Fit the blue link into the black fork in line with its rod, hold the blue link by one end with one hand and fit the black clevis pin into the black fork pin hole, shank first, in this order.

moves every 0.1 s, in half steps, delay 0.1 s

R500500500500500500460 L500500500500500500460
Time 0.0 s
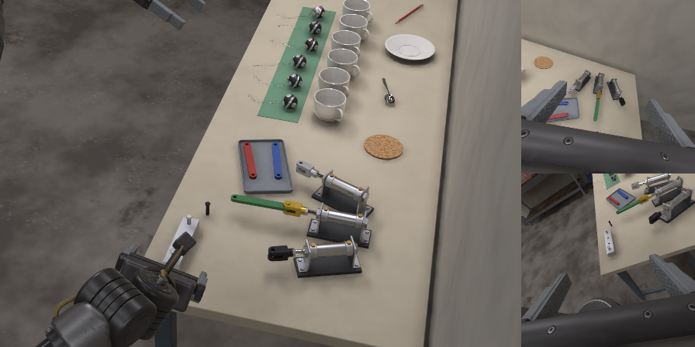C540 R477746480507551586595524478110e422724386 L479702611583547468472485405110e371688663

R501504502500504500460 L504508500498498501460
R503510507497508499460 L514520503496494502460
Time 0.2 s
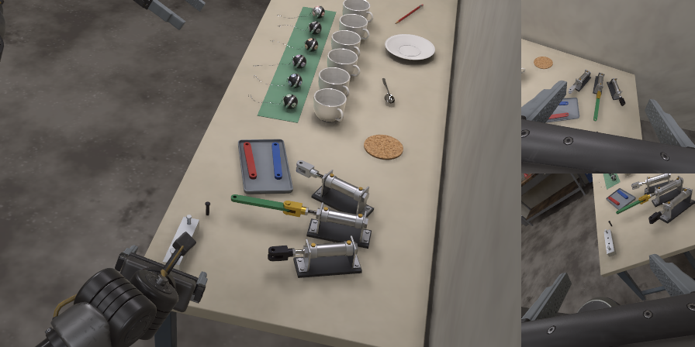C540 R477746480507551586594524478099e422724386 L479702611583547469473484405107e371688663

R506520515497518497460 L528544505490488502460
R512530523494528496460 L546568511484482503460
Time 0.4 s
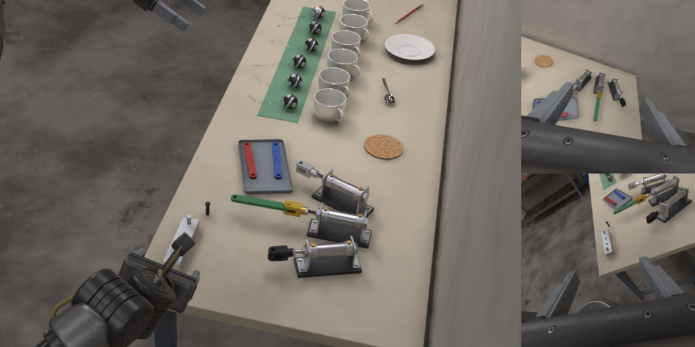C540 R478748482512552584593523472070e422726386 L482706611584546470476482405078e373689663

R515540529494534496460 L558586512482476504460
R515542530494538496500 L563594514481474506460
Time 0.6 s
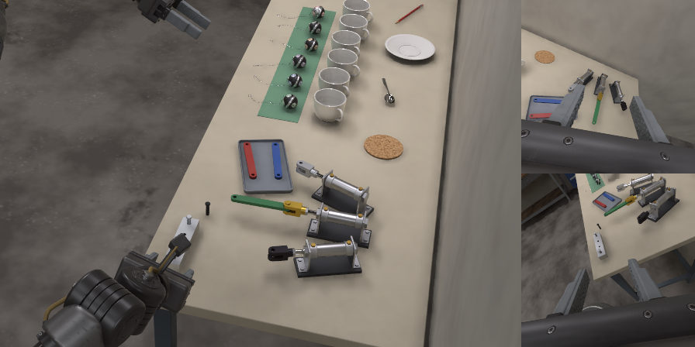C540 R479751484523554581590521461041e421729386 L488715613585546474484475404050e377691664

R515546530494540496500 L565598513479474507500
R515544529493540494500 L563596514480474504500
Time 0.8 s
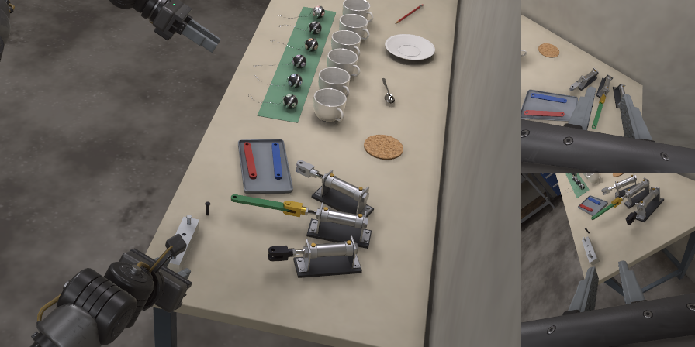C540 R481756488535555576583519448030e421734388 L495725614586546478493468406024e383694664

R515544529491540495500 L562598512480472504500
R515542529491538495500 L563598514478472505500
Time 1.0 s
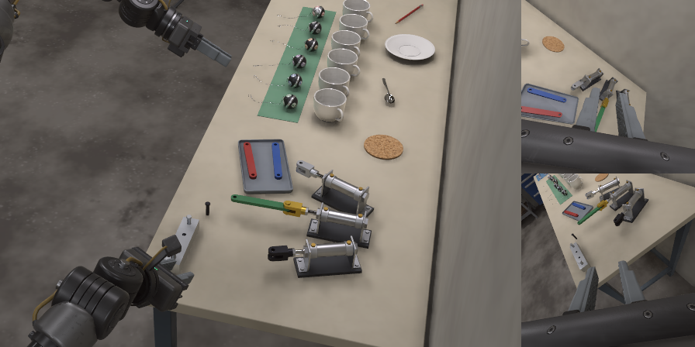C540 R482761490546557569576516437030e421737391 L501734615587546483503461408024e389696664

R513544529491540495500 L565600513478472505500
R512546528493540494500 L565600515480472504500
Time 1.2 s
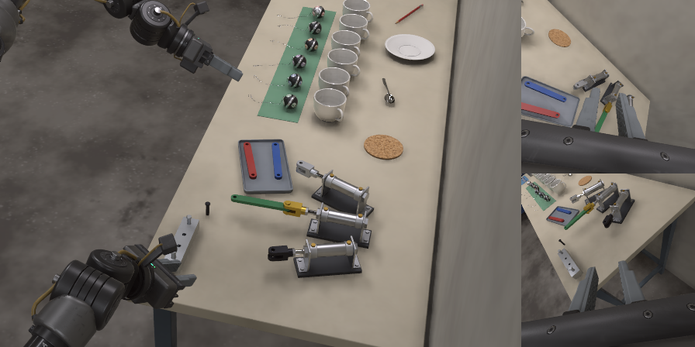C540 R484765493555558560567513426030e423741395 L507744617588547488512454412024e396700663

R512544528493540494500 L563598514481472506500
R513544525491540495500 L558594514480470509500
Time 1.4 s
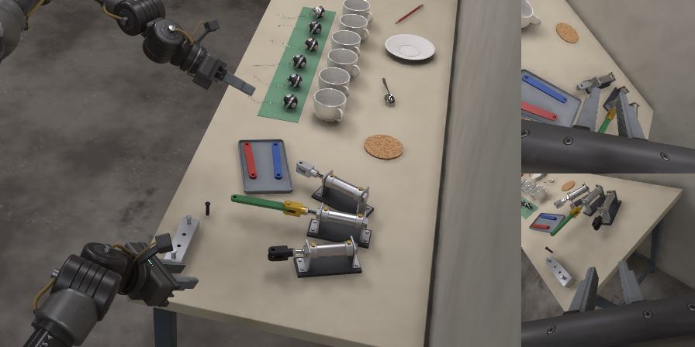C540 R485770496564558550556510417030e425745401 L514755618587548493522449417024e404705662

R511542526491540495500 L551584513483468512500
R511544526492540497500 L542574512487466516500
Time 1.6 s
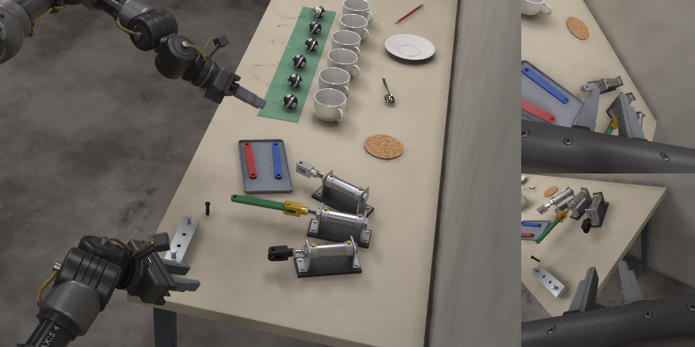C540 R486774499571558539544506410030e426748408 L519764620586551499532444423024e411710659

R511544526492540497500 L533560512491464519500
R510542524491538495500 L526548509492466521500
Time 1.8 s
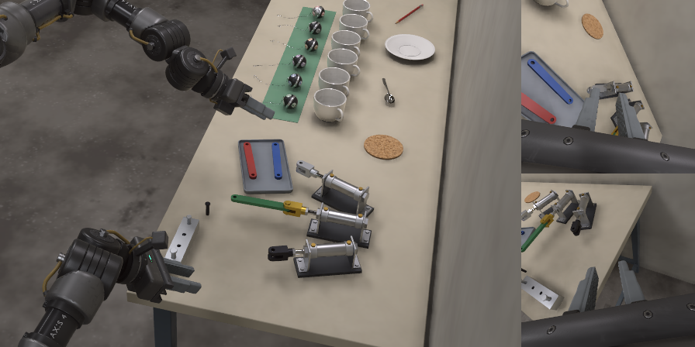C540 R487779502577558527531504405030e428751417 L523771621582557508545444430024e418714656

R505534517493530494500 L518542507494466522500
R503522512497522497500 L517538508495466524500e574516455
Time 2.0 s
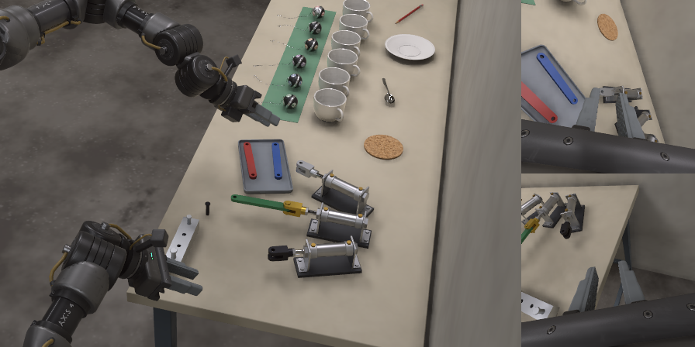C540 R488782504580557517520501402030e429753424 L525775622576563515557446438024e424717653

R502512506497512499500 L512532508498468525500e574510450
L509526507499468527500e574510448
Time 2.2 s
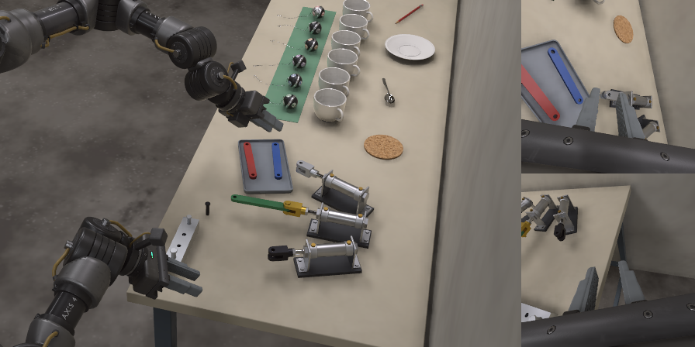C540 R488784505581557512515500401030e428755427 L527779623568570523568451445024e432717648

L506526504499468527500
L504524505499468527500
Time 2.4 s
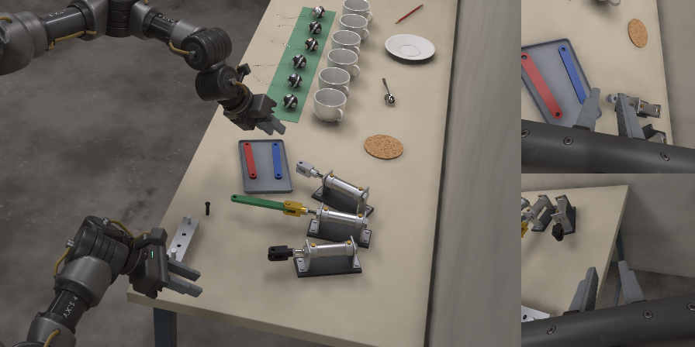C540 R488784505581557512514500401030e429755427 L528781623559576529578457454024e439719642

L502524504499468527500
L502522504499468527500e569492428
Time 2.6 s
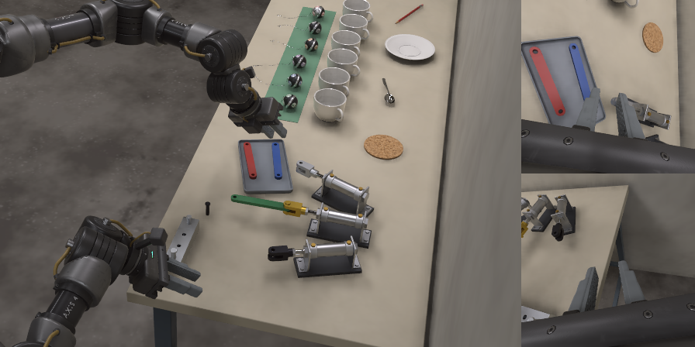C540 R488784505581557512514500401030e429755427 L528784624548581534586464463024e446720636

L501522502499468529500e567482427
L502522504499470529500e564476422
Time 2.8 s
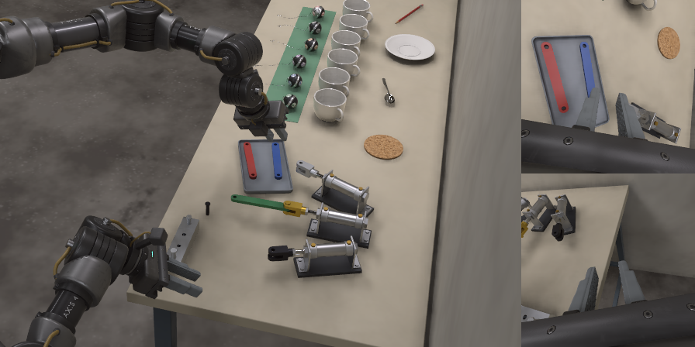C540 R488784505581557512515500401030e429755427 L528786624536585538592473473024e452718629

L501526502499470529500e564476411
L501530502499468527500e561484399
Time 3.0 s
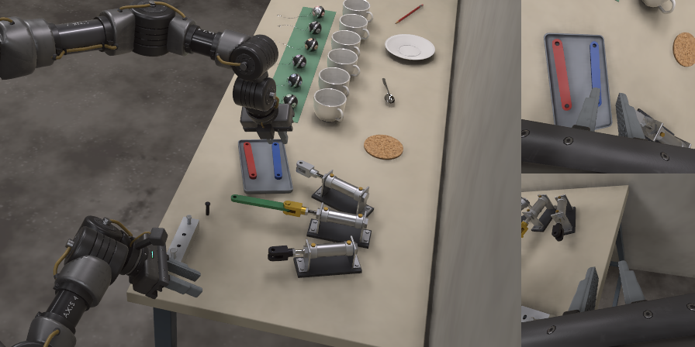C540 R488784505581557512515500401030e429755427 L528789625523588541597482483024e459716620

L500528500499472522500e554494398
L500524500501482517500e537504414
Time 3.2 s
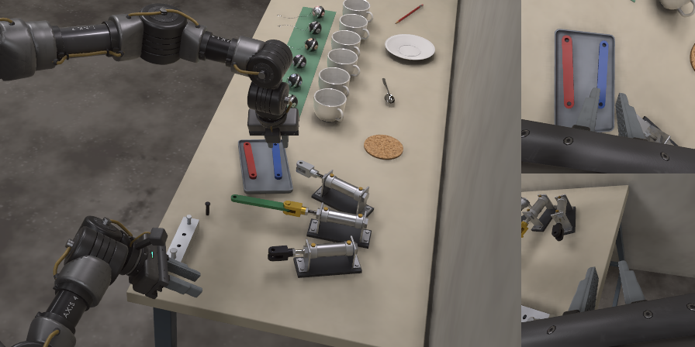C540 R488784505581557512515500401030e429754427 L528792625511590542599491494024e465715610

L494530501499486513500e531514421
L481546502498486516500e531526401
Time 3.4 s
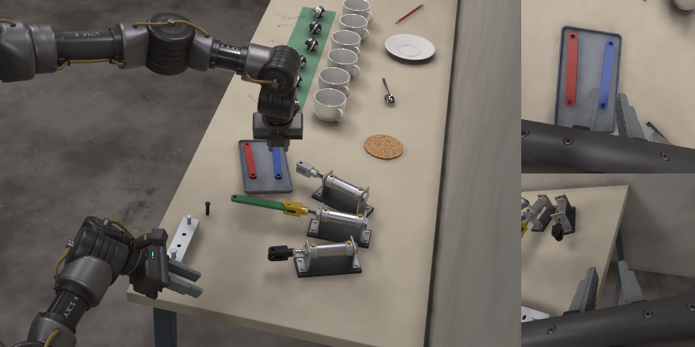C540 R488784505581557512515500401030e429755427 L528795625505590542600495499024e468716602

L493530503500488511500e527538377
Re500500500 L513510501e516542392
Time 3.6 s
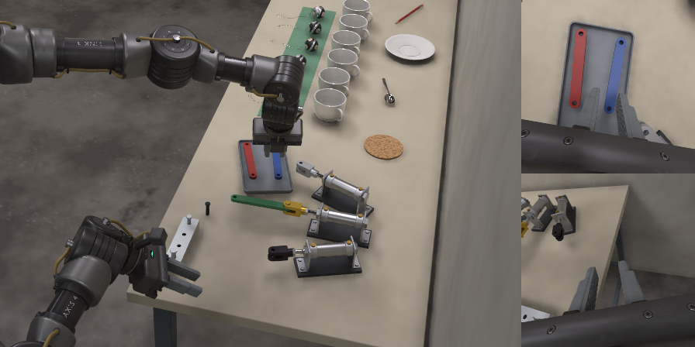C540 R488784505581557512515500401030e429754427 L527799625499591542600500503024e471720590

Re500502500 L514514496502496499500e504532444
Re500500500 L506518499e499518483
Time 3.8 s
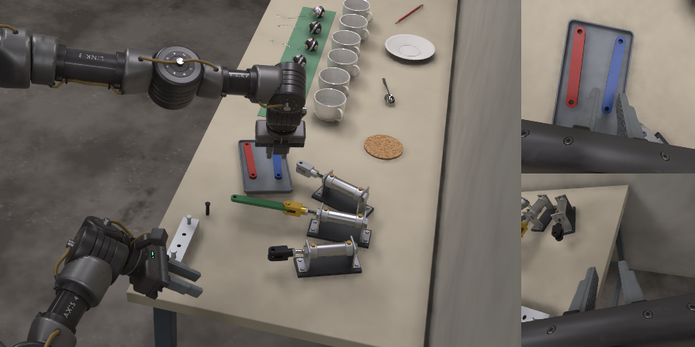C540 R489784504581557512515500401030e429755427 L528800625499591542600499504024e471723583

hold
L498504505
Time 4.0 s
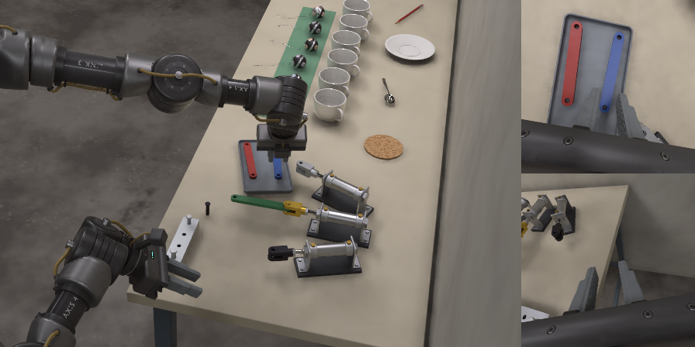C540 R488784505581557512515500401030e429754427 L529802625499590543600499504024e471724582

hold
hold
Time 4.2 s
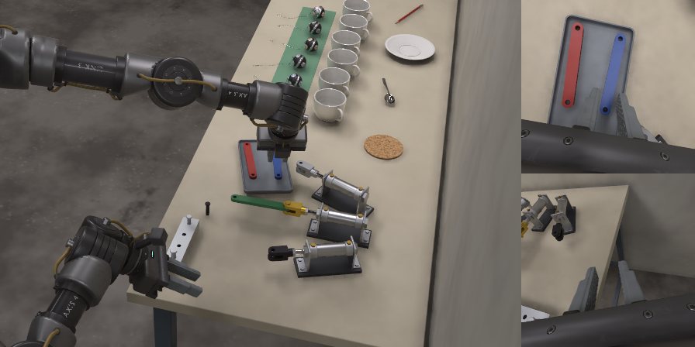C540 R488784505581557512515500401030e429754427 L528802625498590543600500505024e471724582

hold
L498500501
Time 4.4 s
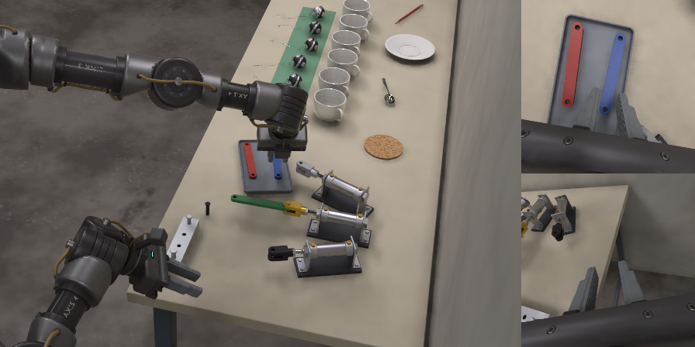C540 R488784505581557512515500401030e429754427 L528802625498590543600500505024e471724582

hold
hold
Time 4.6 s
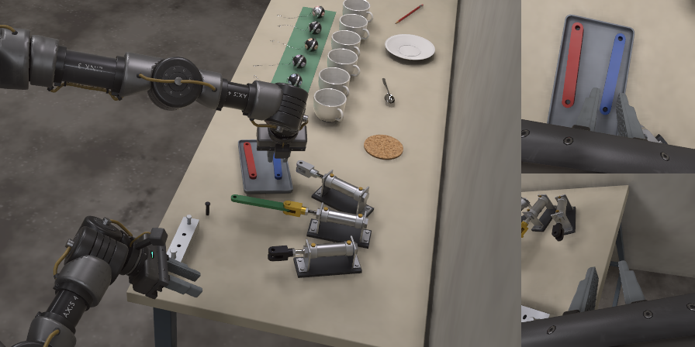C540 R488784505581557512515500401030e429754427 L528802625498590543600500505024e471724582

R500502500 L500502500
R500512500e499514503 L500512500e500512500
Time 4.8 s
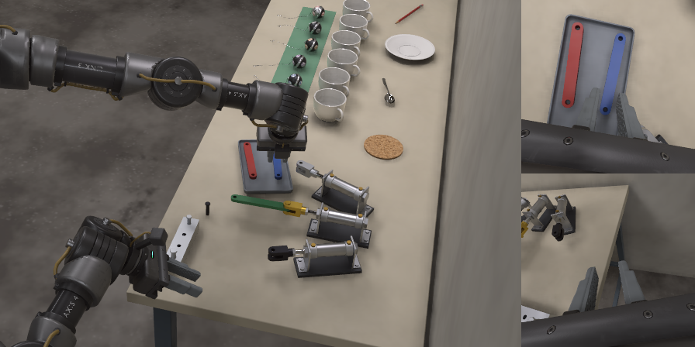C540 R488784505581557512515500401030e429754427 L528802625498590543600500505024e471724582

R500524500e498530501 L500524500e500524500
R500530500e498538501 L500530500e501532502
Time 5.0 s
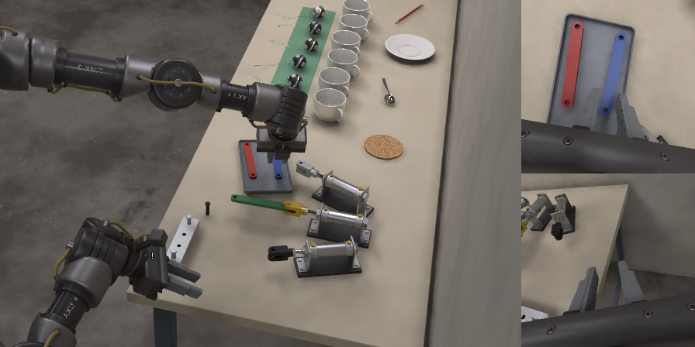C540 R488787505581557512515500401030e429757427 L528805625498590543600500505024e471727582

R502522499e500526500 L502522499e500522500
Re500510500 L500510500e500510500
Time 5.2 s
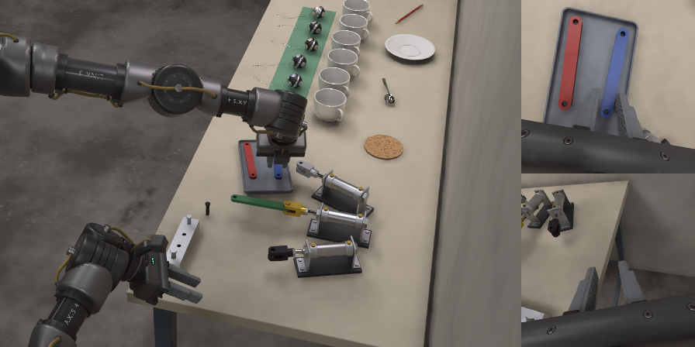C540 R489789505581557512515500401030e429760427 L528807625498590543600500505024e471730583

R497500499
hold
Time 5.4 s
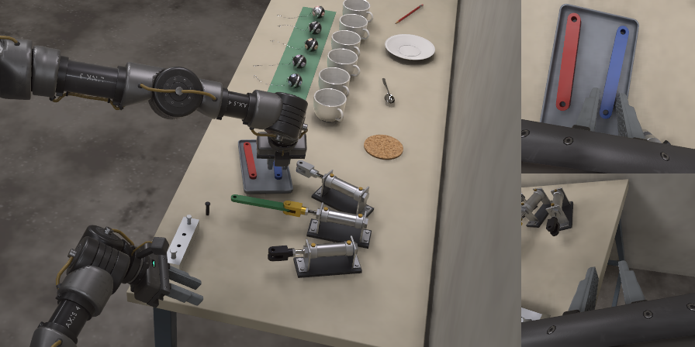C540 R489789505581557512515500401030e428760427 L528807625498590543600500505024e471730583

hold
hold
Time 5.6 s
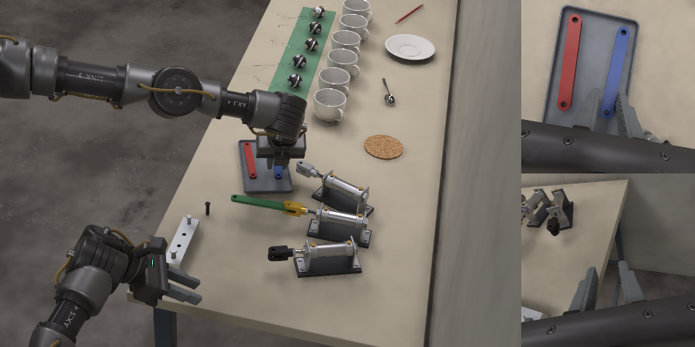C540 R488789505581557512515500401030e428760427 L528807625498590543600500505024e471730583

L505502502494502501500
R500500500 L506504504487502501500
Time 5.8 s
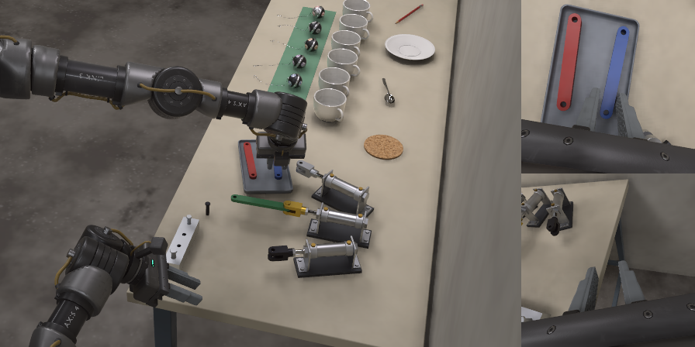C540 R488789505581557512515500401030e428760427 L529808625498591541600500504024e471730583

L502506506489500500500
L499508503
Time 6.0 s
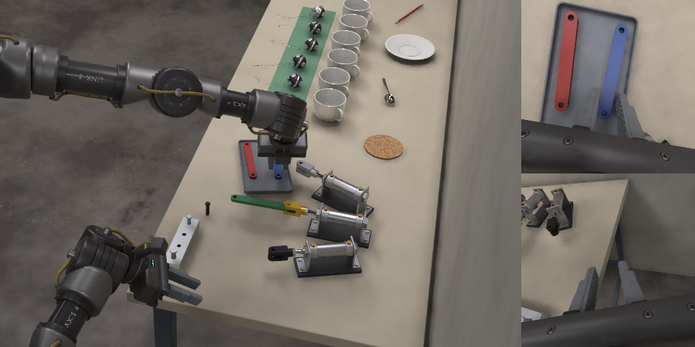C540 R488789505581557512515500401030e428760427 L529808626498593537600501504024e471730584

L500508500
L500508500
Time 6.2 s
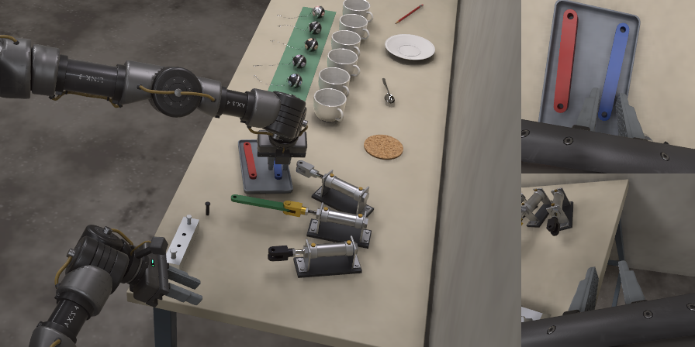C540 R488789505581557512515500401030e428760427 L529809626498593537600500505024e471730584

L500508500
L500508500e500496504
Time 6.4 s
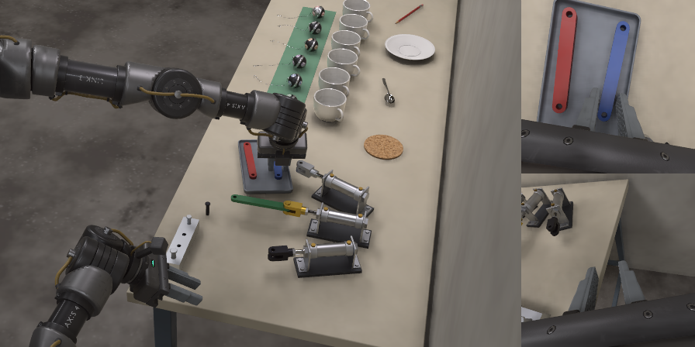C540 R488789505581557512515500401030e428760427 L529810626498593537600500504024e471731584

Le500494504
hold
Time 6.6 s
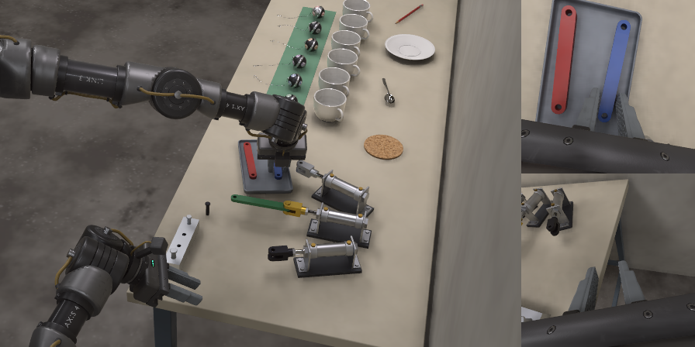C540 R488789505581557512515500401030e429760427 L529811626498593537600500504024e471730585

hold
L500500500500500500476
hold
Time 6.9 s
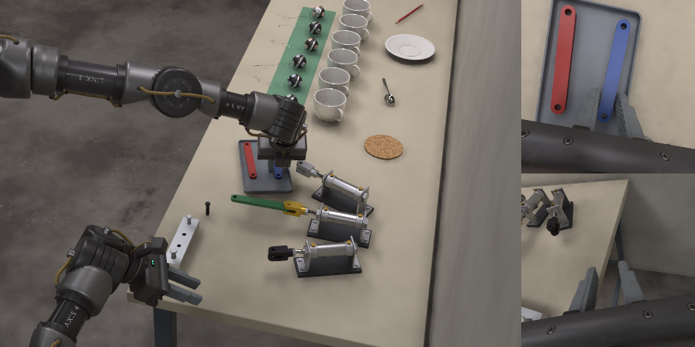C540 R488789505581557512515500401030e429760427 L529811626498593537600500504024e471730585

hold
hold
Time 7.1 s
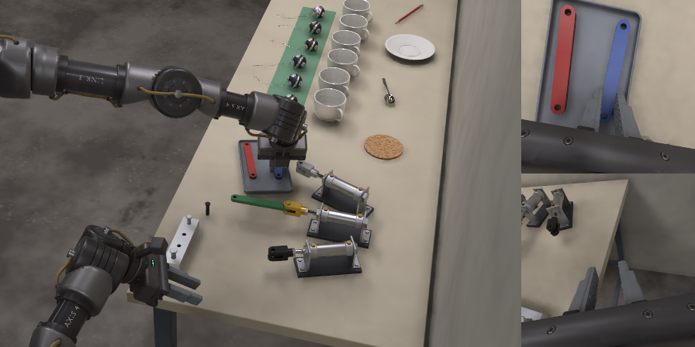C540 R488789505581557512515500401030e429760427 L529811626498593537600500504017e471730585

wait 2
L499492498
L500476500
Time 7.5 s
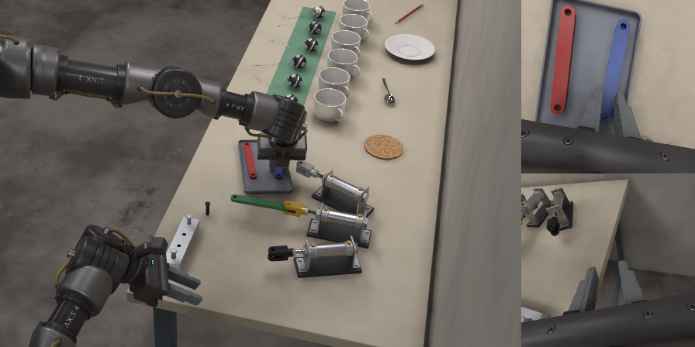C540 R488789505581557512515500401030e429760427 L529810626498593537600500504017e471730585

L501452502
L500424500
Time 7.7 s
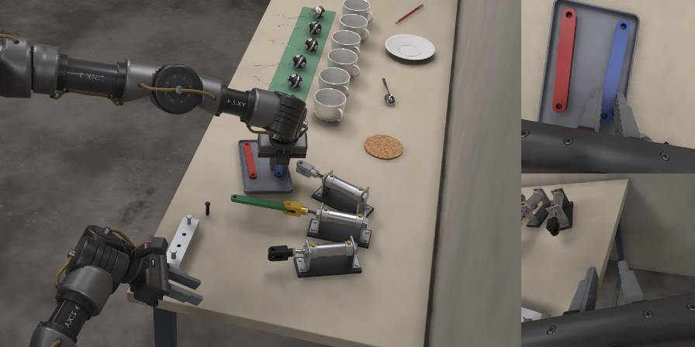C540 R489790505581557512515500401030e429760427 L529806626498593537600500504017e471726586

L491418489501504502500
L483424470501514502500
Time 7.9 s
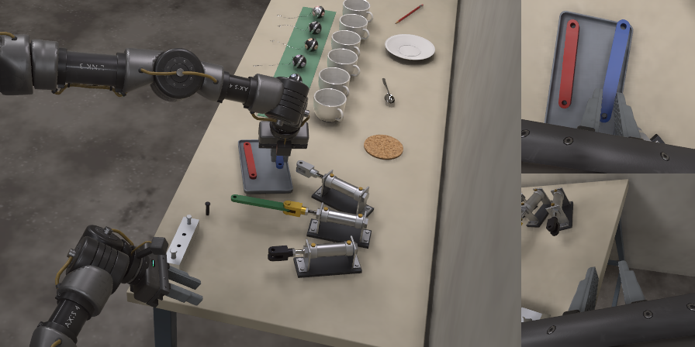C540 R488789505581557512515500401030e429760427 L529798625498593537600500504017e472717590

L476442449500526500500
L470466432499534498500
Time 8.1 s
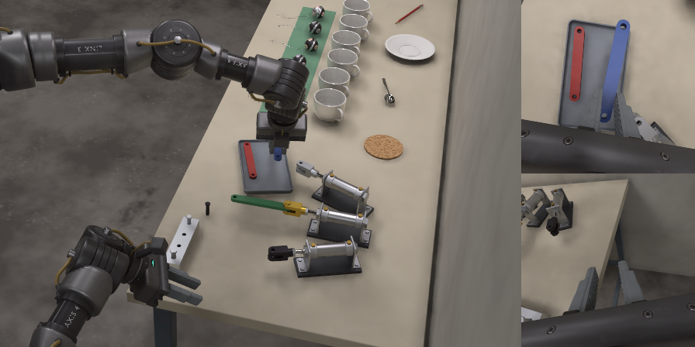C540 R488789505581557512515500401030e429760427 L527792621502593537600500495017e469708600

L464488422498538501500
L464500417498538501500
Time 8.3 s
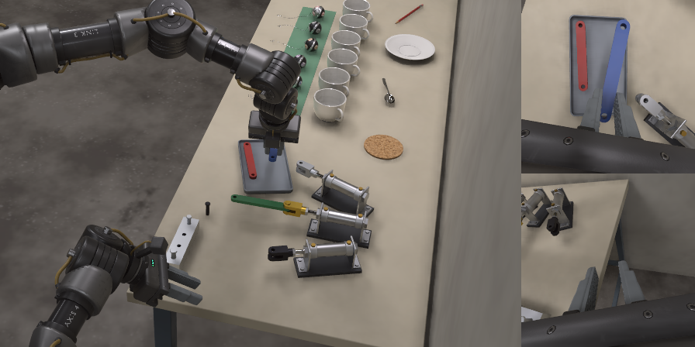C540 R488789505581557512515500401030e429760427 L523790613507593537598500482017e467703606

L463500416498540501500
L461502416500540500500
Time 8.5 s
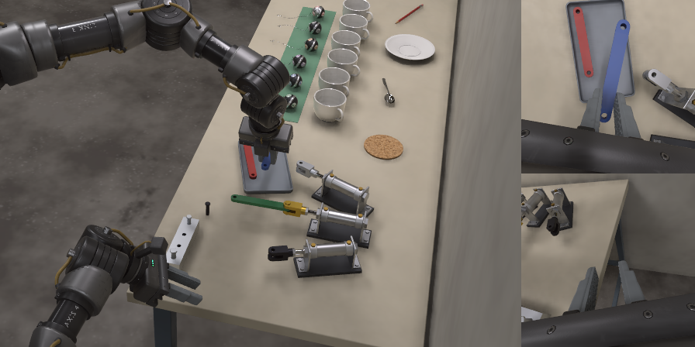C540 R488789505581557512515500401030e428760427 L520790604512593535595499468017e465701609

L460500419501538502500e496482502
L460500419501538502500e501486493
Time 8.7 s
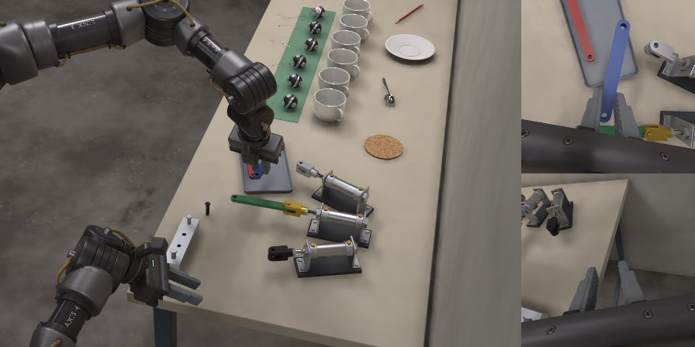C540 R488789505581557512515500401030e429760427 L516790596517593533589500455017e465700610

L461500416501540502500e502486490
L463500416498540501500e506492484
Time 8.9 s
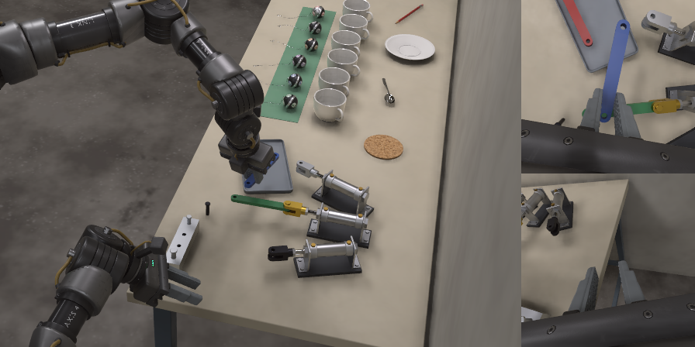C540 R488789505581557512515500401030e428760427 L512790588521593531582500443017e465699609

L462500414498540501500e508476473
L462500418500540500500e509472466
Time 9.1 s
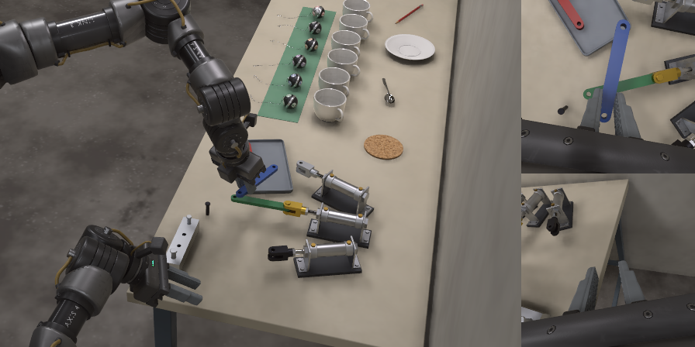C540 R488789505581557512515500401030e429760427 L509790579525593527573500432017e466697606

L461500416500540500500
L461500415500540500500
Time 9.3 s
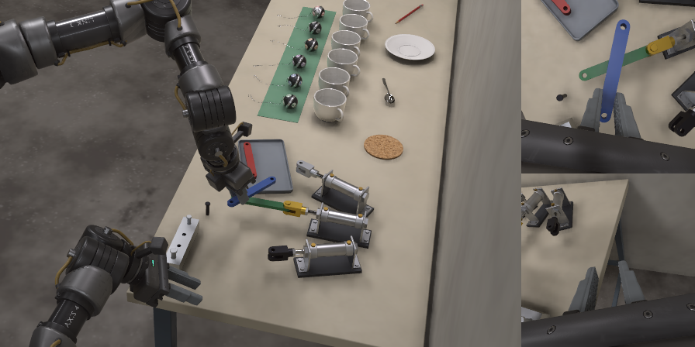C540 R488789505581557512515500401030e428760427 L505790571529593523563500422017e467695603

L461500416500538500500
L460500419500538500500
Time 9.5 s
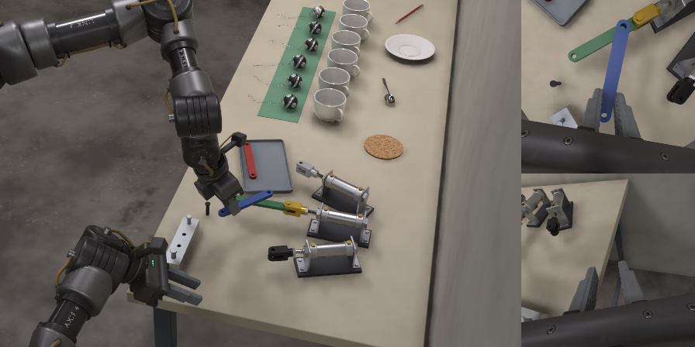C540 R488789505581557512515500401030e428760427 L501791562532593519551500414017e468694599

L460500417500540500500
L461500415500540500500e512494451
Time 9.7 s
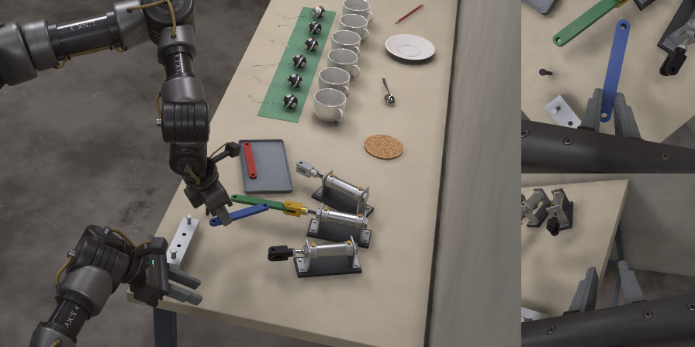C540 R488789505581557512515500401030e428760427 L497791554535593514539500408017e469694595

L464504417500538500500e512498451
L473518429500534500500e511510456
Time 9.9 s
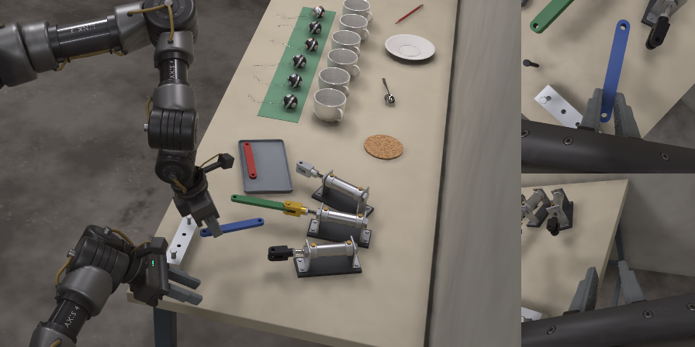C540 R488789505581557512515500401030e428760427 L493791545536593509526500403017e470694589

L488534448500526500500e511530469
L507544475e509546490
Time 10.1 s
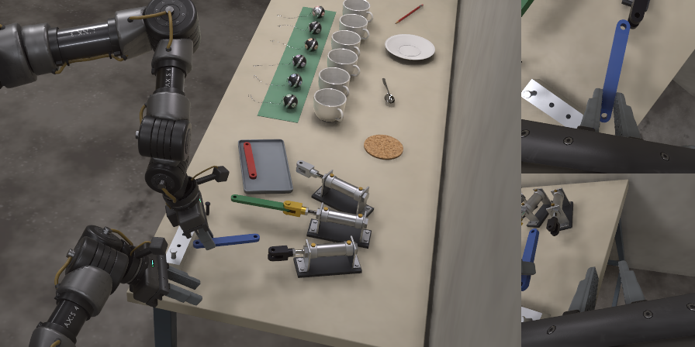C540 R488789504581557512515500401030e428760427 L492794539537593506516500401017e472697585

L518540496e504540505
L522524506
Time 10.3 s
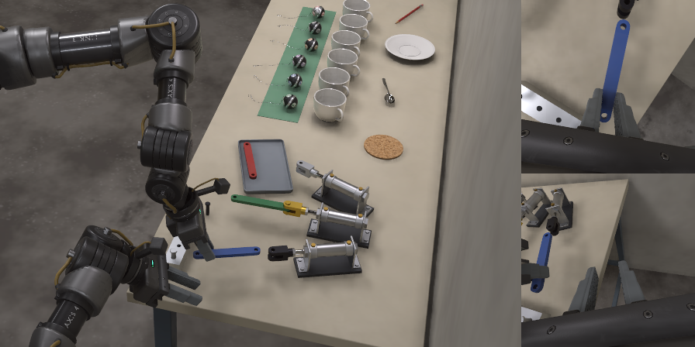C540 R488789505581557512515500401030e429760427 L493799538537593505514500401017e472701585

L517508504
hold
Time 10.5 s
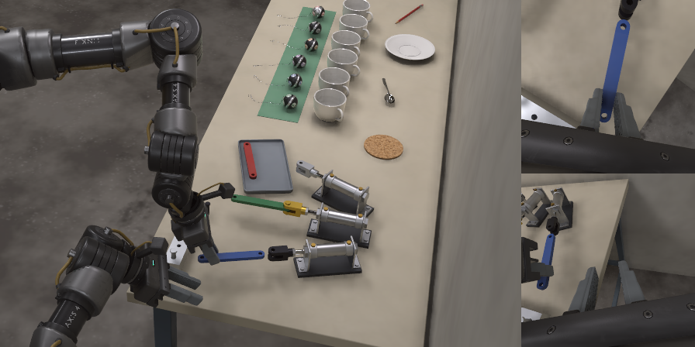C540 R489789505581557512515500401030e428760427 L496800539537593505515500401017e472702586

hold
hold
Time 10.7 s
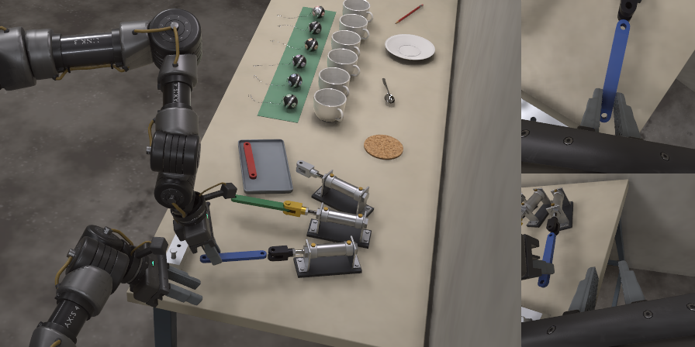C540 R488789505581557512515500401030e428760427 L496800539537593505515500401017e472703586

hold
L504500500
L507500501
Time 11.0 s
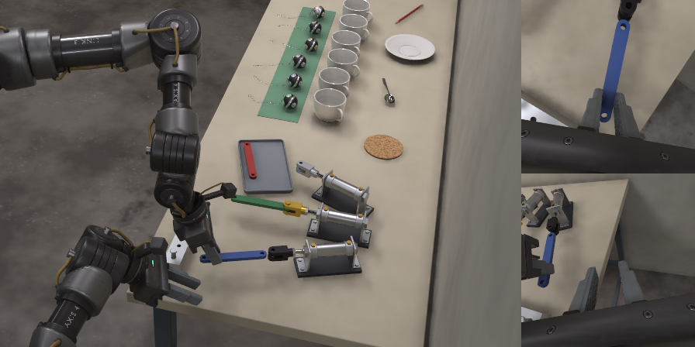C540 R488789505581557512515500401030e428760427 L496800539537593505514500401017e472703586

L509498500
L507498501
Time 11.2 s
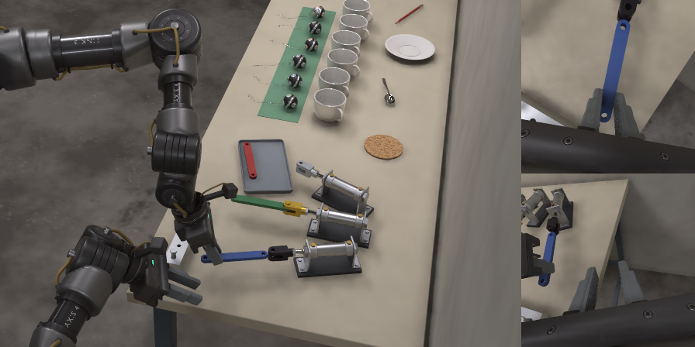C540 R488789505581557512515500401030e428760427 L496800539537593505514500401017e472703586

hold
hold
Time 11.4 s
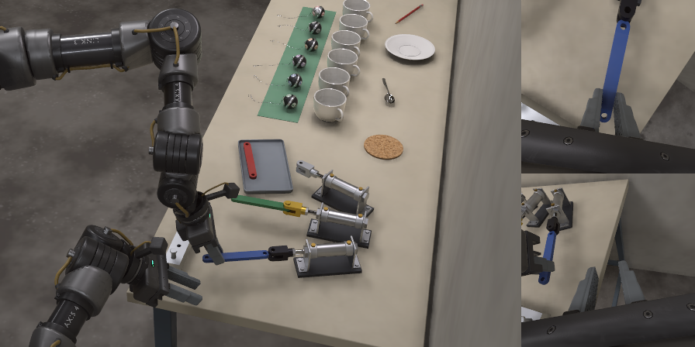C540 R488789505581557512515500401030e428760427 L497800539537593505515500401017e472703586

L500498500
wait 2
L504498500
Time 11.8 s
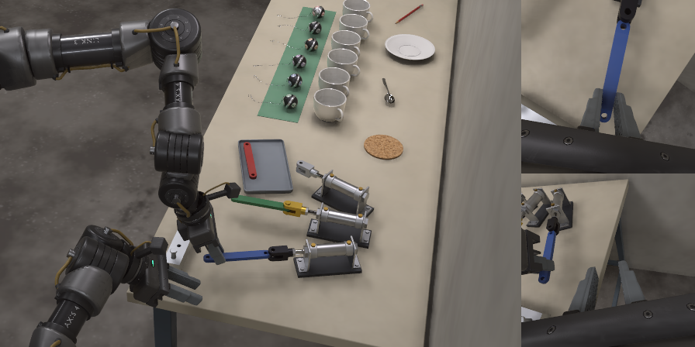C540 R488789505581557512515500401030e428760427 L497800539537593505515500401017e472703586

L509498500
L512498502
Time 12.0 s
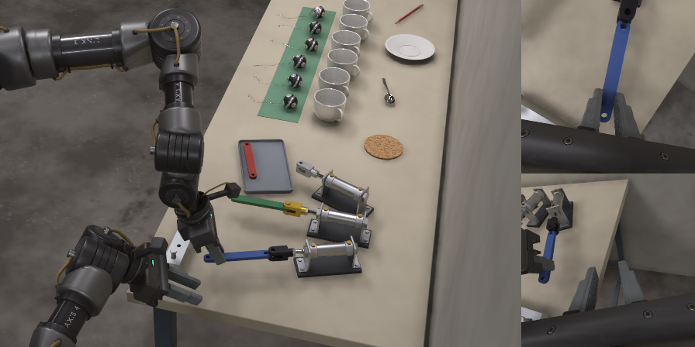C540 R488789505581557512515500401030e428760427 L498800539537593505514500401017e472703587

L512500502
L512500502
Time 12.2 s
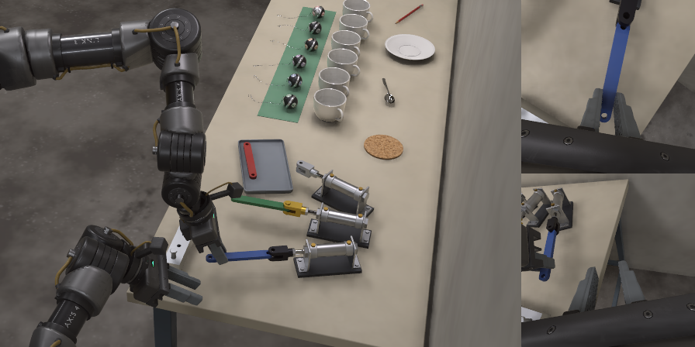C540 R488789505581557512515500401030e428760427 L499800539537593505515500401017e472703587

L512498502
hold
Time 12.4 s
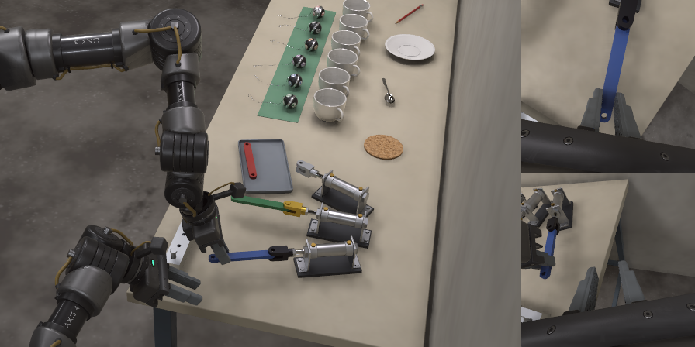C540 R488789505581557512515500401030e428760427 L501800539537593505514500401017e472703587

hold
hold
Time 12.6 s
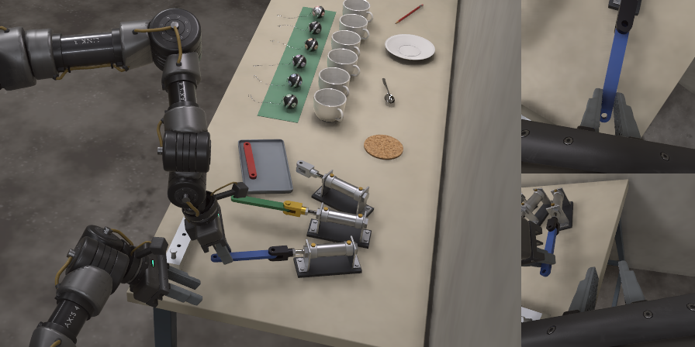C540 R488789505581557512515500401030e428760427 L501800540537593505515500401017e472703587

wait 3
L498500501500500500513
hold
hold
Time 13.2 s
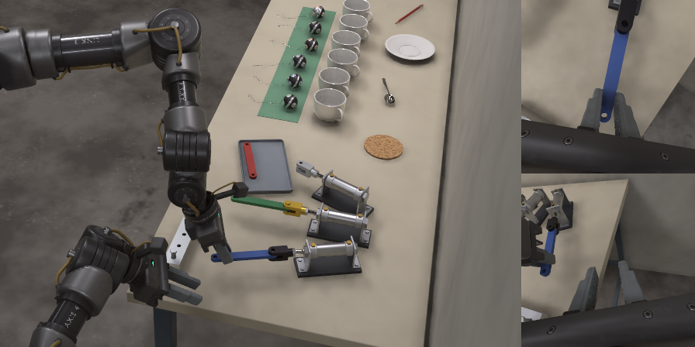C540 R488789505581557512515500401030e428760427 L501800540537593505515500401020e472703587

hold
hold
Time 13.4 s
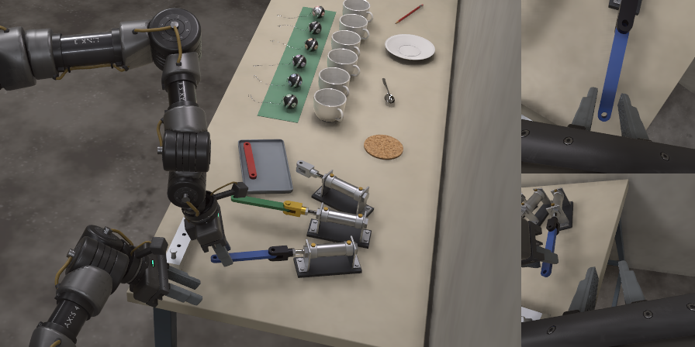C540 R488789505581557512515500401030e428760427 L501800540537593505515500401030e472703587

hold
R501500502500500500503 L499498498500500500496
R504500514 L497486499
R507502532 L495472504500502500500
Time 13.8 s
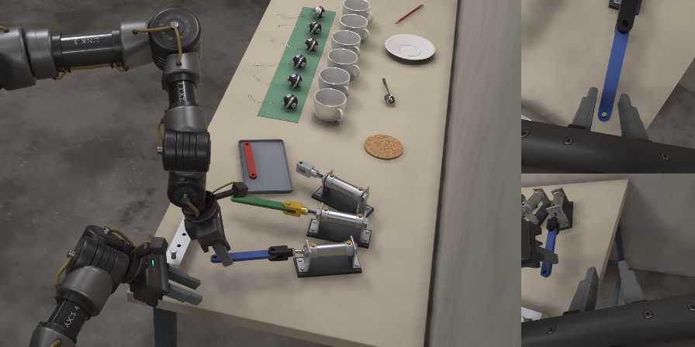C540 R489789505581557512515500401031e429760428 L501800539537593505514500401029e472702587

R513504560 L490462526499504498500
R520506585 L484460553499506498500
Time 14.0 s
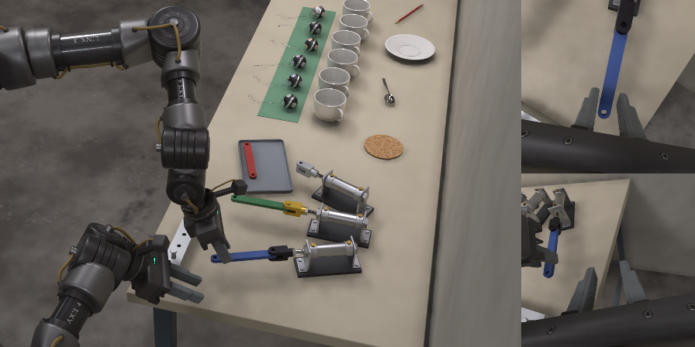C540 R490790509581557512515500401033e431758433 L500796540537593505514500401026e471700590

R523508603 L481470582499510498500
R525508607500502500500 L479484601501514497500e460486609
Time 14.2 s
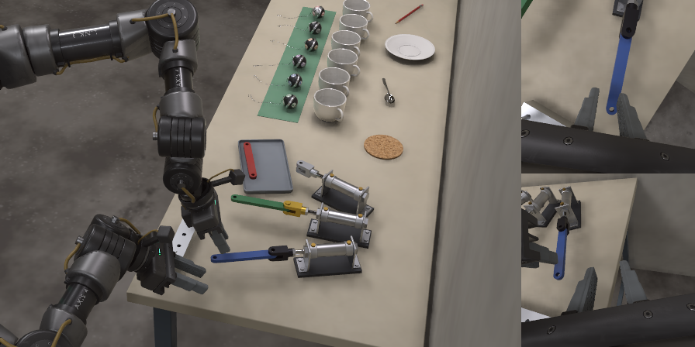C540 R492791518581557512514500401033e433754442 L499792546538592504511499401026e468698599

R525512603 L477492608500514496500
R521514589 L477494604500514496500
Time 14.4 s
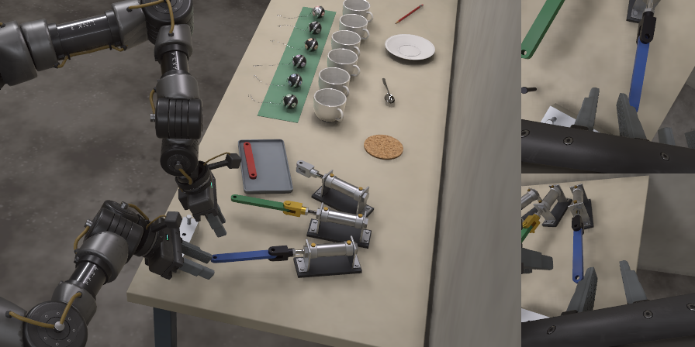C540 R495792529581557511514500401033e435751453 L496791557539592502506500400026e463697612

R511524556 L479496601500512496500
R504530524 L480502598501512497500
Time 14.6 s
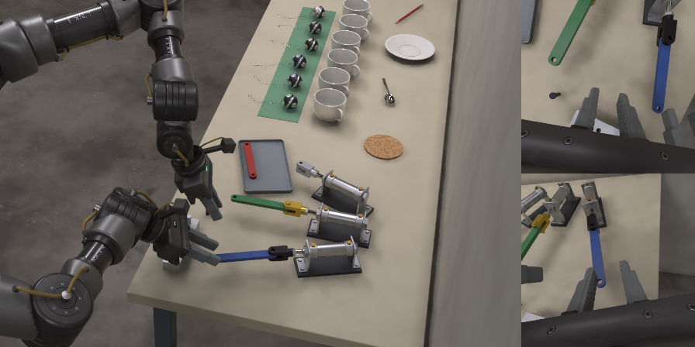C540 R497794538581557511513500401033e434749461 L494791568541591500501499400026e456698624

R502532504 L481518587501512497500
R500526500 L486536567501510497500
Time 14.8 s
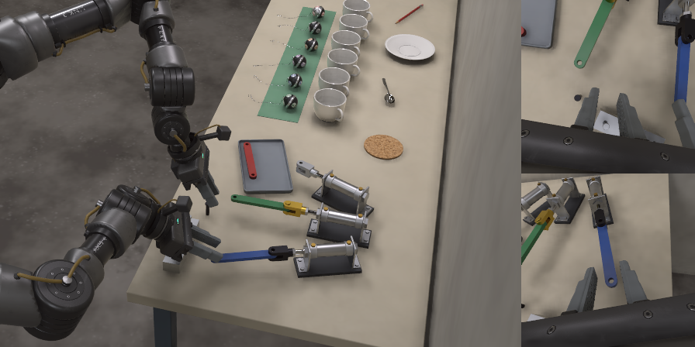C540 R497797539581557511513499401033e434749462 L492791578542591498497500400026e448701634

R499516498 L491544539e463540540
L497536514e487532515
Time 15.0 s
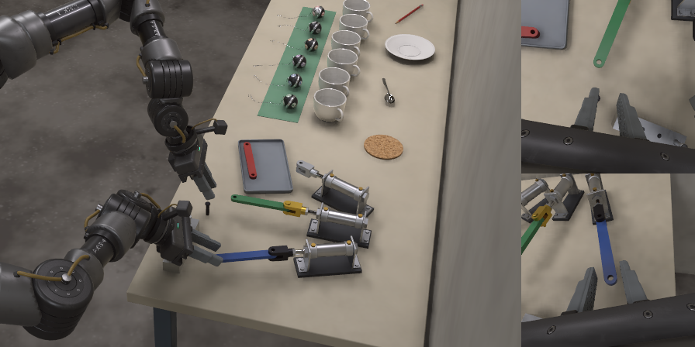C540 R497799539581557511514500401033e434749462 L491795584542591497494500400026e444706639

R501502497 L500520500
hold
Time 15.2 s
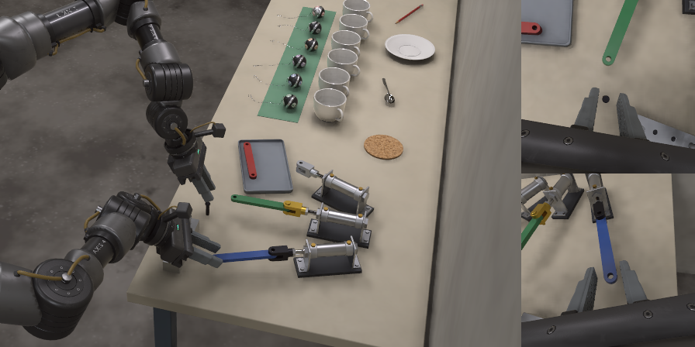C540 R497800539581557511514500401033e434749462 L490799585542591497494500400026e444708639

L499500498
hold
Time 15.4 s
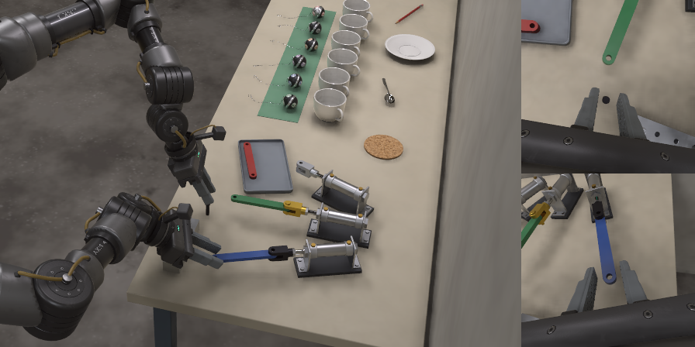C540 R497800539581557511514500401033e434749462 L490799585542591497494500400026e444708639

hold
hold
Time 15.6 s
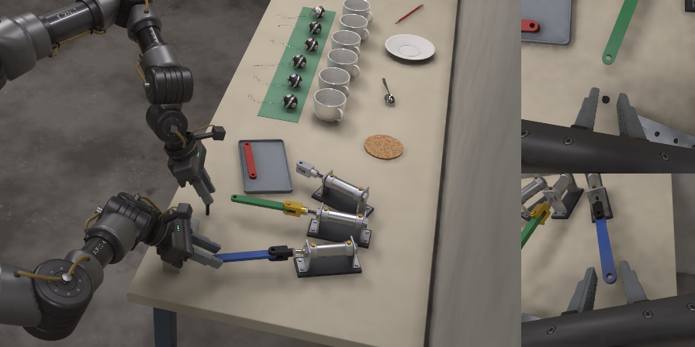C540 R497800539581557511514500401033e434749462 L490799585542591497494500400026e444708639

hold
hold
hold
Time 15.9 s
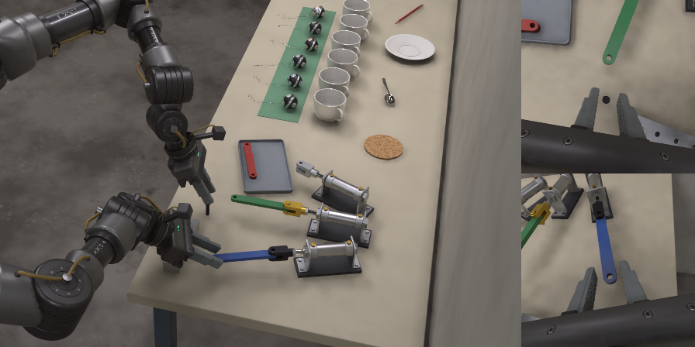C540 R497800539581557511514500401033e434749462 L490799585542591497494500400026e444708639

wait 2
R499500498500498500500 L501510497
L501520497
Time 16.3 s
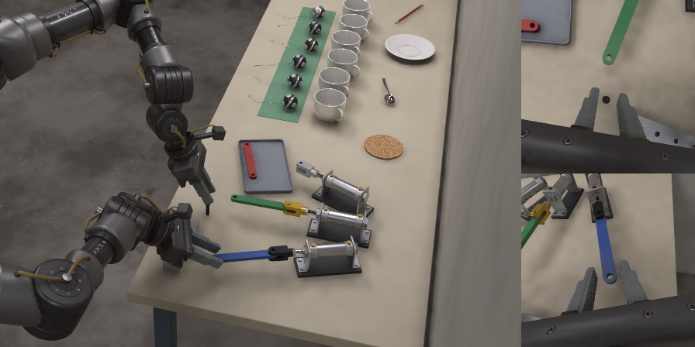C540 R497800539581557511514500401033e434749462 L490799585542590497494500400026e444708639

R499498498 L500524500
L500520500
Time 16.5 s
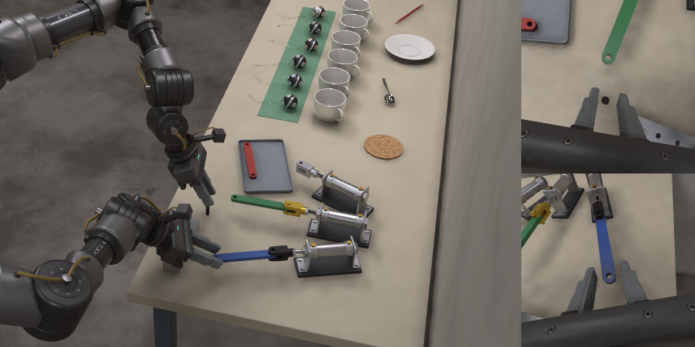C540 R497800539581557512515500401033e434749461 L491802584542591497494500400026e444710639

L500510500
hold
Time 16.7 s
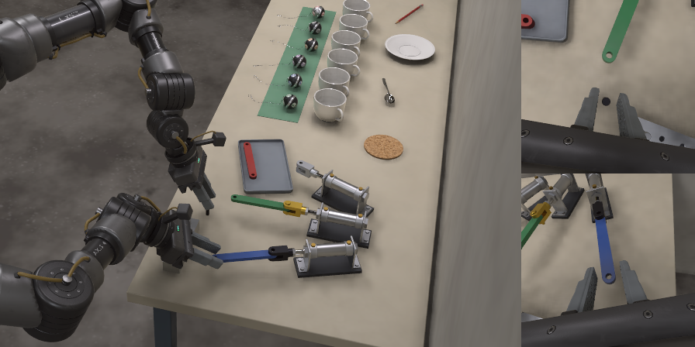C540 R497800539581557512515500401033e434749461 L491804585542591497494500400026e445710639

hold
R499500498500500500467 L499500498500500500474
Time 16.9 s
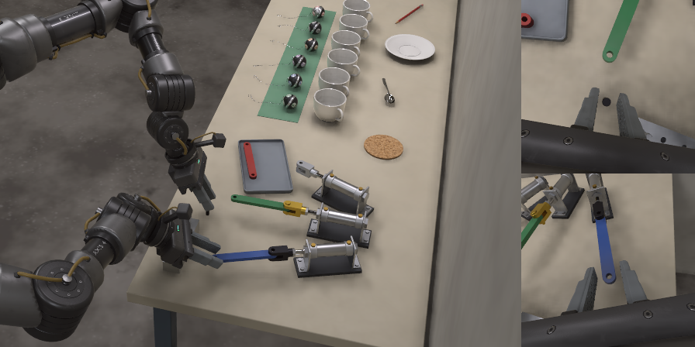C540 R497800539581557512515500401033e434749461 L491804585542591497494500400026e445710639

hold
L500500500
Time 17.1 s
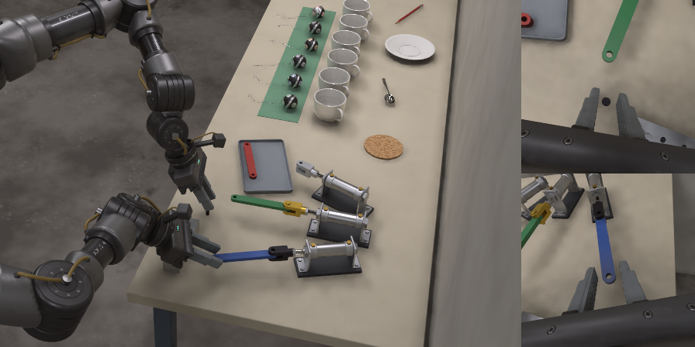C540 R497800539581557512515500401018e434749461 L491804584542591497494500400011e445711638

hold
L500498500
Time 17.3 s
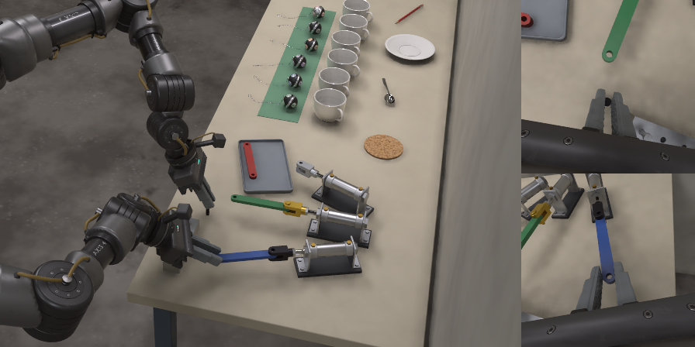C540 R497800539581557512515500401018e434749461 L491804585542591497494500400010e445711639

L500486500
L500468500
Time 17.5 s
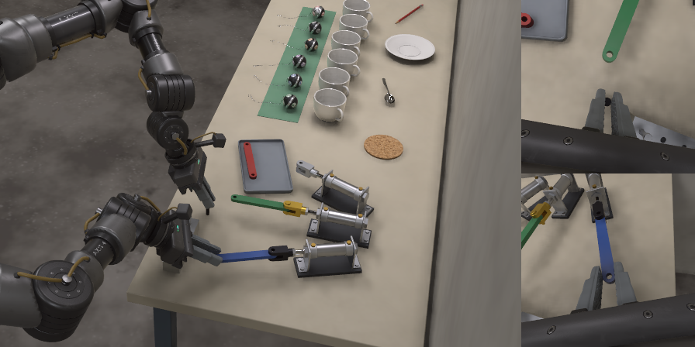C540 R497800539581557512515500401018e434749461 L491803585542590497494500400010e444710639

L499440498
L505418491
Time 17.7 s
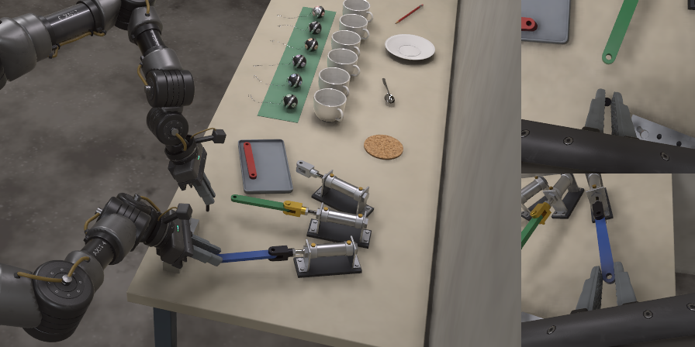C540 R497800539581557512515500401018e434749461 L491798585543590497494500400010e444708640

L523420473500502500500
L545436448501506502500e538456457
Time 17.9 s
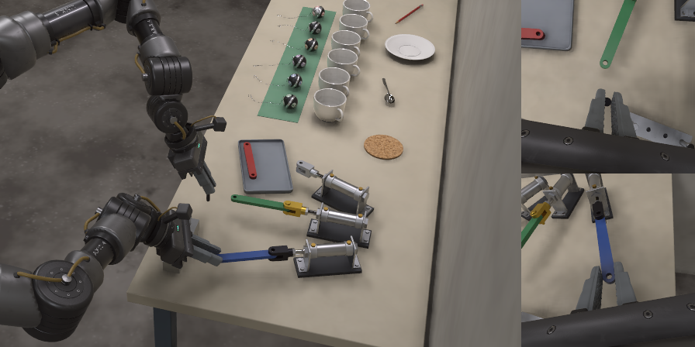C540 R497800539581557512515500401018e434749461 L492789583543590497493499400010e444704639

L562464427501508502500e559464431
L572486414500510500500e562478423
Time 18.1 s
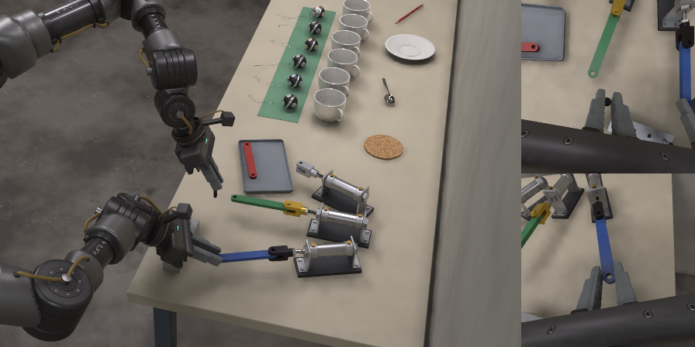C540 R497800539581557512514500401018e434749461 L498785576542591496490500400010e450699632

L573498412499510498500
L573498412499510498500
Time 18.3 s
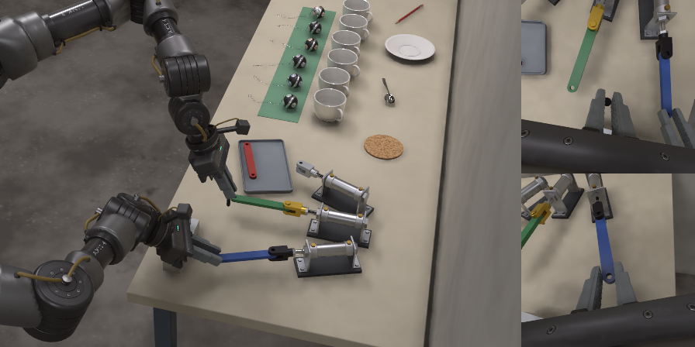C540 R497800539581557512515500401018e434749461 L506784567542591494487500401010e456699623

L571500412500510500500
L572498414500510500500
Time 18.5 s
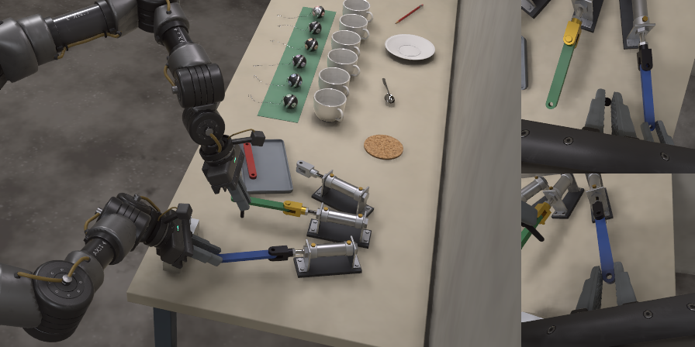C540 R497800539581557512514500401018e434749461 L514784558541591493483500401010e462699615

L567500418499510498500
R498500501 L561502425499510498500
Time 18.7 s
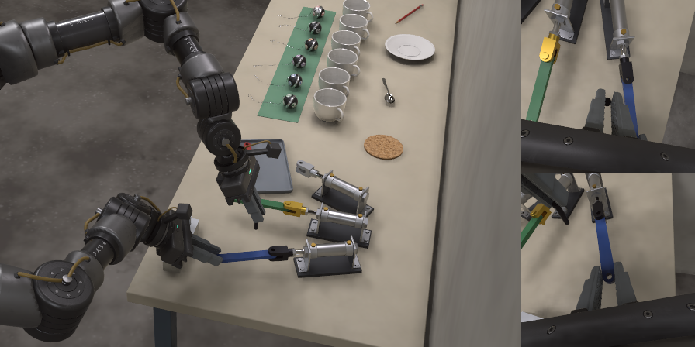C540 R497800539581557512515500401018e434749461 L521784549541591491480500402010e466699606

L539512450
L520518476
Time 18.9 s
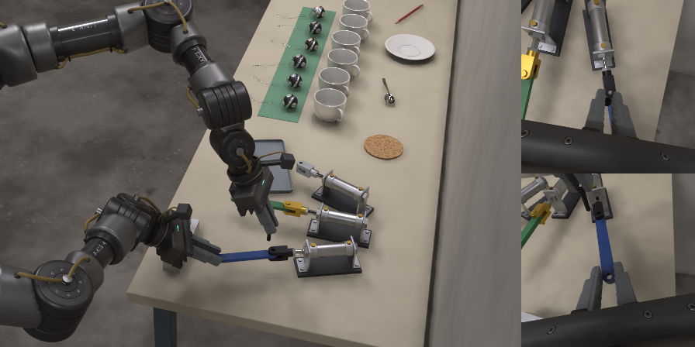C540 R497800539581557512515500401018e434749461 L526786543541591490477500403010e469700600

L505514496499502498500
L501506502e501498497
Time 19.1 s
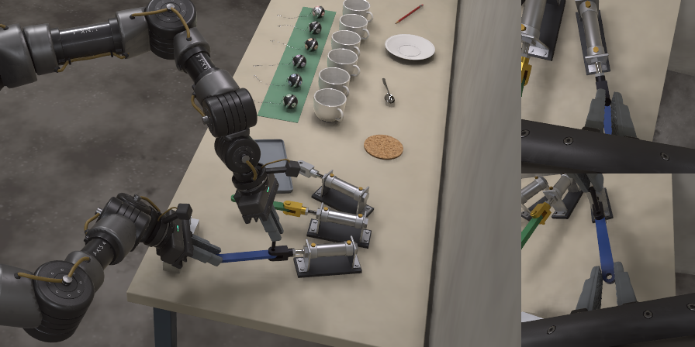C540 R497800539581557512514500401018e434749461 L526787542541591490477500403010e469702599

hold
hold
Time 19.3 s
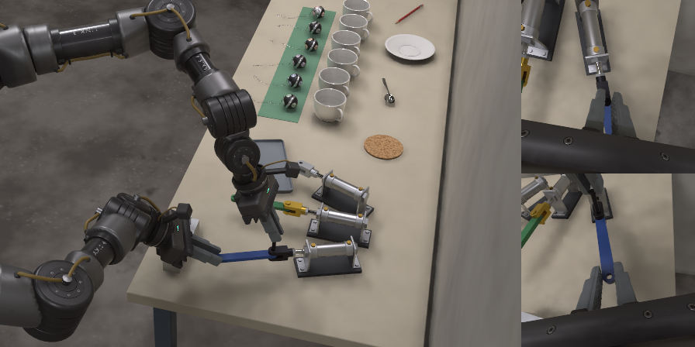C540 R497800539581557511514500401018e434749461 L526787543541590489476499403010e469701599

hold
hold
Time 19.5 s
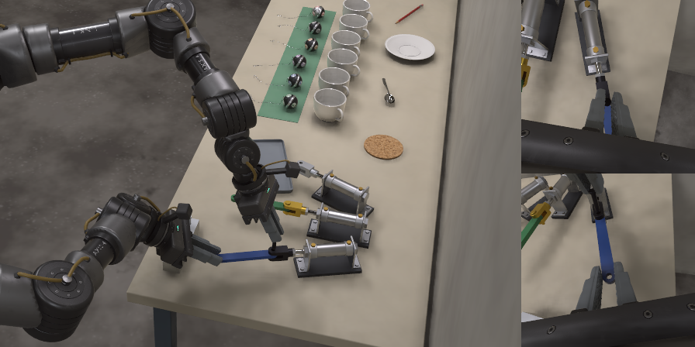C540 R497800539581557512514500401018e434749461 L526788542541591490476500403010e469701599

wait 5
L496502502
L496506502
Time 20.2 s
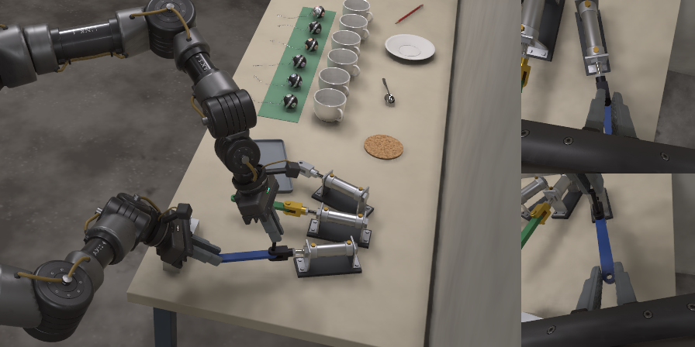C540 R497800539581557512514500401018e434749461 L526788543541590490476500403010e469701599

L496508502
L498508501
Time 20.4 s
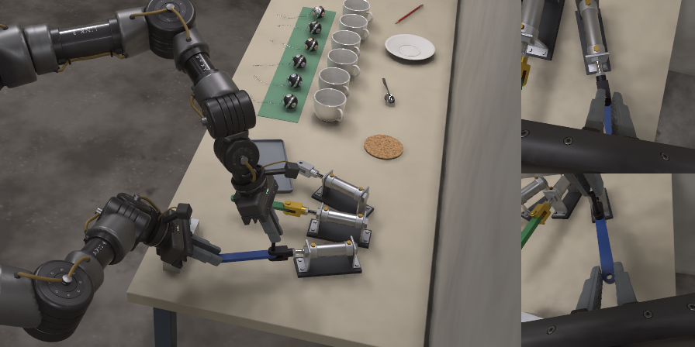C540 R497800539581557512514500401018e434749461 L526788543541590489476499403010e469702599

L498512501
L498518501
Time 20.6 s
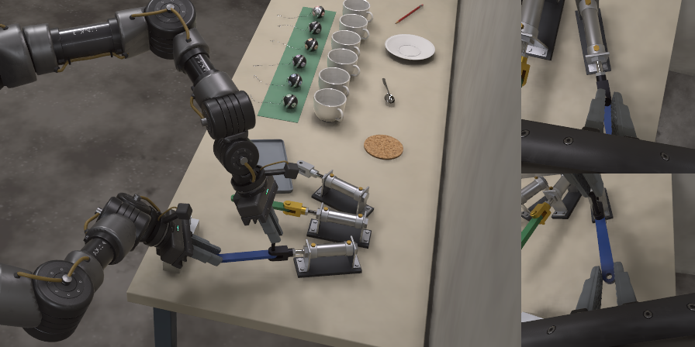C540 R497800539581557512514500401018e434749461 L526788543542590489476499403010e469702599

L498524501
L499530503
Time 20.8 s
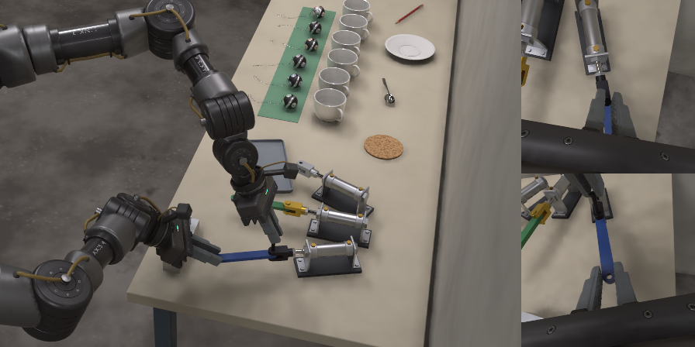C540 R496800539581557512515500401018e434749461 L526789542543590489476499403010e469702599

L500536504
L499542507
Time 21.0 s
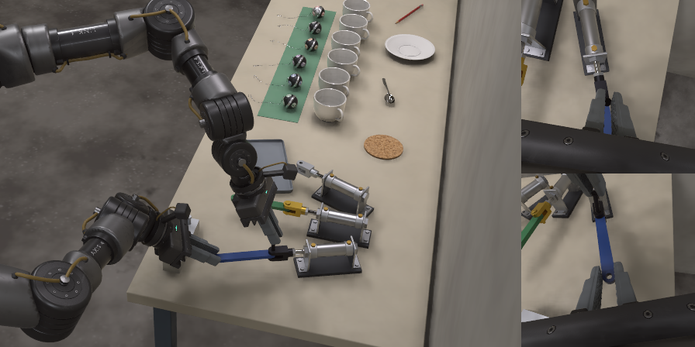C540 R496799539581557512515500401018e434749461 L526789542543590488476499403011e469703599

L498544510
R504502500 L498544510
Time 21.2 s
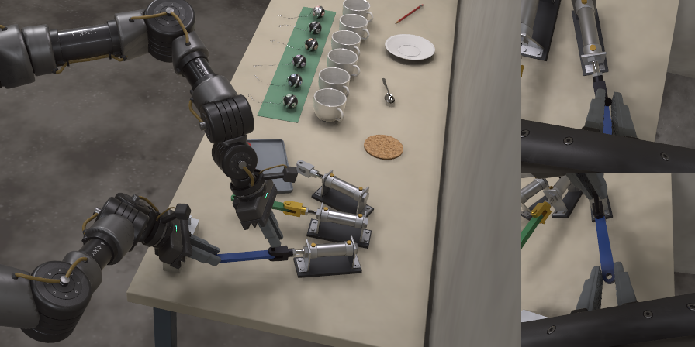C540 R496800539581557512515500401018e434749461 L526791542543590489476499403011e469704599

hold
R504502500 L500532504
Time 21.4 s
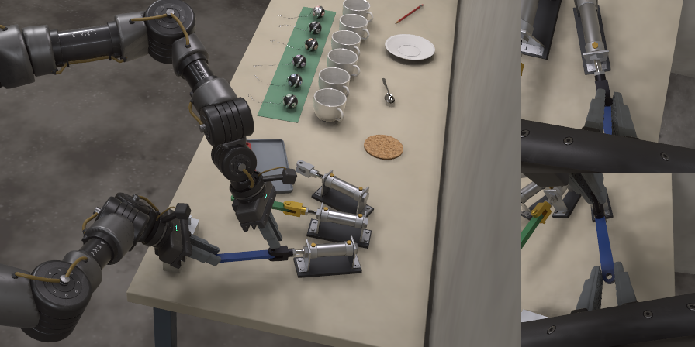C540 R496800539581557512515500401018e434749461 L526792542543590489477499403011e469705599

hold
L498528505
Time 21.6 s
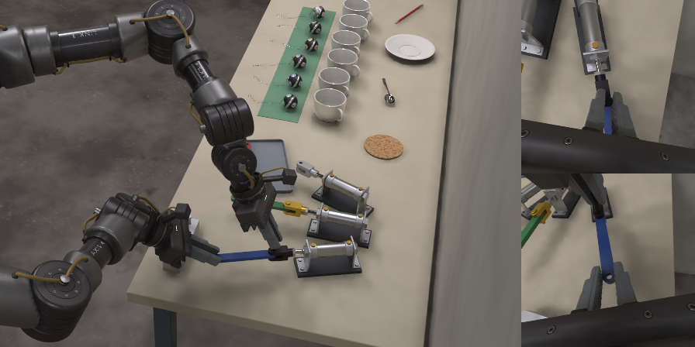C540 R496800539581557512515500401018e434749461 L526792542543590489477500403010e469705599

hold
hold
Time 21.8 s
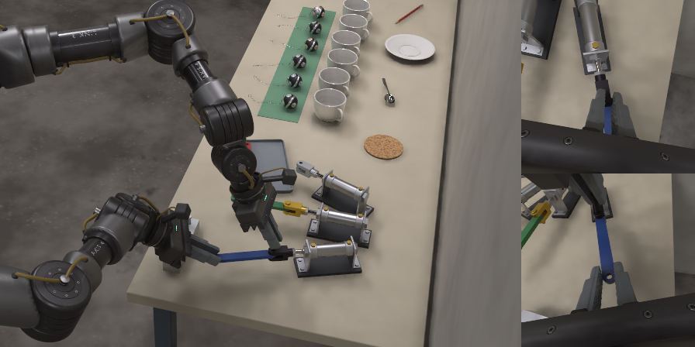C540 R496800539581557512515500401018e434749461 L526792542543589489477499403010e469705599

hold
R504502500
R507502501
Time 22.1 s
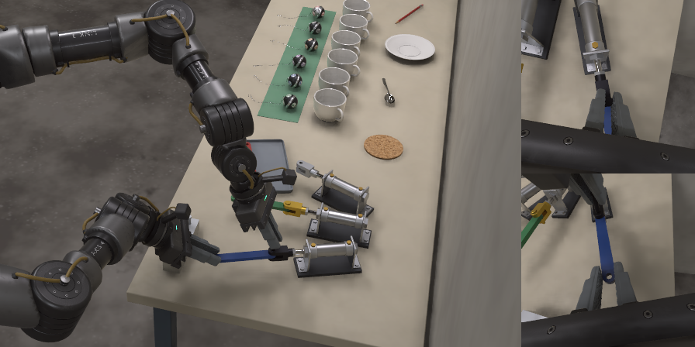C540 R496800539581557512515500401018e434749461 L526792542543590489477499403010e469705599

hold
hold
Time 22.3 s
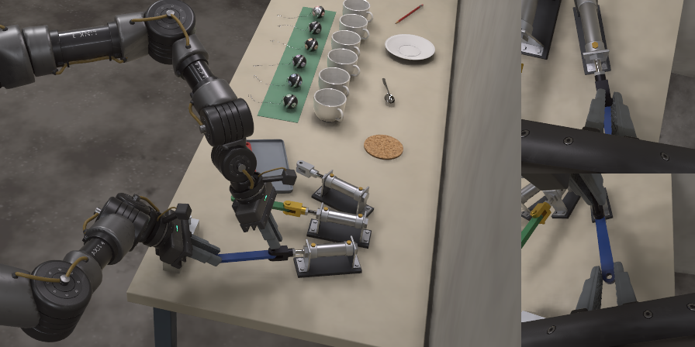C540 R497800539581557512514500401018e434749461 L526792542543589489477499403010e469705599

R504502500
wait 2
L498520505
L498512505
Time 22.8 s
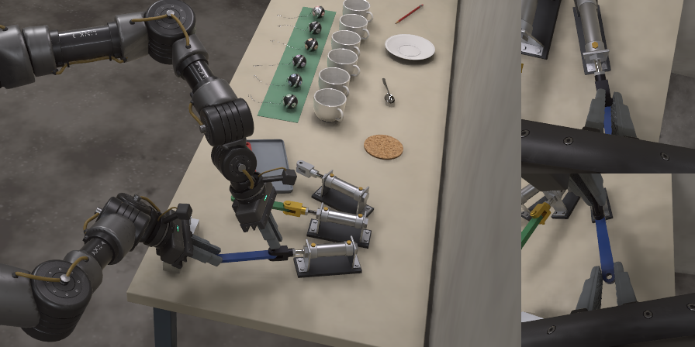C540 R497800539581557512515500401018e434749461 L526792542543590489477499403010e469705599

L500504504
L500498504
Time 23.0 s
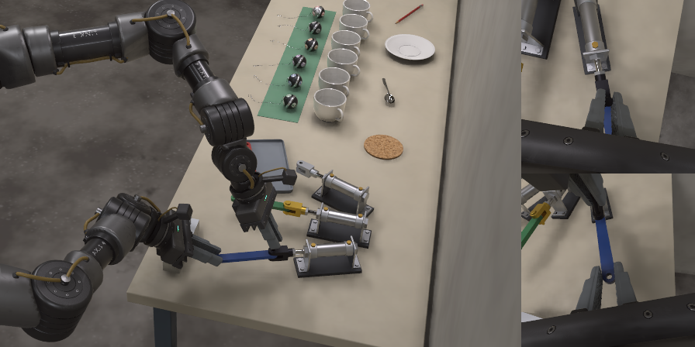C540 R497800539581557512515500401018e434749461 L526792542542590489476499403010e469704599

L499496503
hold
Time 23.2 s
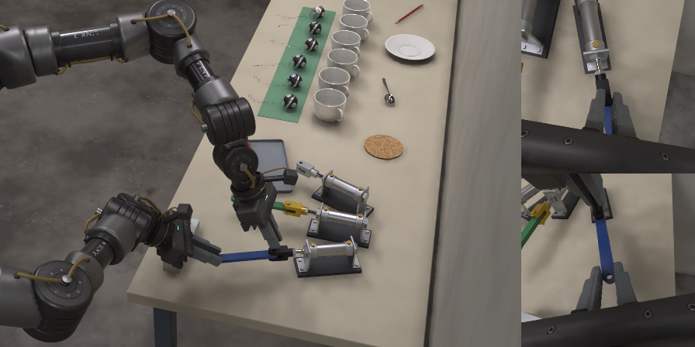C540 R497800539581557512514500401018e434749461 L526792543541590489476499403010e469704599

hold
L500500500
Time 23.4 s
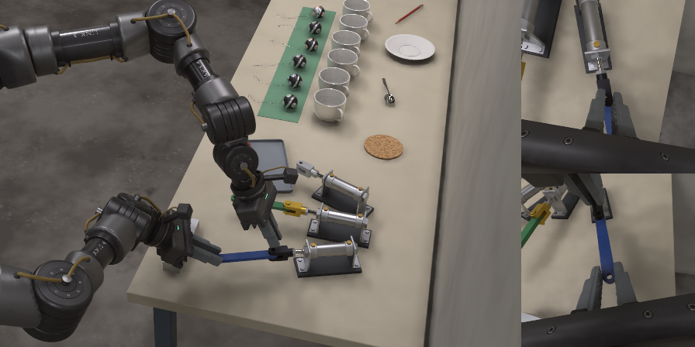C540 R497800539581557512514500401018e434749461 L526792543541590489476499403010e469704599

hold
hold
R500502500 L502498499495500498500
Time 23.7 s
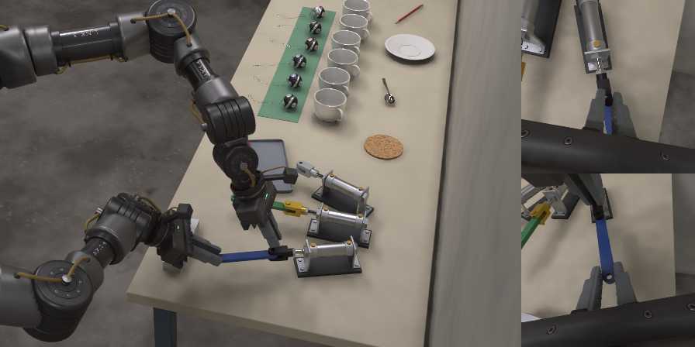C540 R497800539581557512514500401018e434749461 L526792543541590489476499403010e469704599

L502496499489500494500
L499494498485500491500
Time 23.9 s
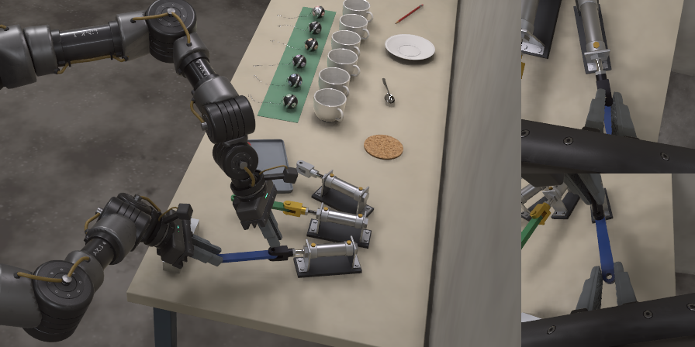C540 R497800539581557512514500401018e434749461 L526791543543589487477497403010e468704601

L499494498485500491500
L499498498
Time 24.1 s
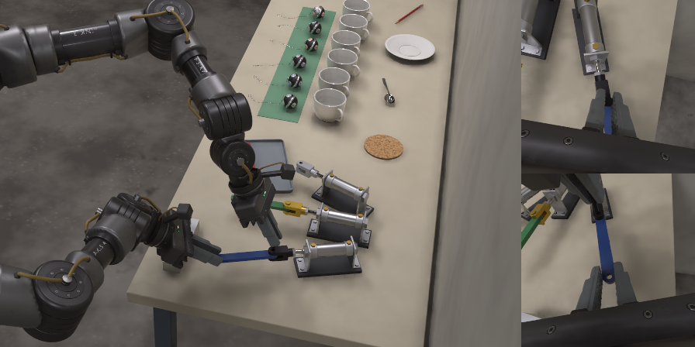C540 R497800539581557512514500401018e434749461 L526791543546587482476492403010e467705605

L500504500497500497500
L501506497
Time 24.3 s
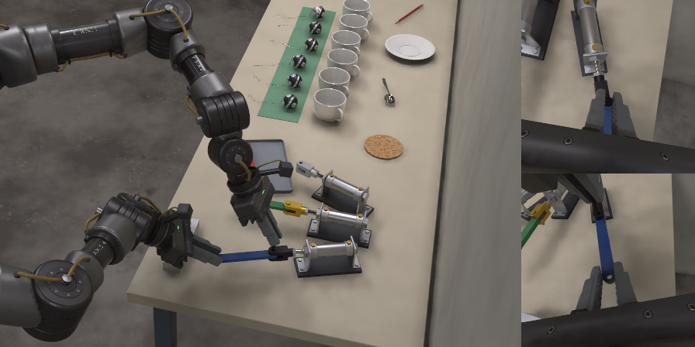C540 R497800539581557512514500401018e434749461 L526791542547586481476491403010e467706606

L500506500
L500504500
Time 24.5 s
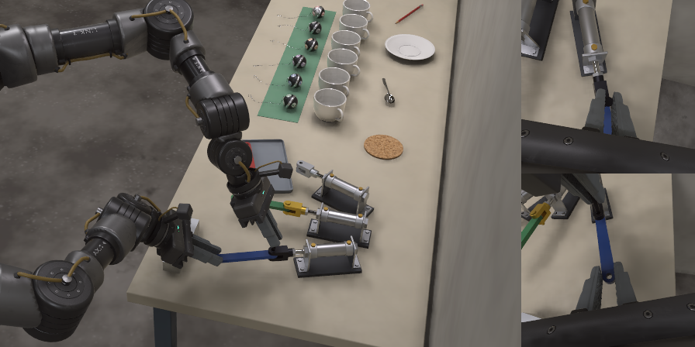C540 R497800539581557512514500401018e434749461 L526791542547586481476491403010e467707606

hold
L500502500
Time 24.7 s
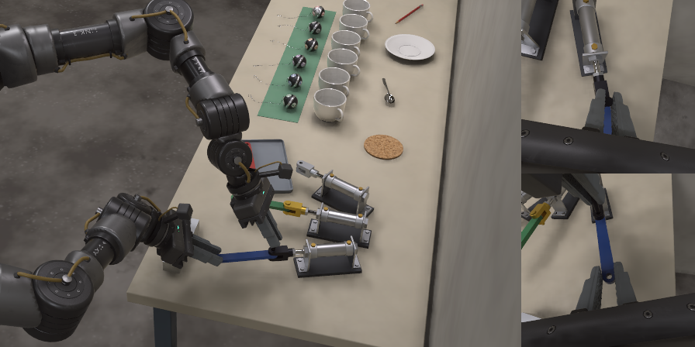C540 R497800539581557512514500401018e434749461 L526792542547586481476491403010e467707606

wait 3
R500502500501498502500
R501500502
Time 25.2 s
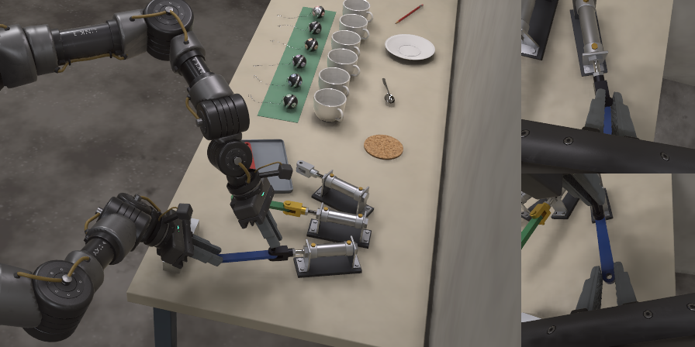C540 R497800539581557512515500401018e434749461 L526792543547586481476491403010e467707606

R501500502499500503500 L499502498
R501498502499500503500 L499504498
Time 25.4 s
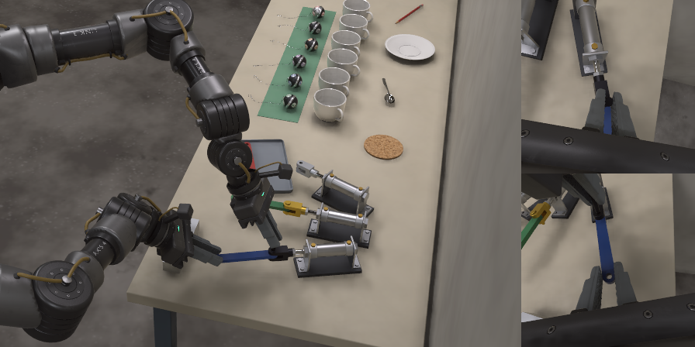C540 R497800539581558512515500401018e434749461 L526792542547586481476491403010e467707606

L498506501
L500506500
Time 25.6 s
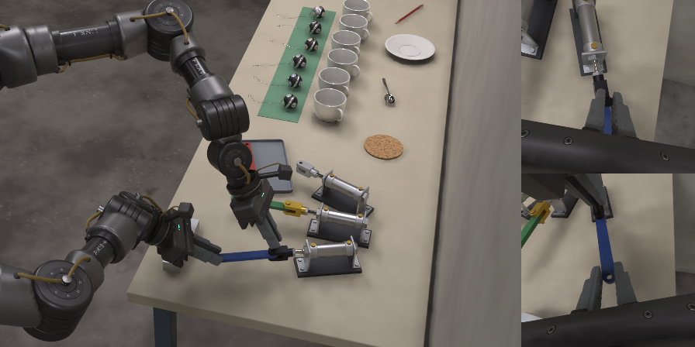C540 R497800539580559512515500401018e434749462 L526793542547586481476491403010e467707606

L500506500
L500504500
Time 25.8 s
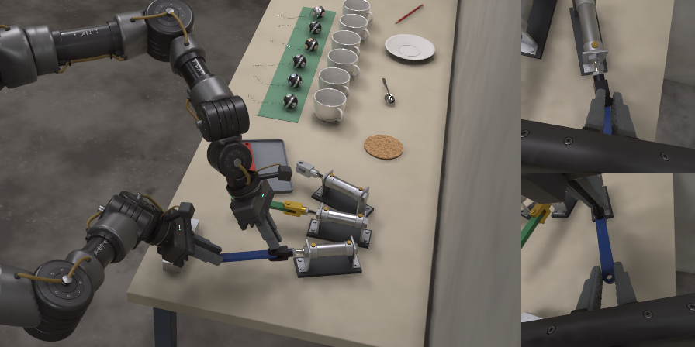C540 R497800539580559512515500401018e434749462 L526793542547586481476491403010e467708606

L500502500
hold
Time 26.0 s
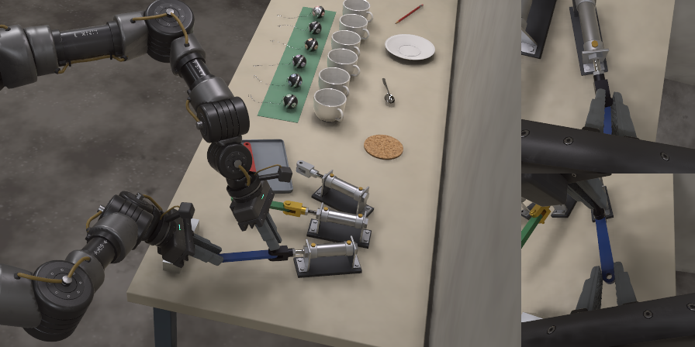C540 R497800539580559512515500401018e434749462 L526794542547586481476491403010e467708606

hold
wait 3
R496496500
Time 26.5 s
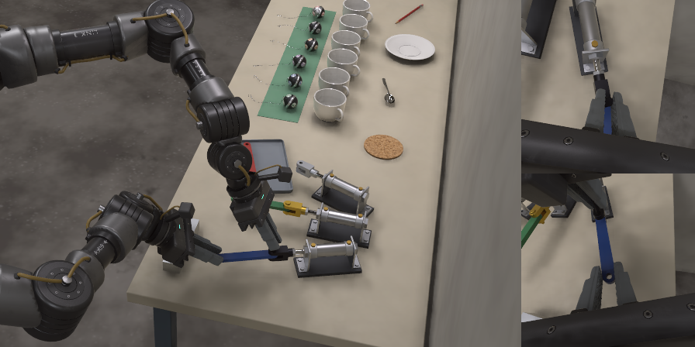C540 R497800539580559512515500401018e434749462 L526794542547586481476491403010e467708606

hold
hold
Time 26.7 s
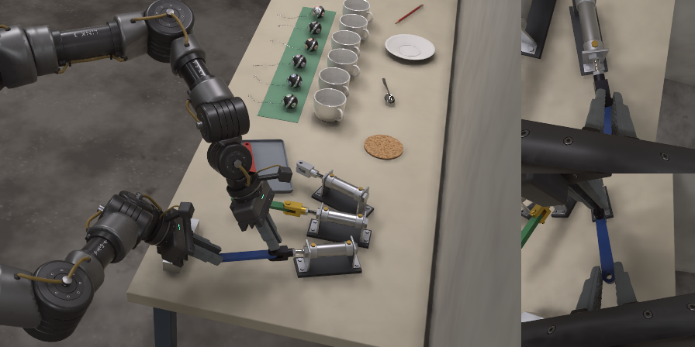C540 R497799539580559512515500401018e434750461 L526794542547586481476491403010e467708606

hold
L500502500
L500504500
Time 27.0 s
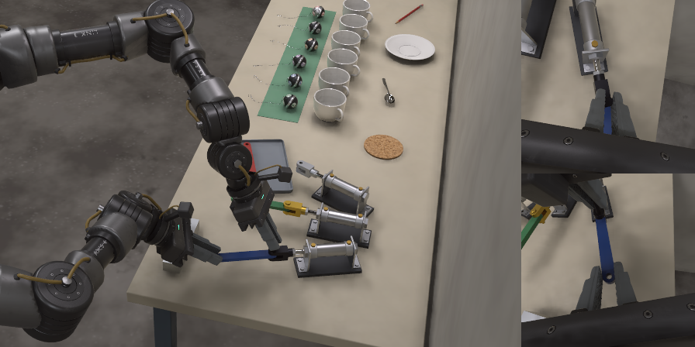C540 R497799539580559512515500401018e434750461 L526794542547586481476491403010e467708606

L500506500
L500506500
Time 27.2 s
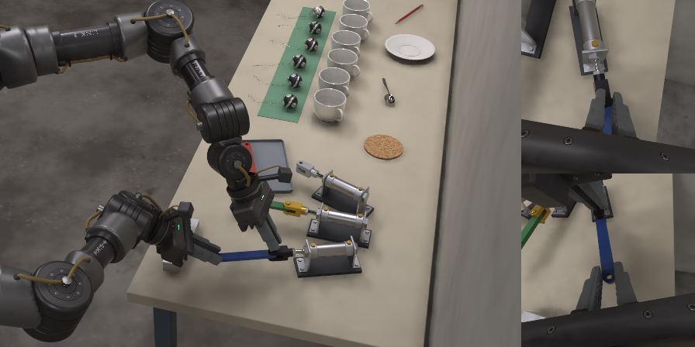C540 R497799539580559512515500401018e434750461 L526794542547586480476491403010e467708606

L500506500
L500506500
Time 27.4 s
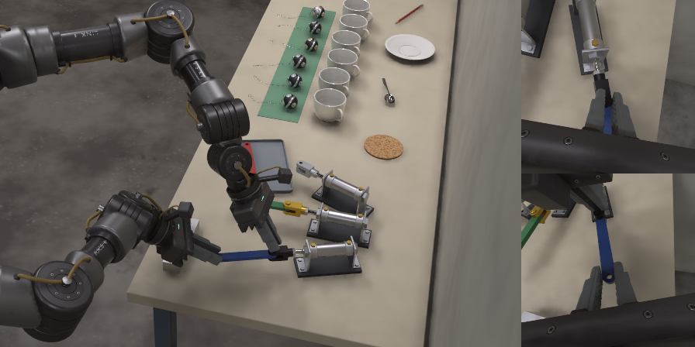C540 R497799539580559512515500401018e434750461 L526795542547586481476491403010e467709606

hold
L500502500500500500514
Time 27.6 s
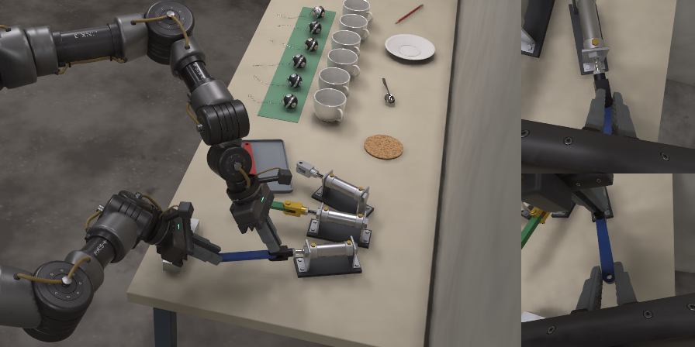C540 R497799539580559512515500401018e434749461 L526795542547586480476491403010e467709606

hold
hold
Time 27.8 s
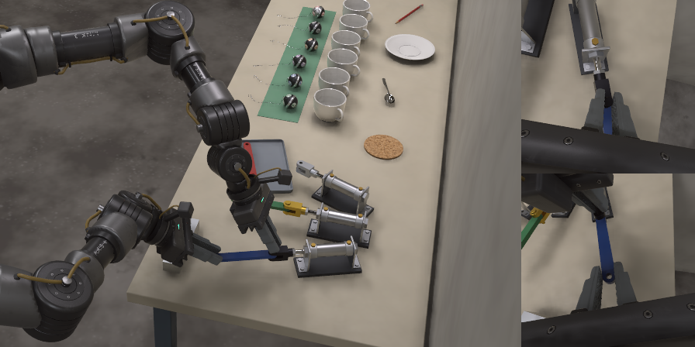C540 R497799539580559512515500401018e434749461 L526795542547586480476491403024e467709606

hold
hold
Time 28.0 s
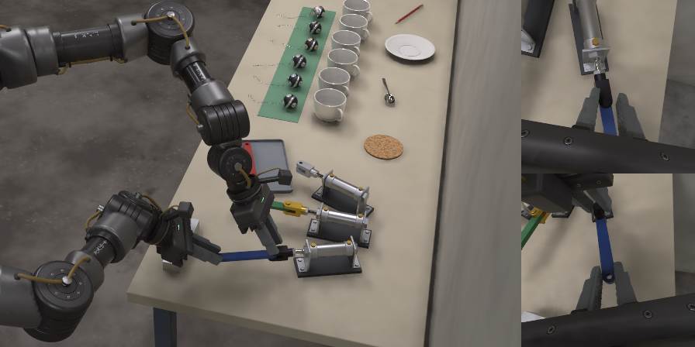C540 R497799539580559512515500401018e434749461 L526795542547586481476491403024e467709606

L498496501503500501500
L500494500506500504500
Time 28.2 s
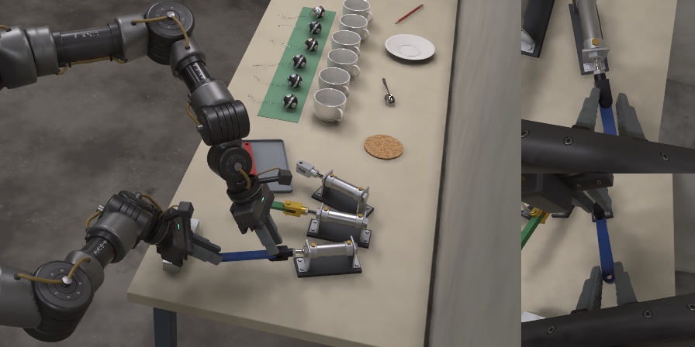C540 R497799539580559512515500401018e434749461 L526795543547586481476492403024e467709605

L500488500511500506500
L499486498514500507500
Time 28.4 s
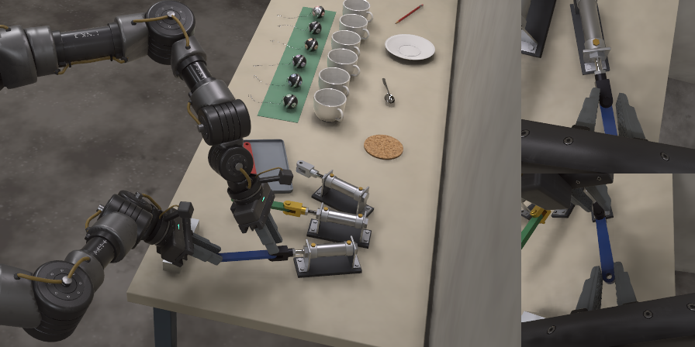C540 R497799539580559512515500401018e434749461 L526794543545588484476494403024e468707603

L502486499513498505500
L500492500509498505500
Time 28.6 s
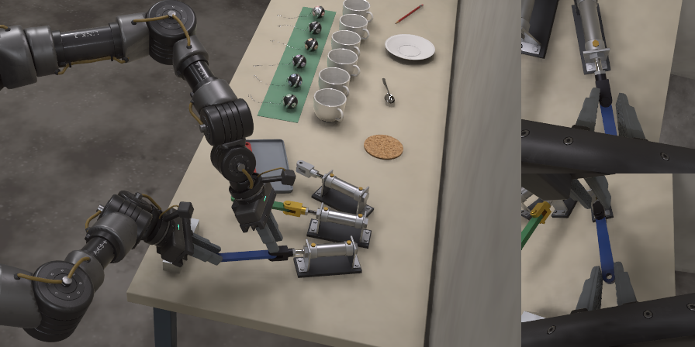C540 R497799539580559512515500401018e434749461 L526793543543590488477498403024e469706600

hold
L501496502
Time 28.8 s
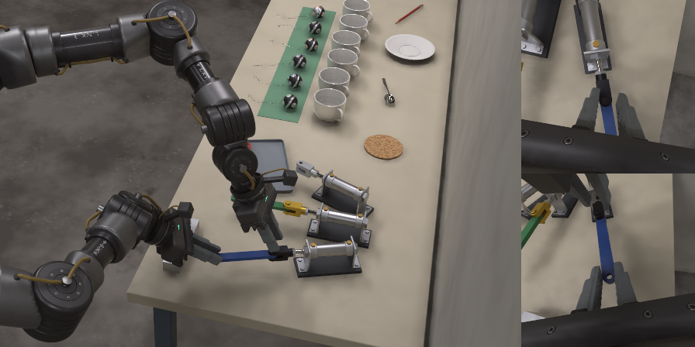C540 R497799539580559512515500401018e434749461 L526793543542590490477500403024e469705599

hold
L500498500
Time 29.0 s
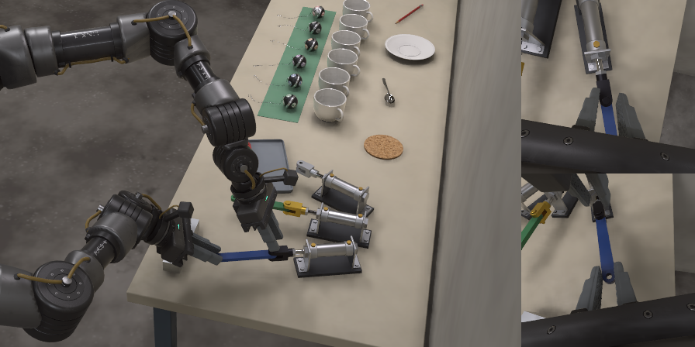C540 R497799539580559512515500401018e434749461 L526792543542590490477500403024e469705599

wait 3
R500498500500500500514 L496486500
L490470502
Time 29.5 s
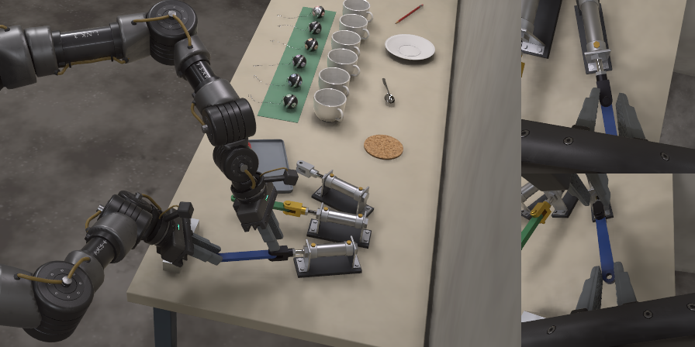C540 R497799539580559512515500401018e434749461 L526792543542590490477500403024e469704599

L468448507e489458520
R497498499 L445438513501500502526
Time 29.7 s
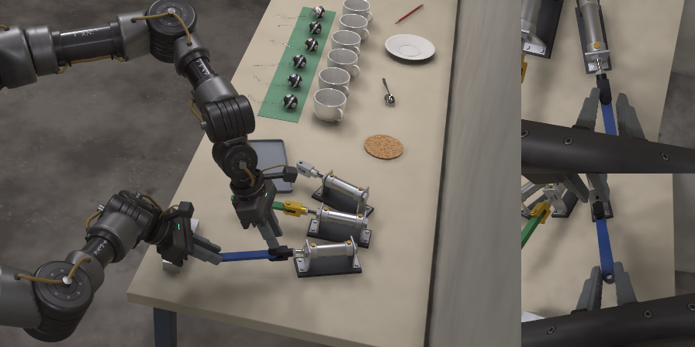C540 R497799539580559512515500401030e434749461 L525788543542590490477500403024e468701601

R496486500 L425434517
R488470498 L421444519
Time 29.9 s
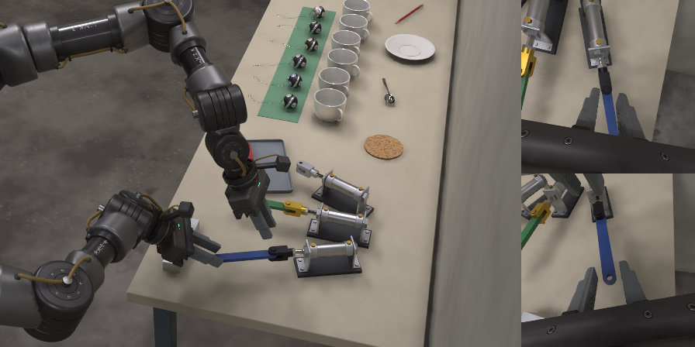C540 R497799539580559512515500401032e434749461 L518782545542590490477500403024e466696605

R468450497 L437458515
R445438493 L458472509
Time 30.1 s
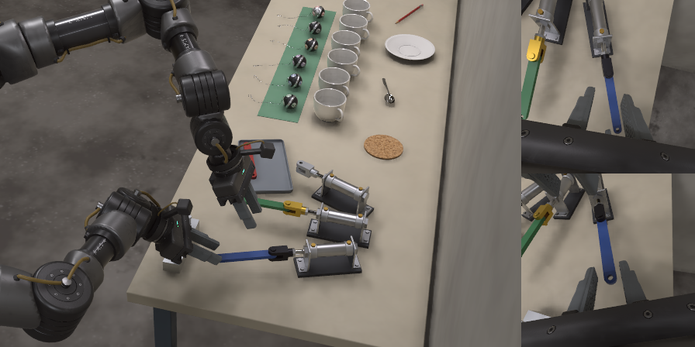C540 R495795539580559512515500401032e434750460 L510776546542590490477500403050e464692608

R425436489 L480488504
R422444486
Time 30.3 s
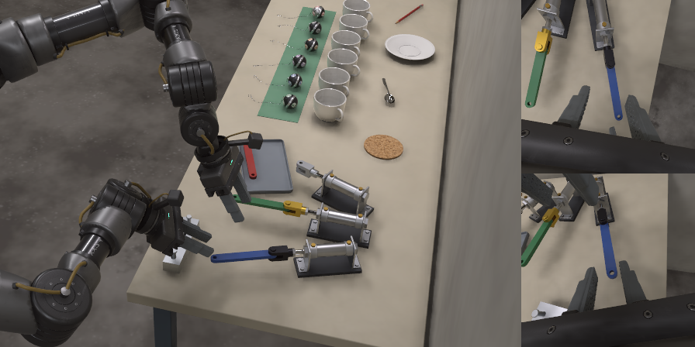C540 R489788538580559512515500401032e431756459 L507774547542590490477500403050e463691610

R437458490
R460474493
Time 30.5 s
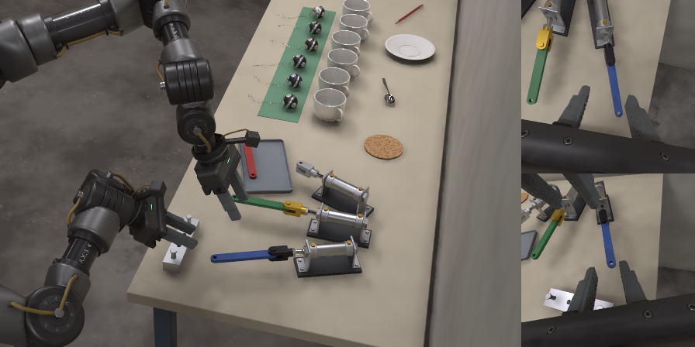C540 R481783537580559512515500401032e426765460 L507774547541591490477500403050e463691610

R481488497
L500500500
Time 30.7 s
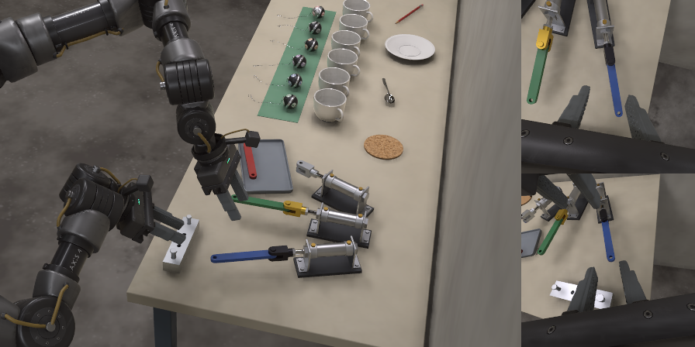C540 R477780536580559512515500401032e423767462 L507774547541591490477500403050e463691609

R499500498
hold
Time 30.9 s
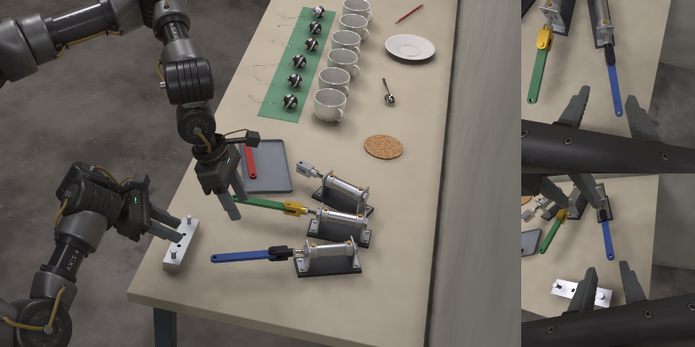C540 R477780536580559512515500401032e423767462 L507774547541591490477500403050e463691609

hold
hold
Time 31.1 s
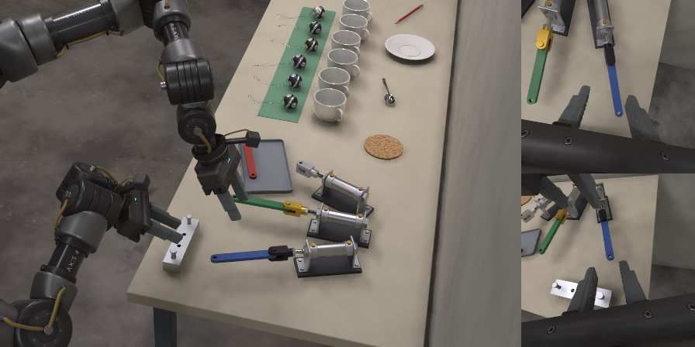C540 R477780536580559512515500401032e423768462 L507774547541591490477500403050e463691609

hold
hold
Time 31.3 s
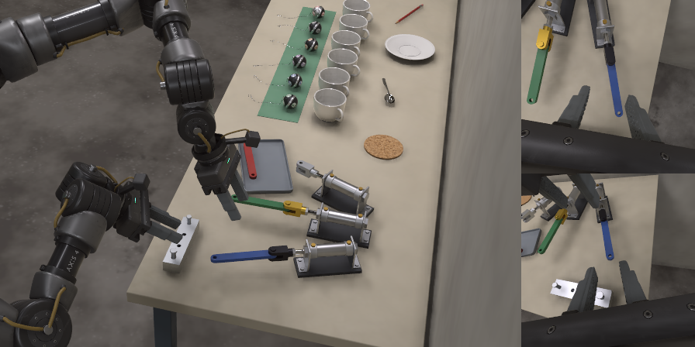C540 R477780536580559512515500401032e423768462 L507774547541591490477500403050e463691609

hold
hold
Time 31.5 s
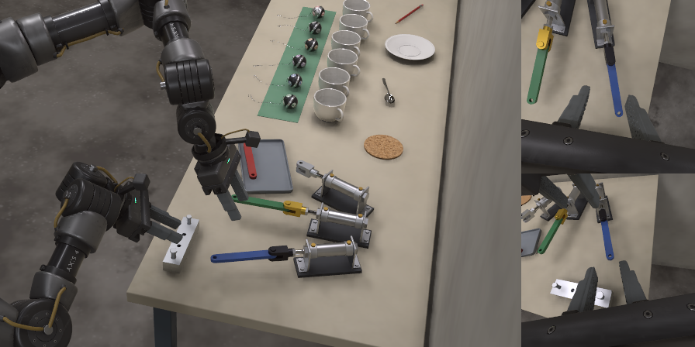C540 R477780536580559512515500401032e423768462 L507774547541591490477500403050e463691610

hold
hold
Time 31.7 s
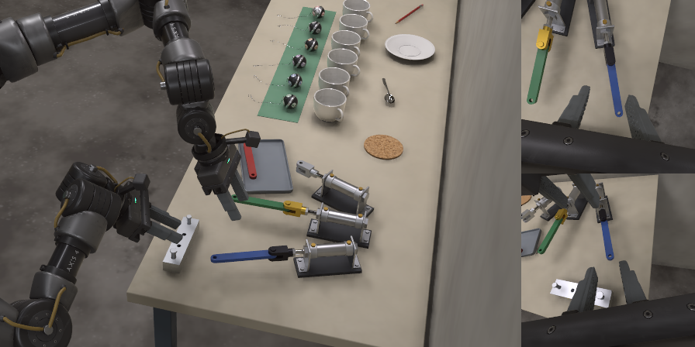C540 R477780536580559512515500401032e423768462 L507774547541591490477500403050e463691610

done
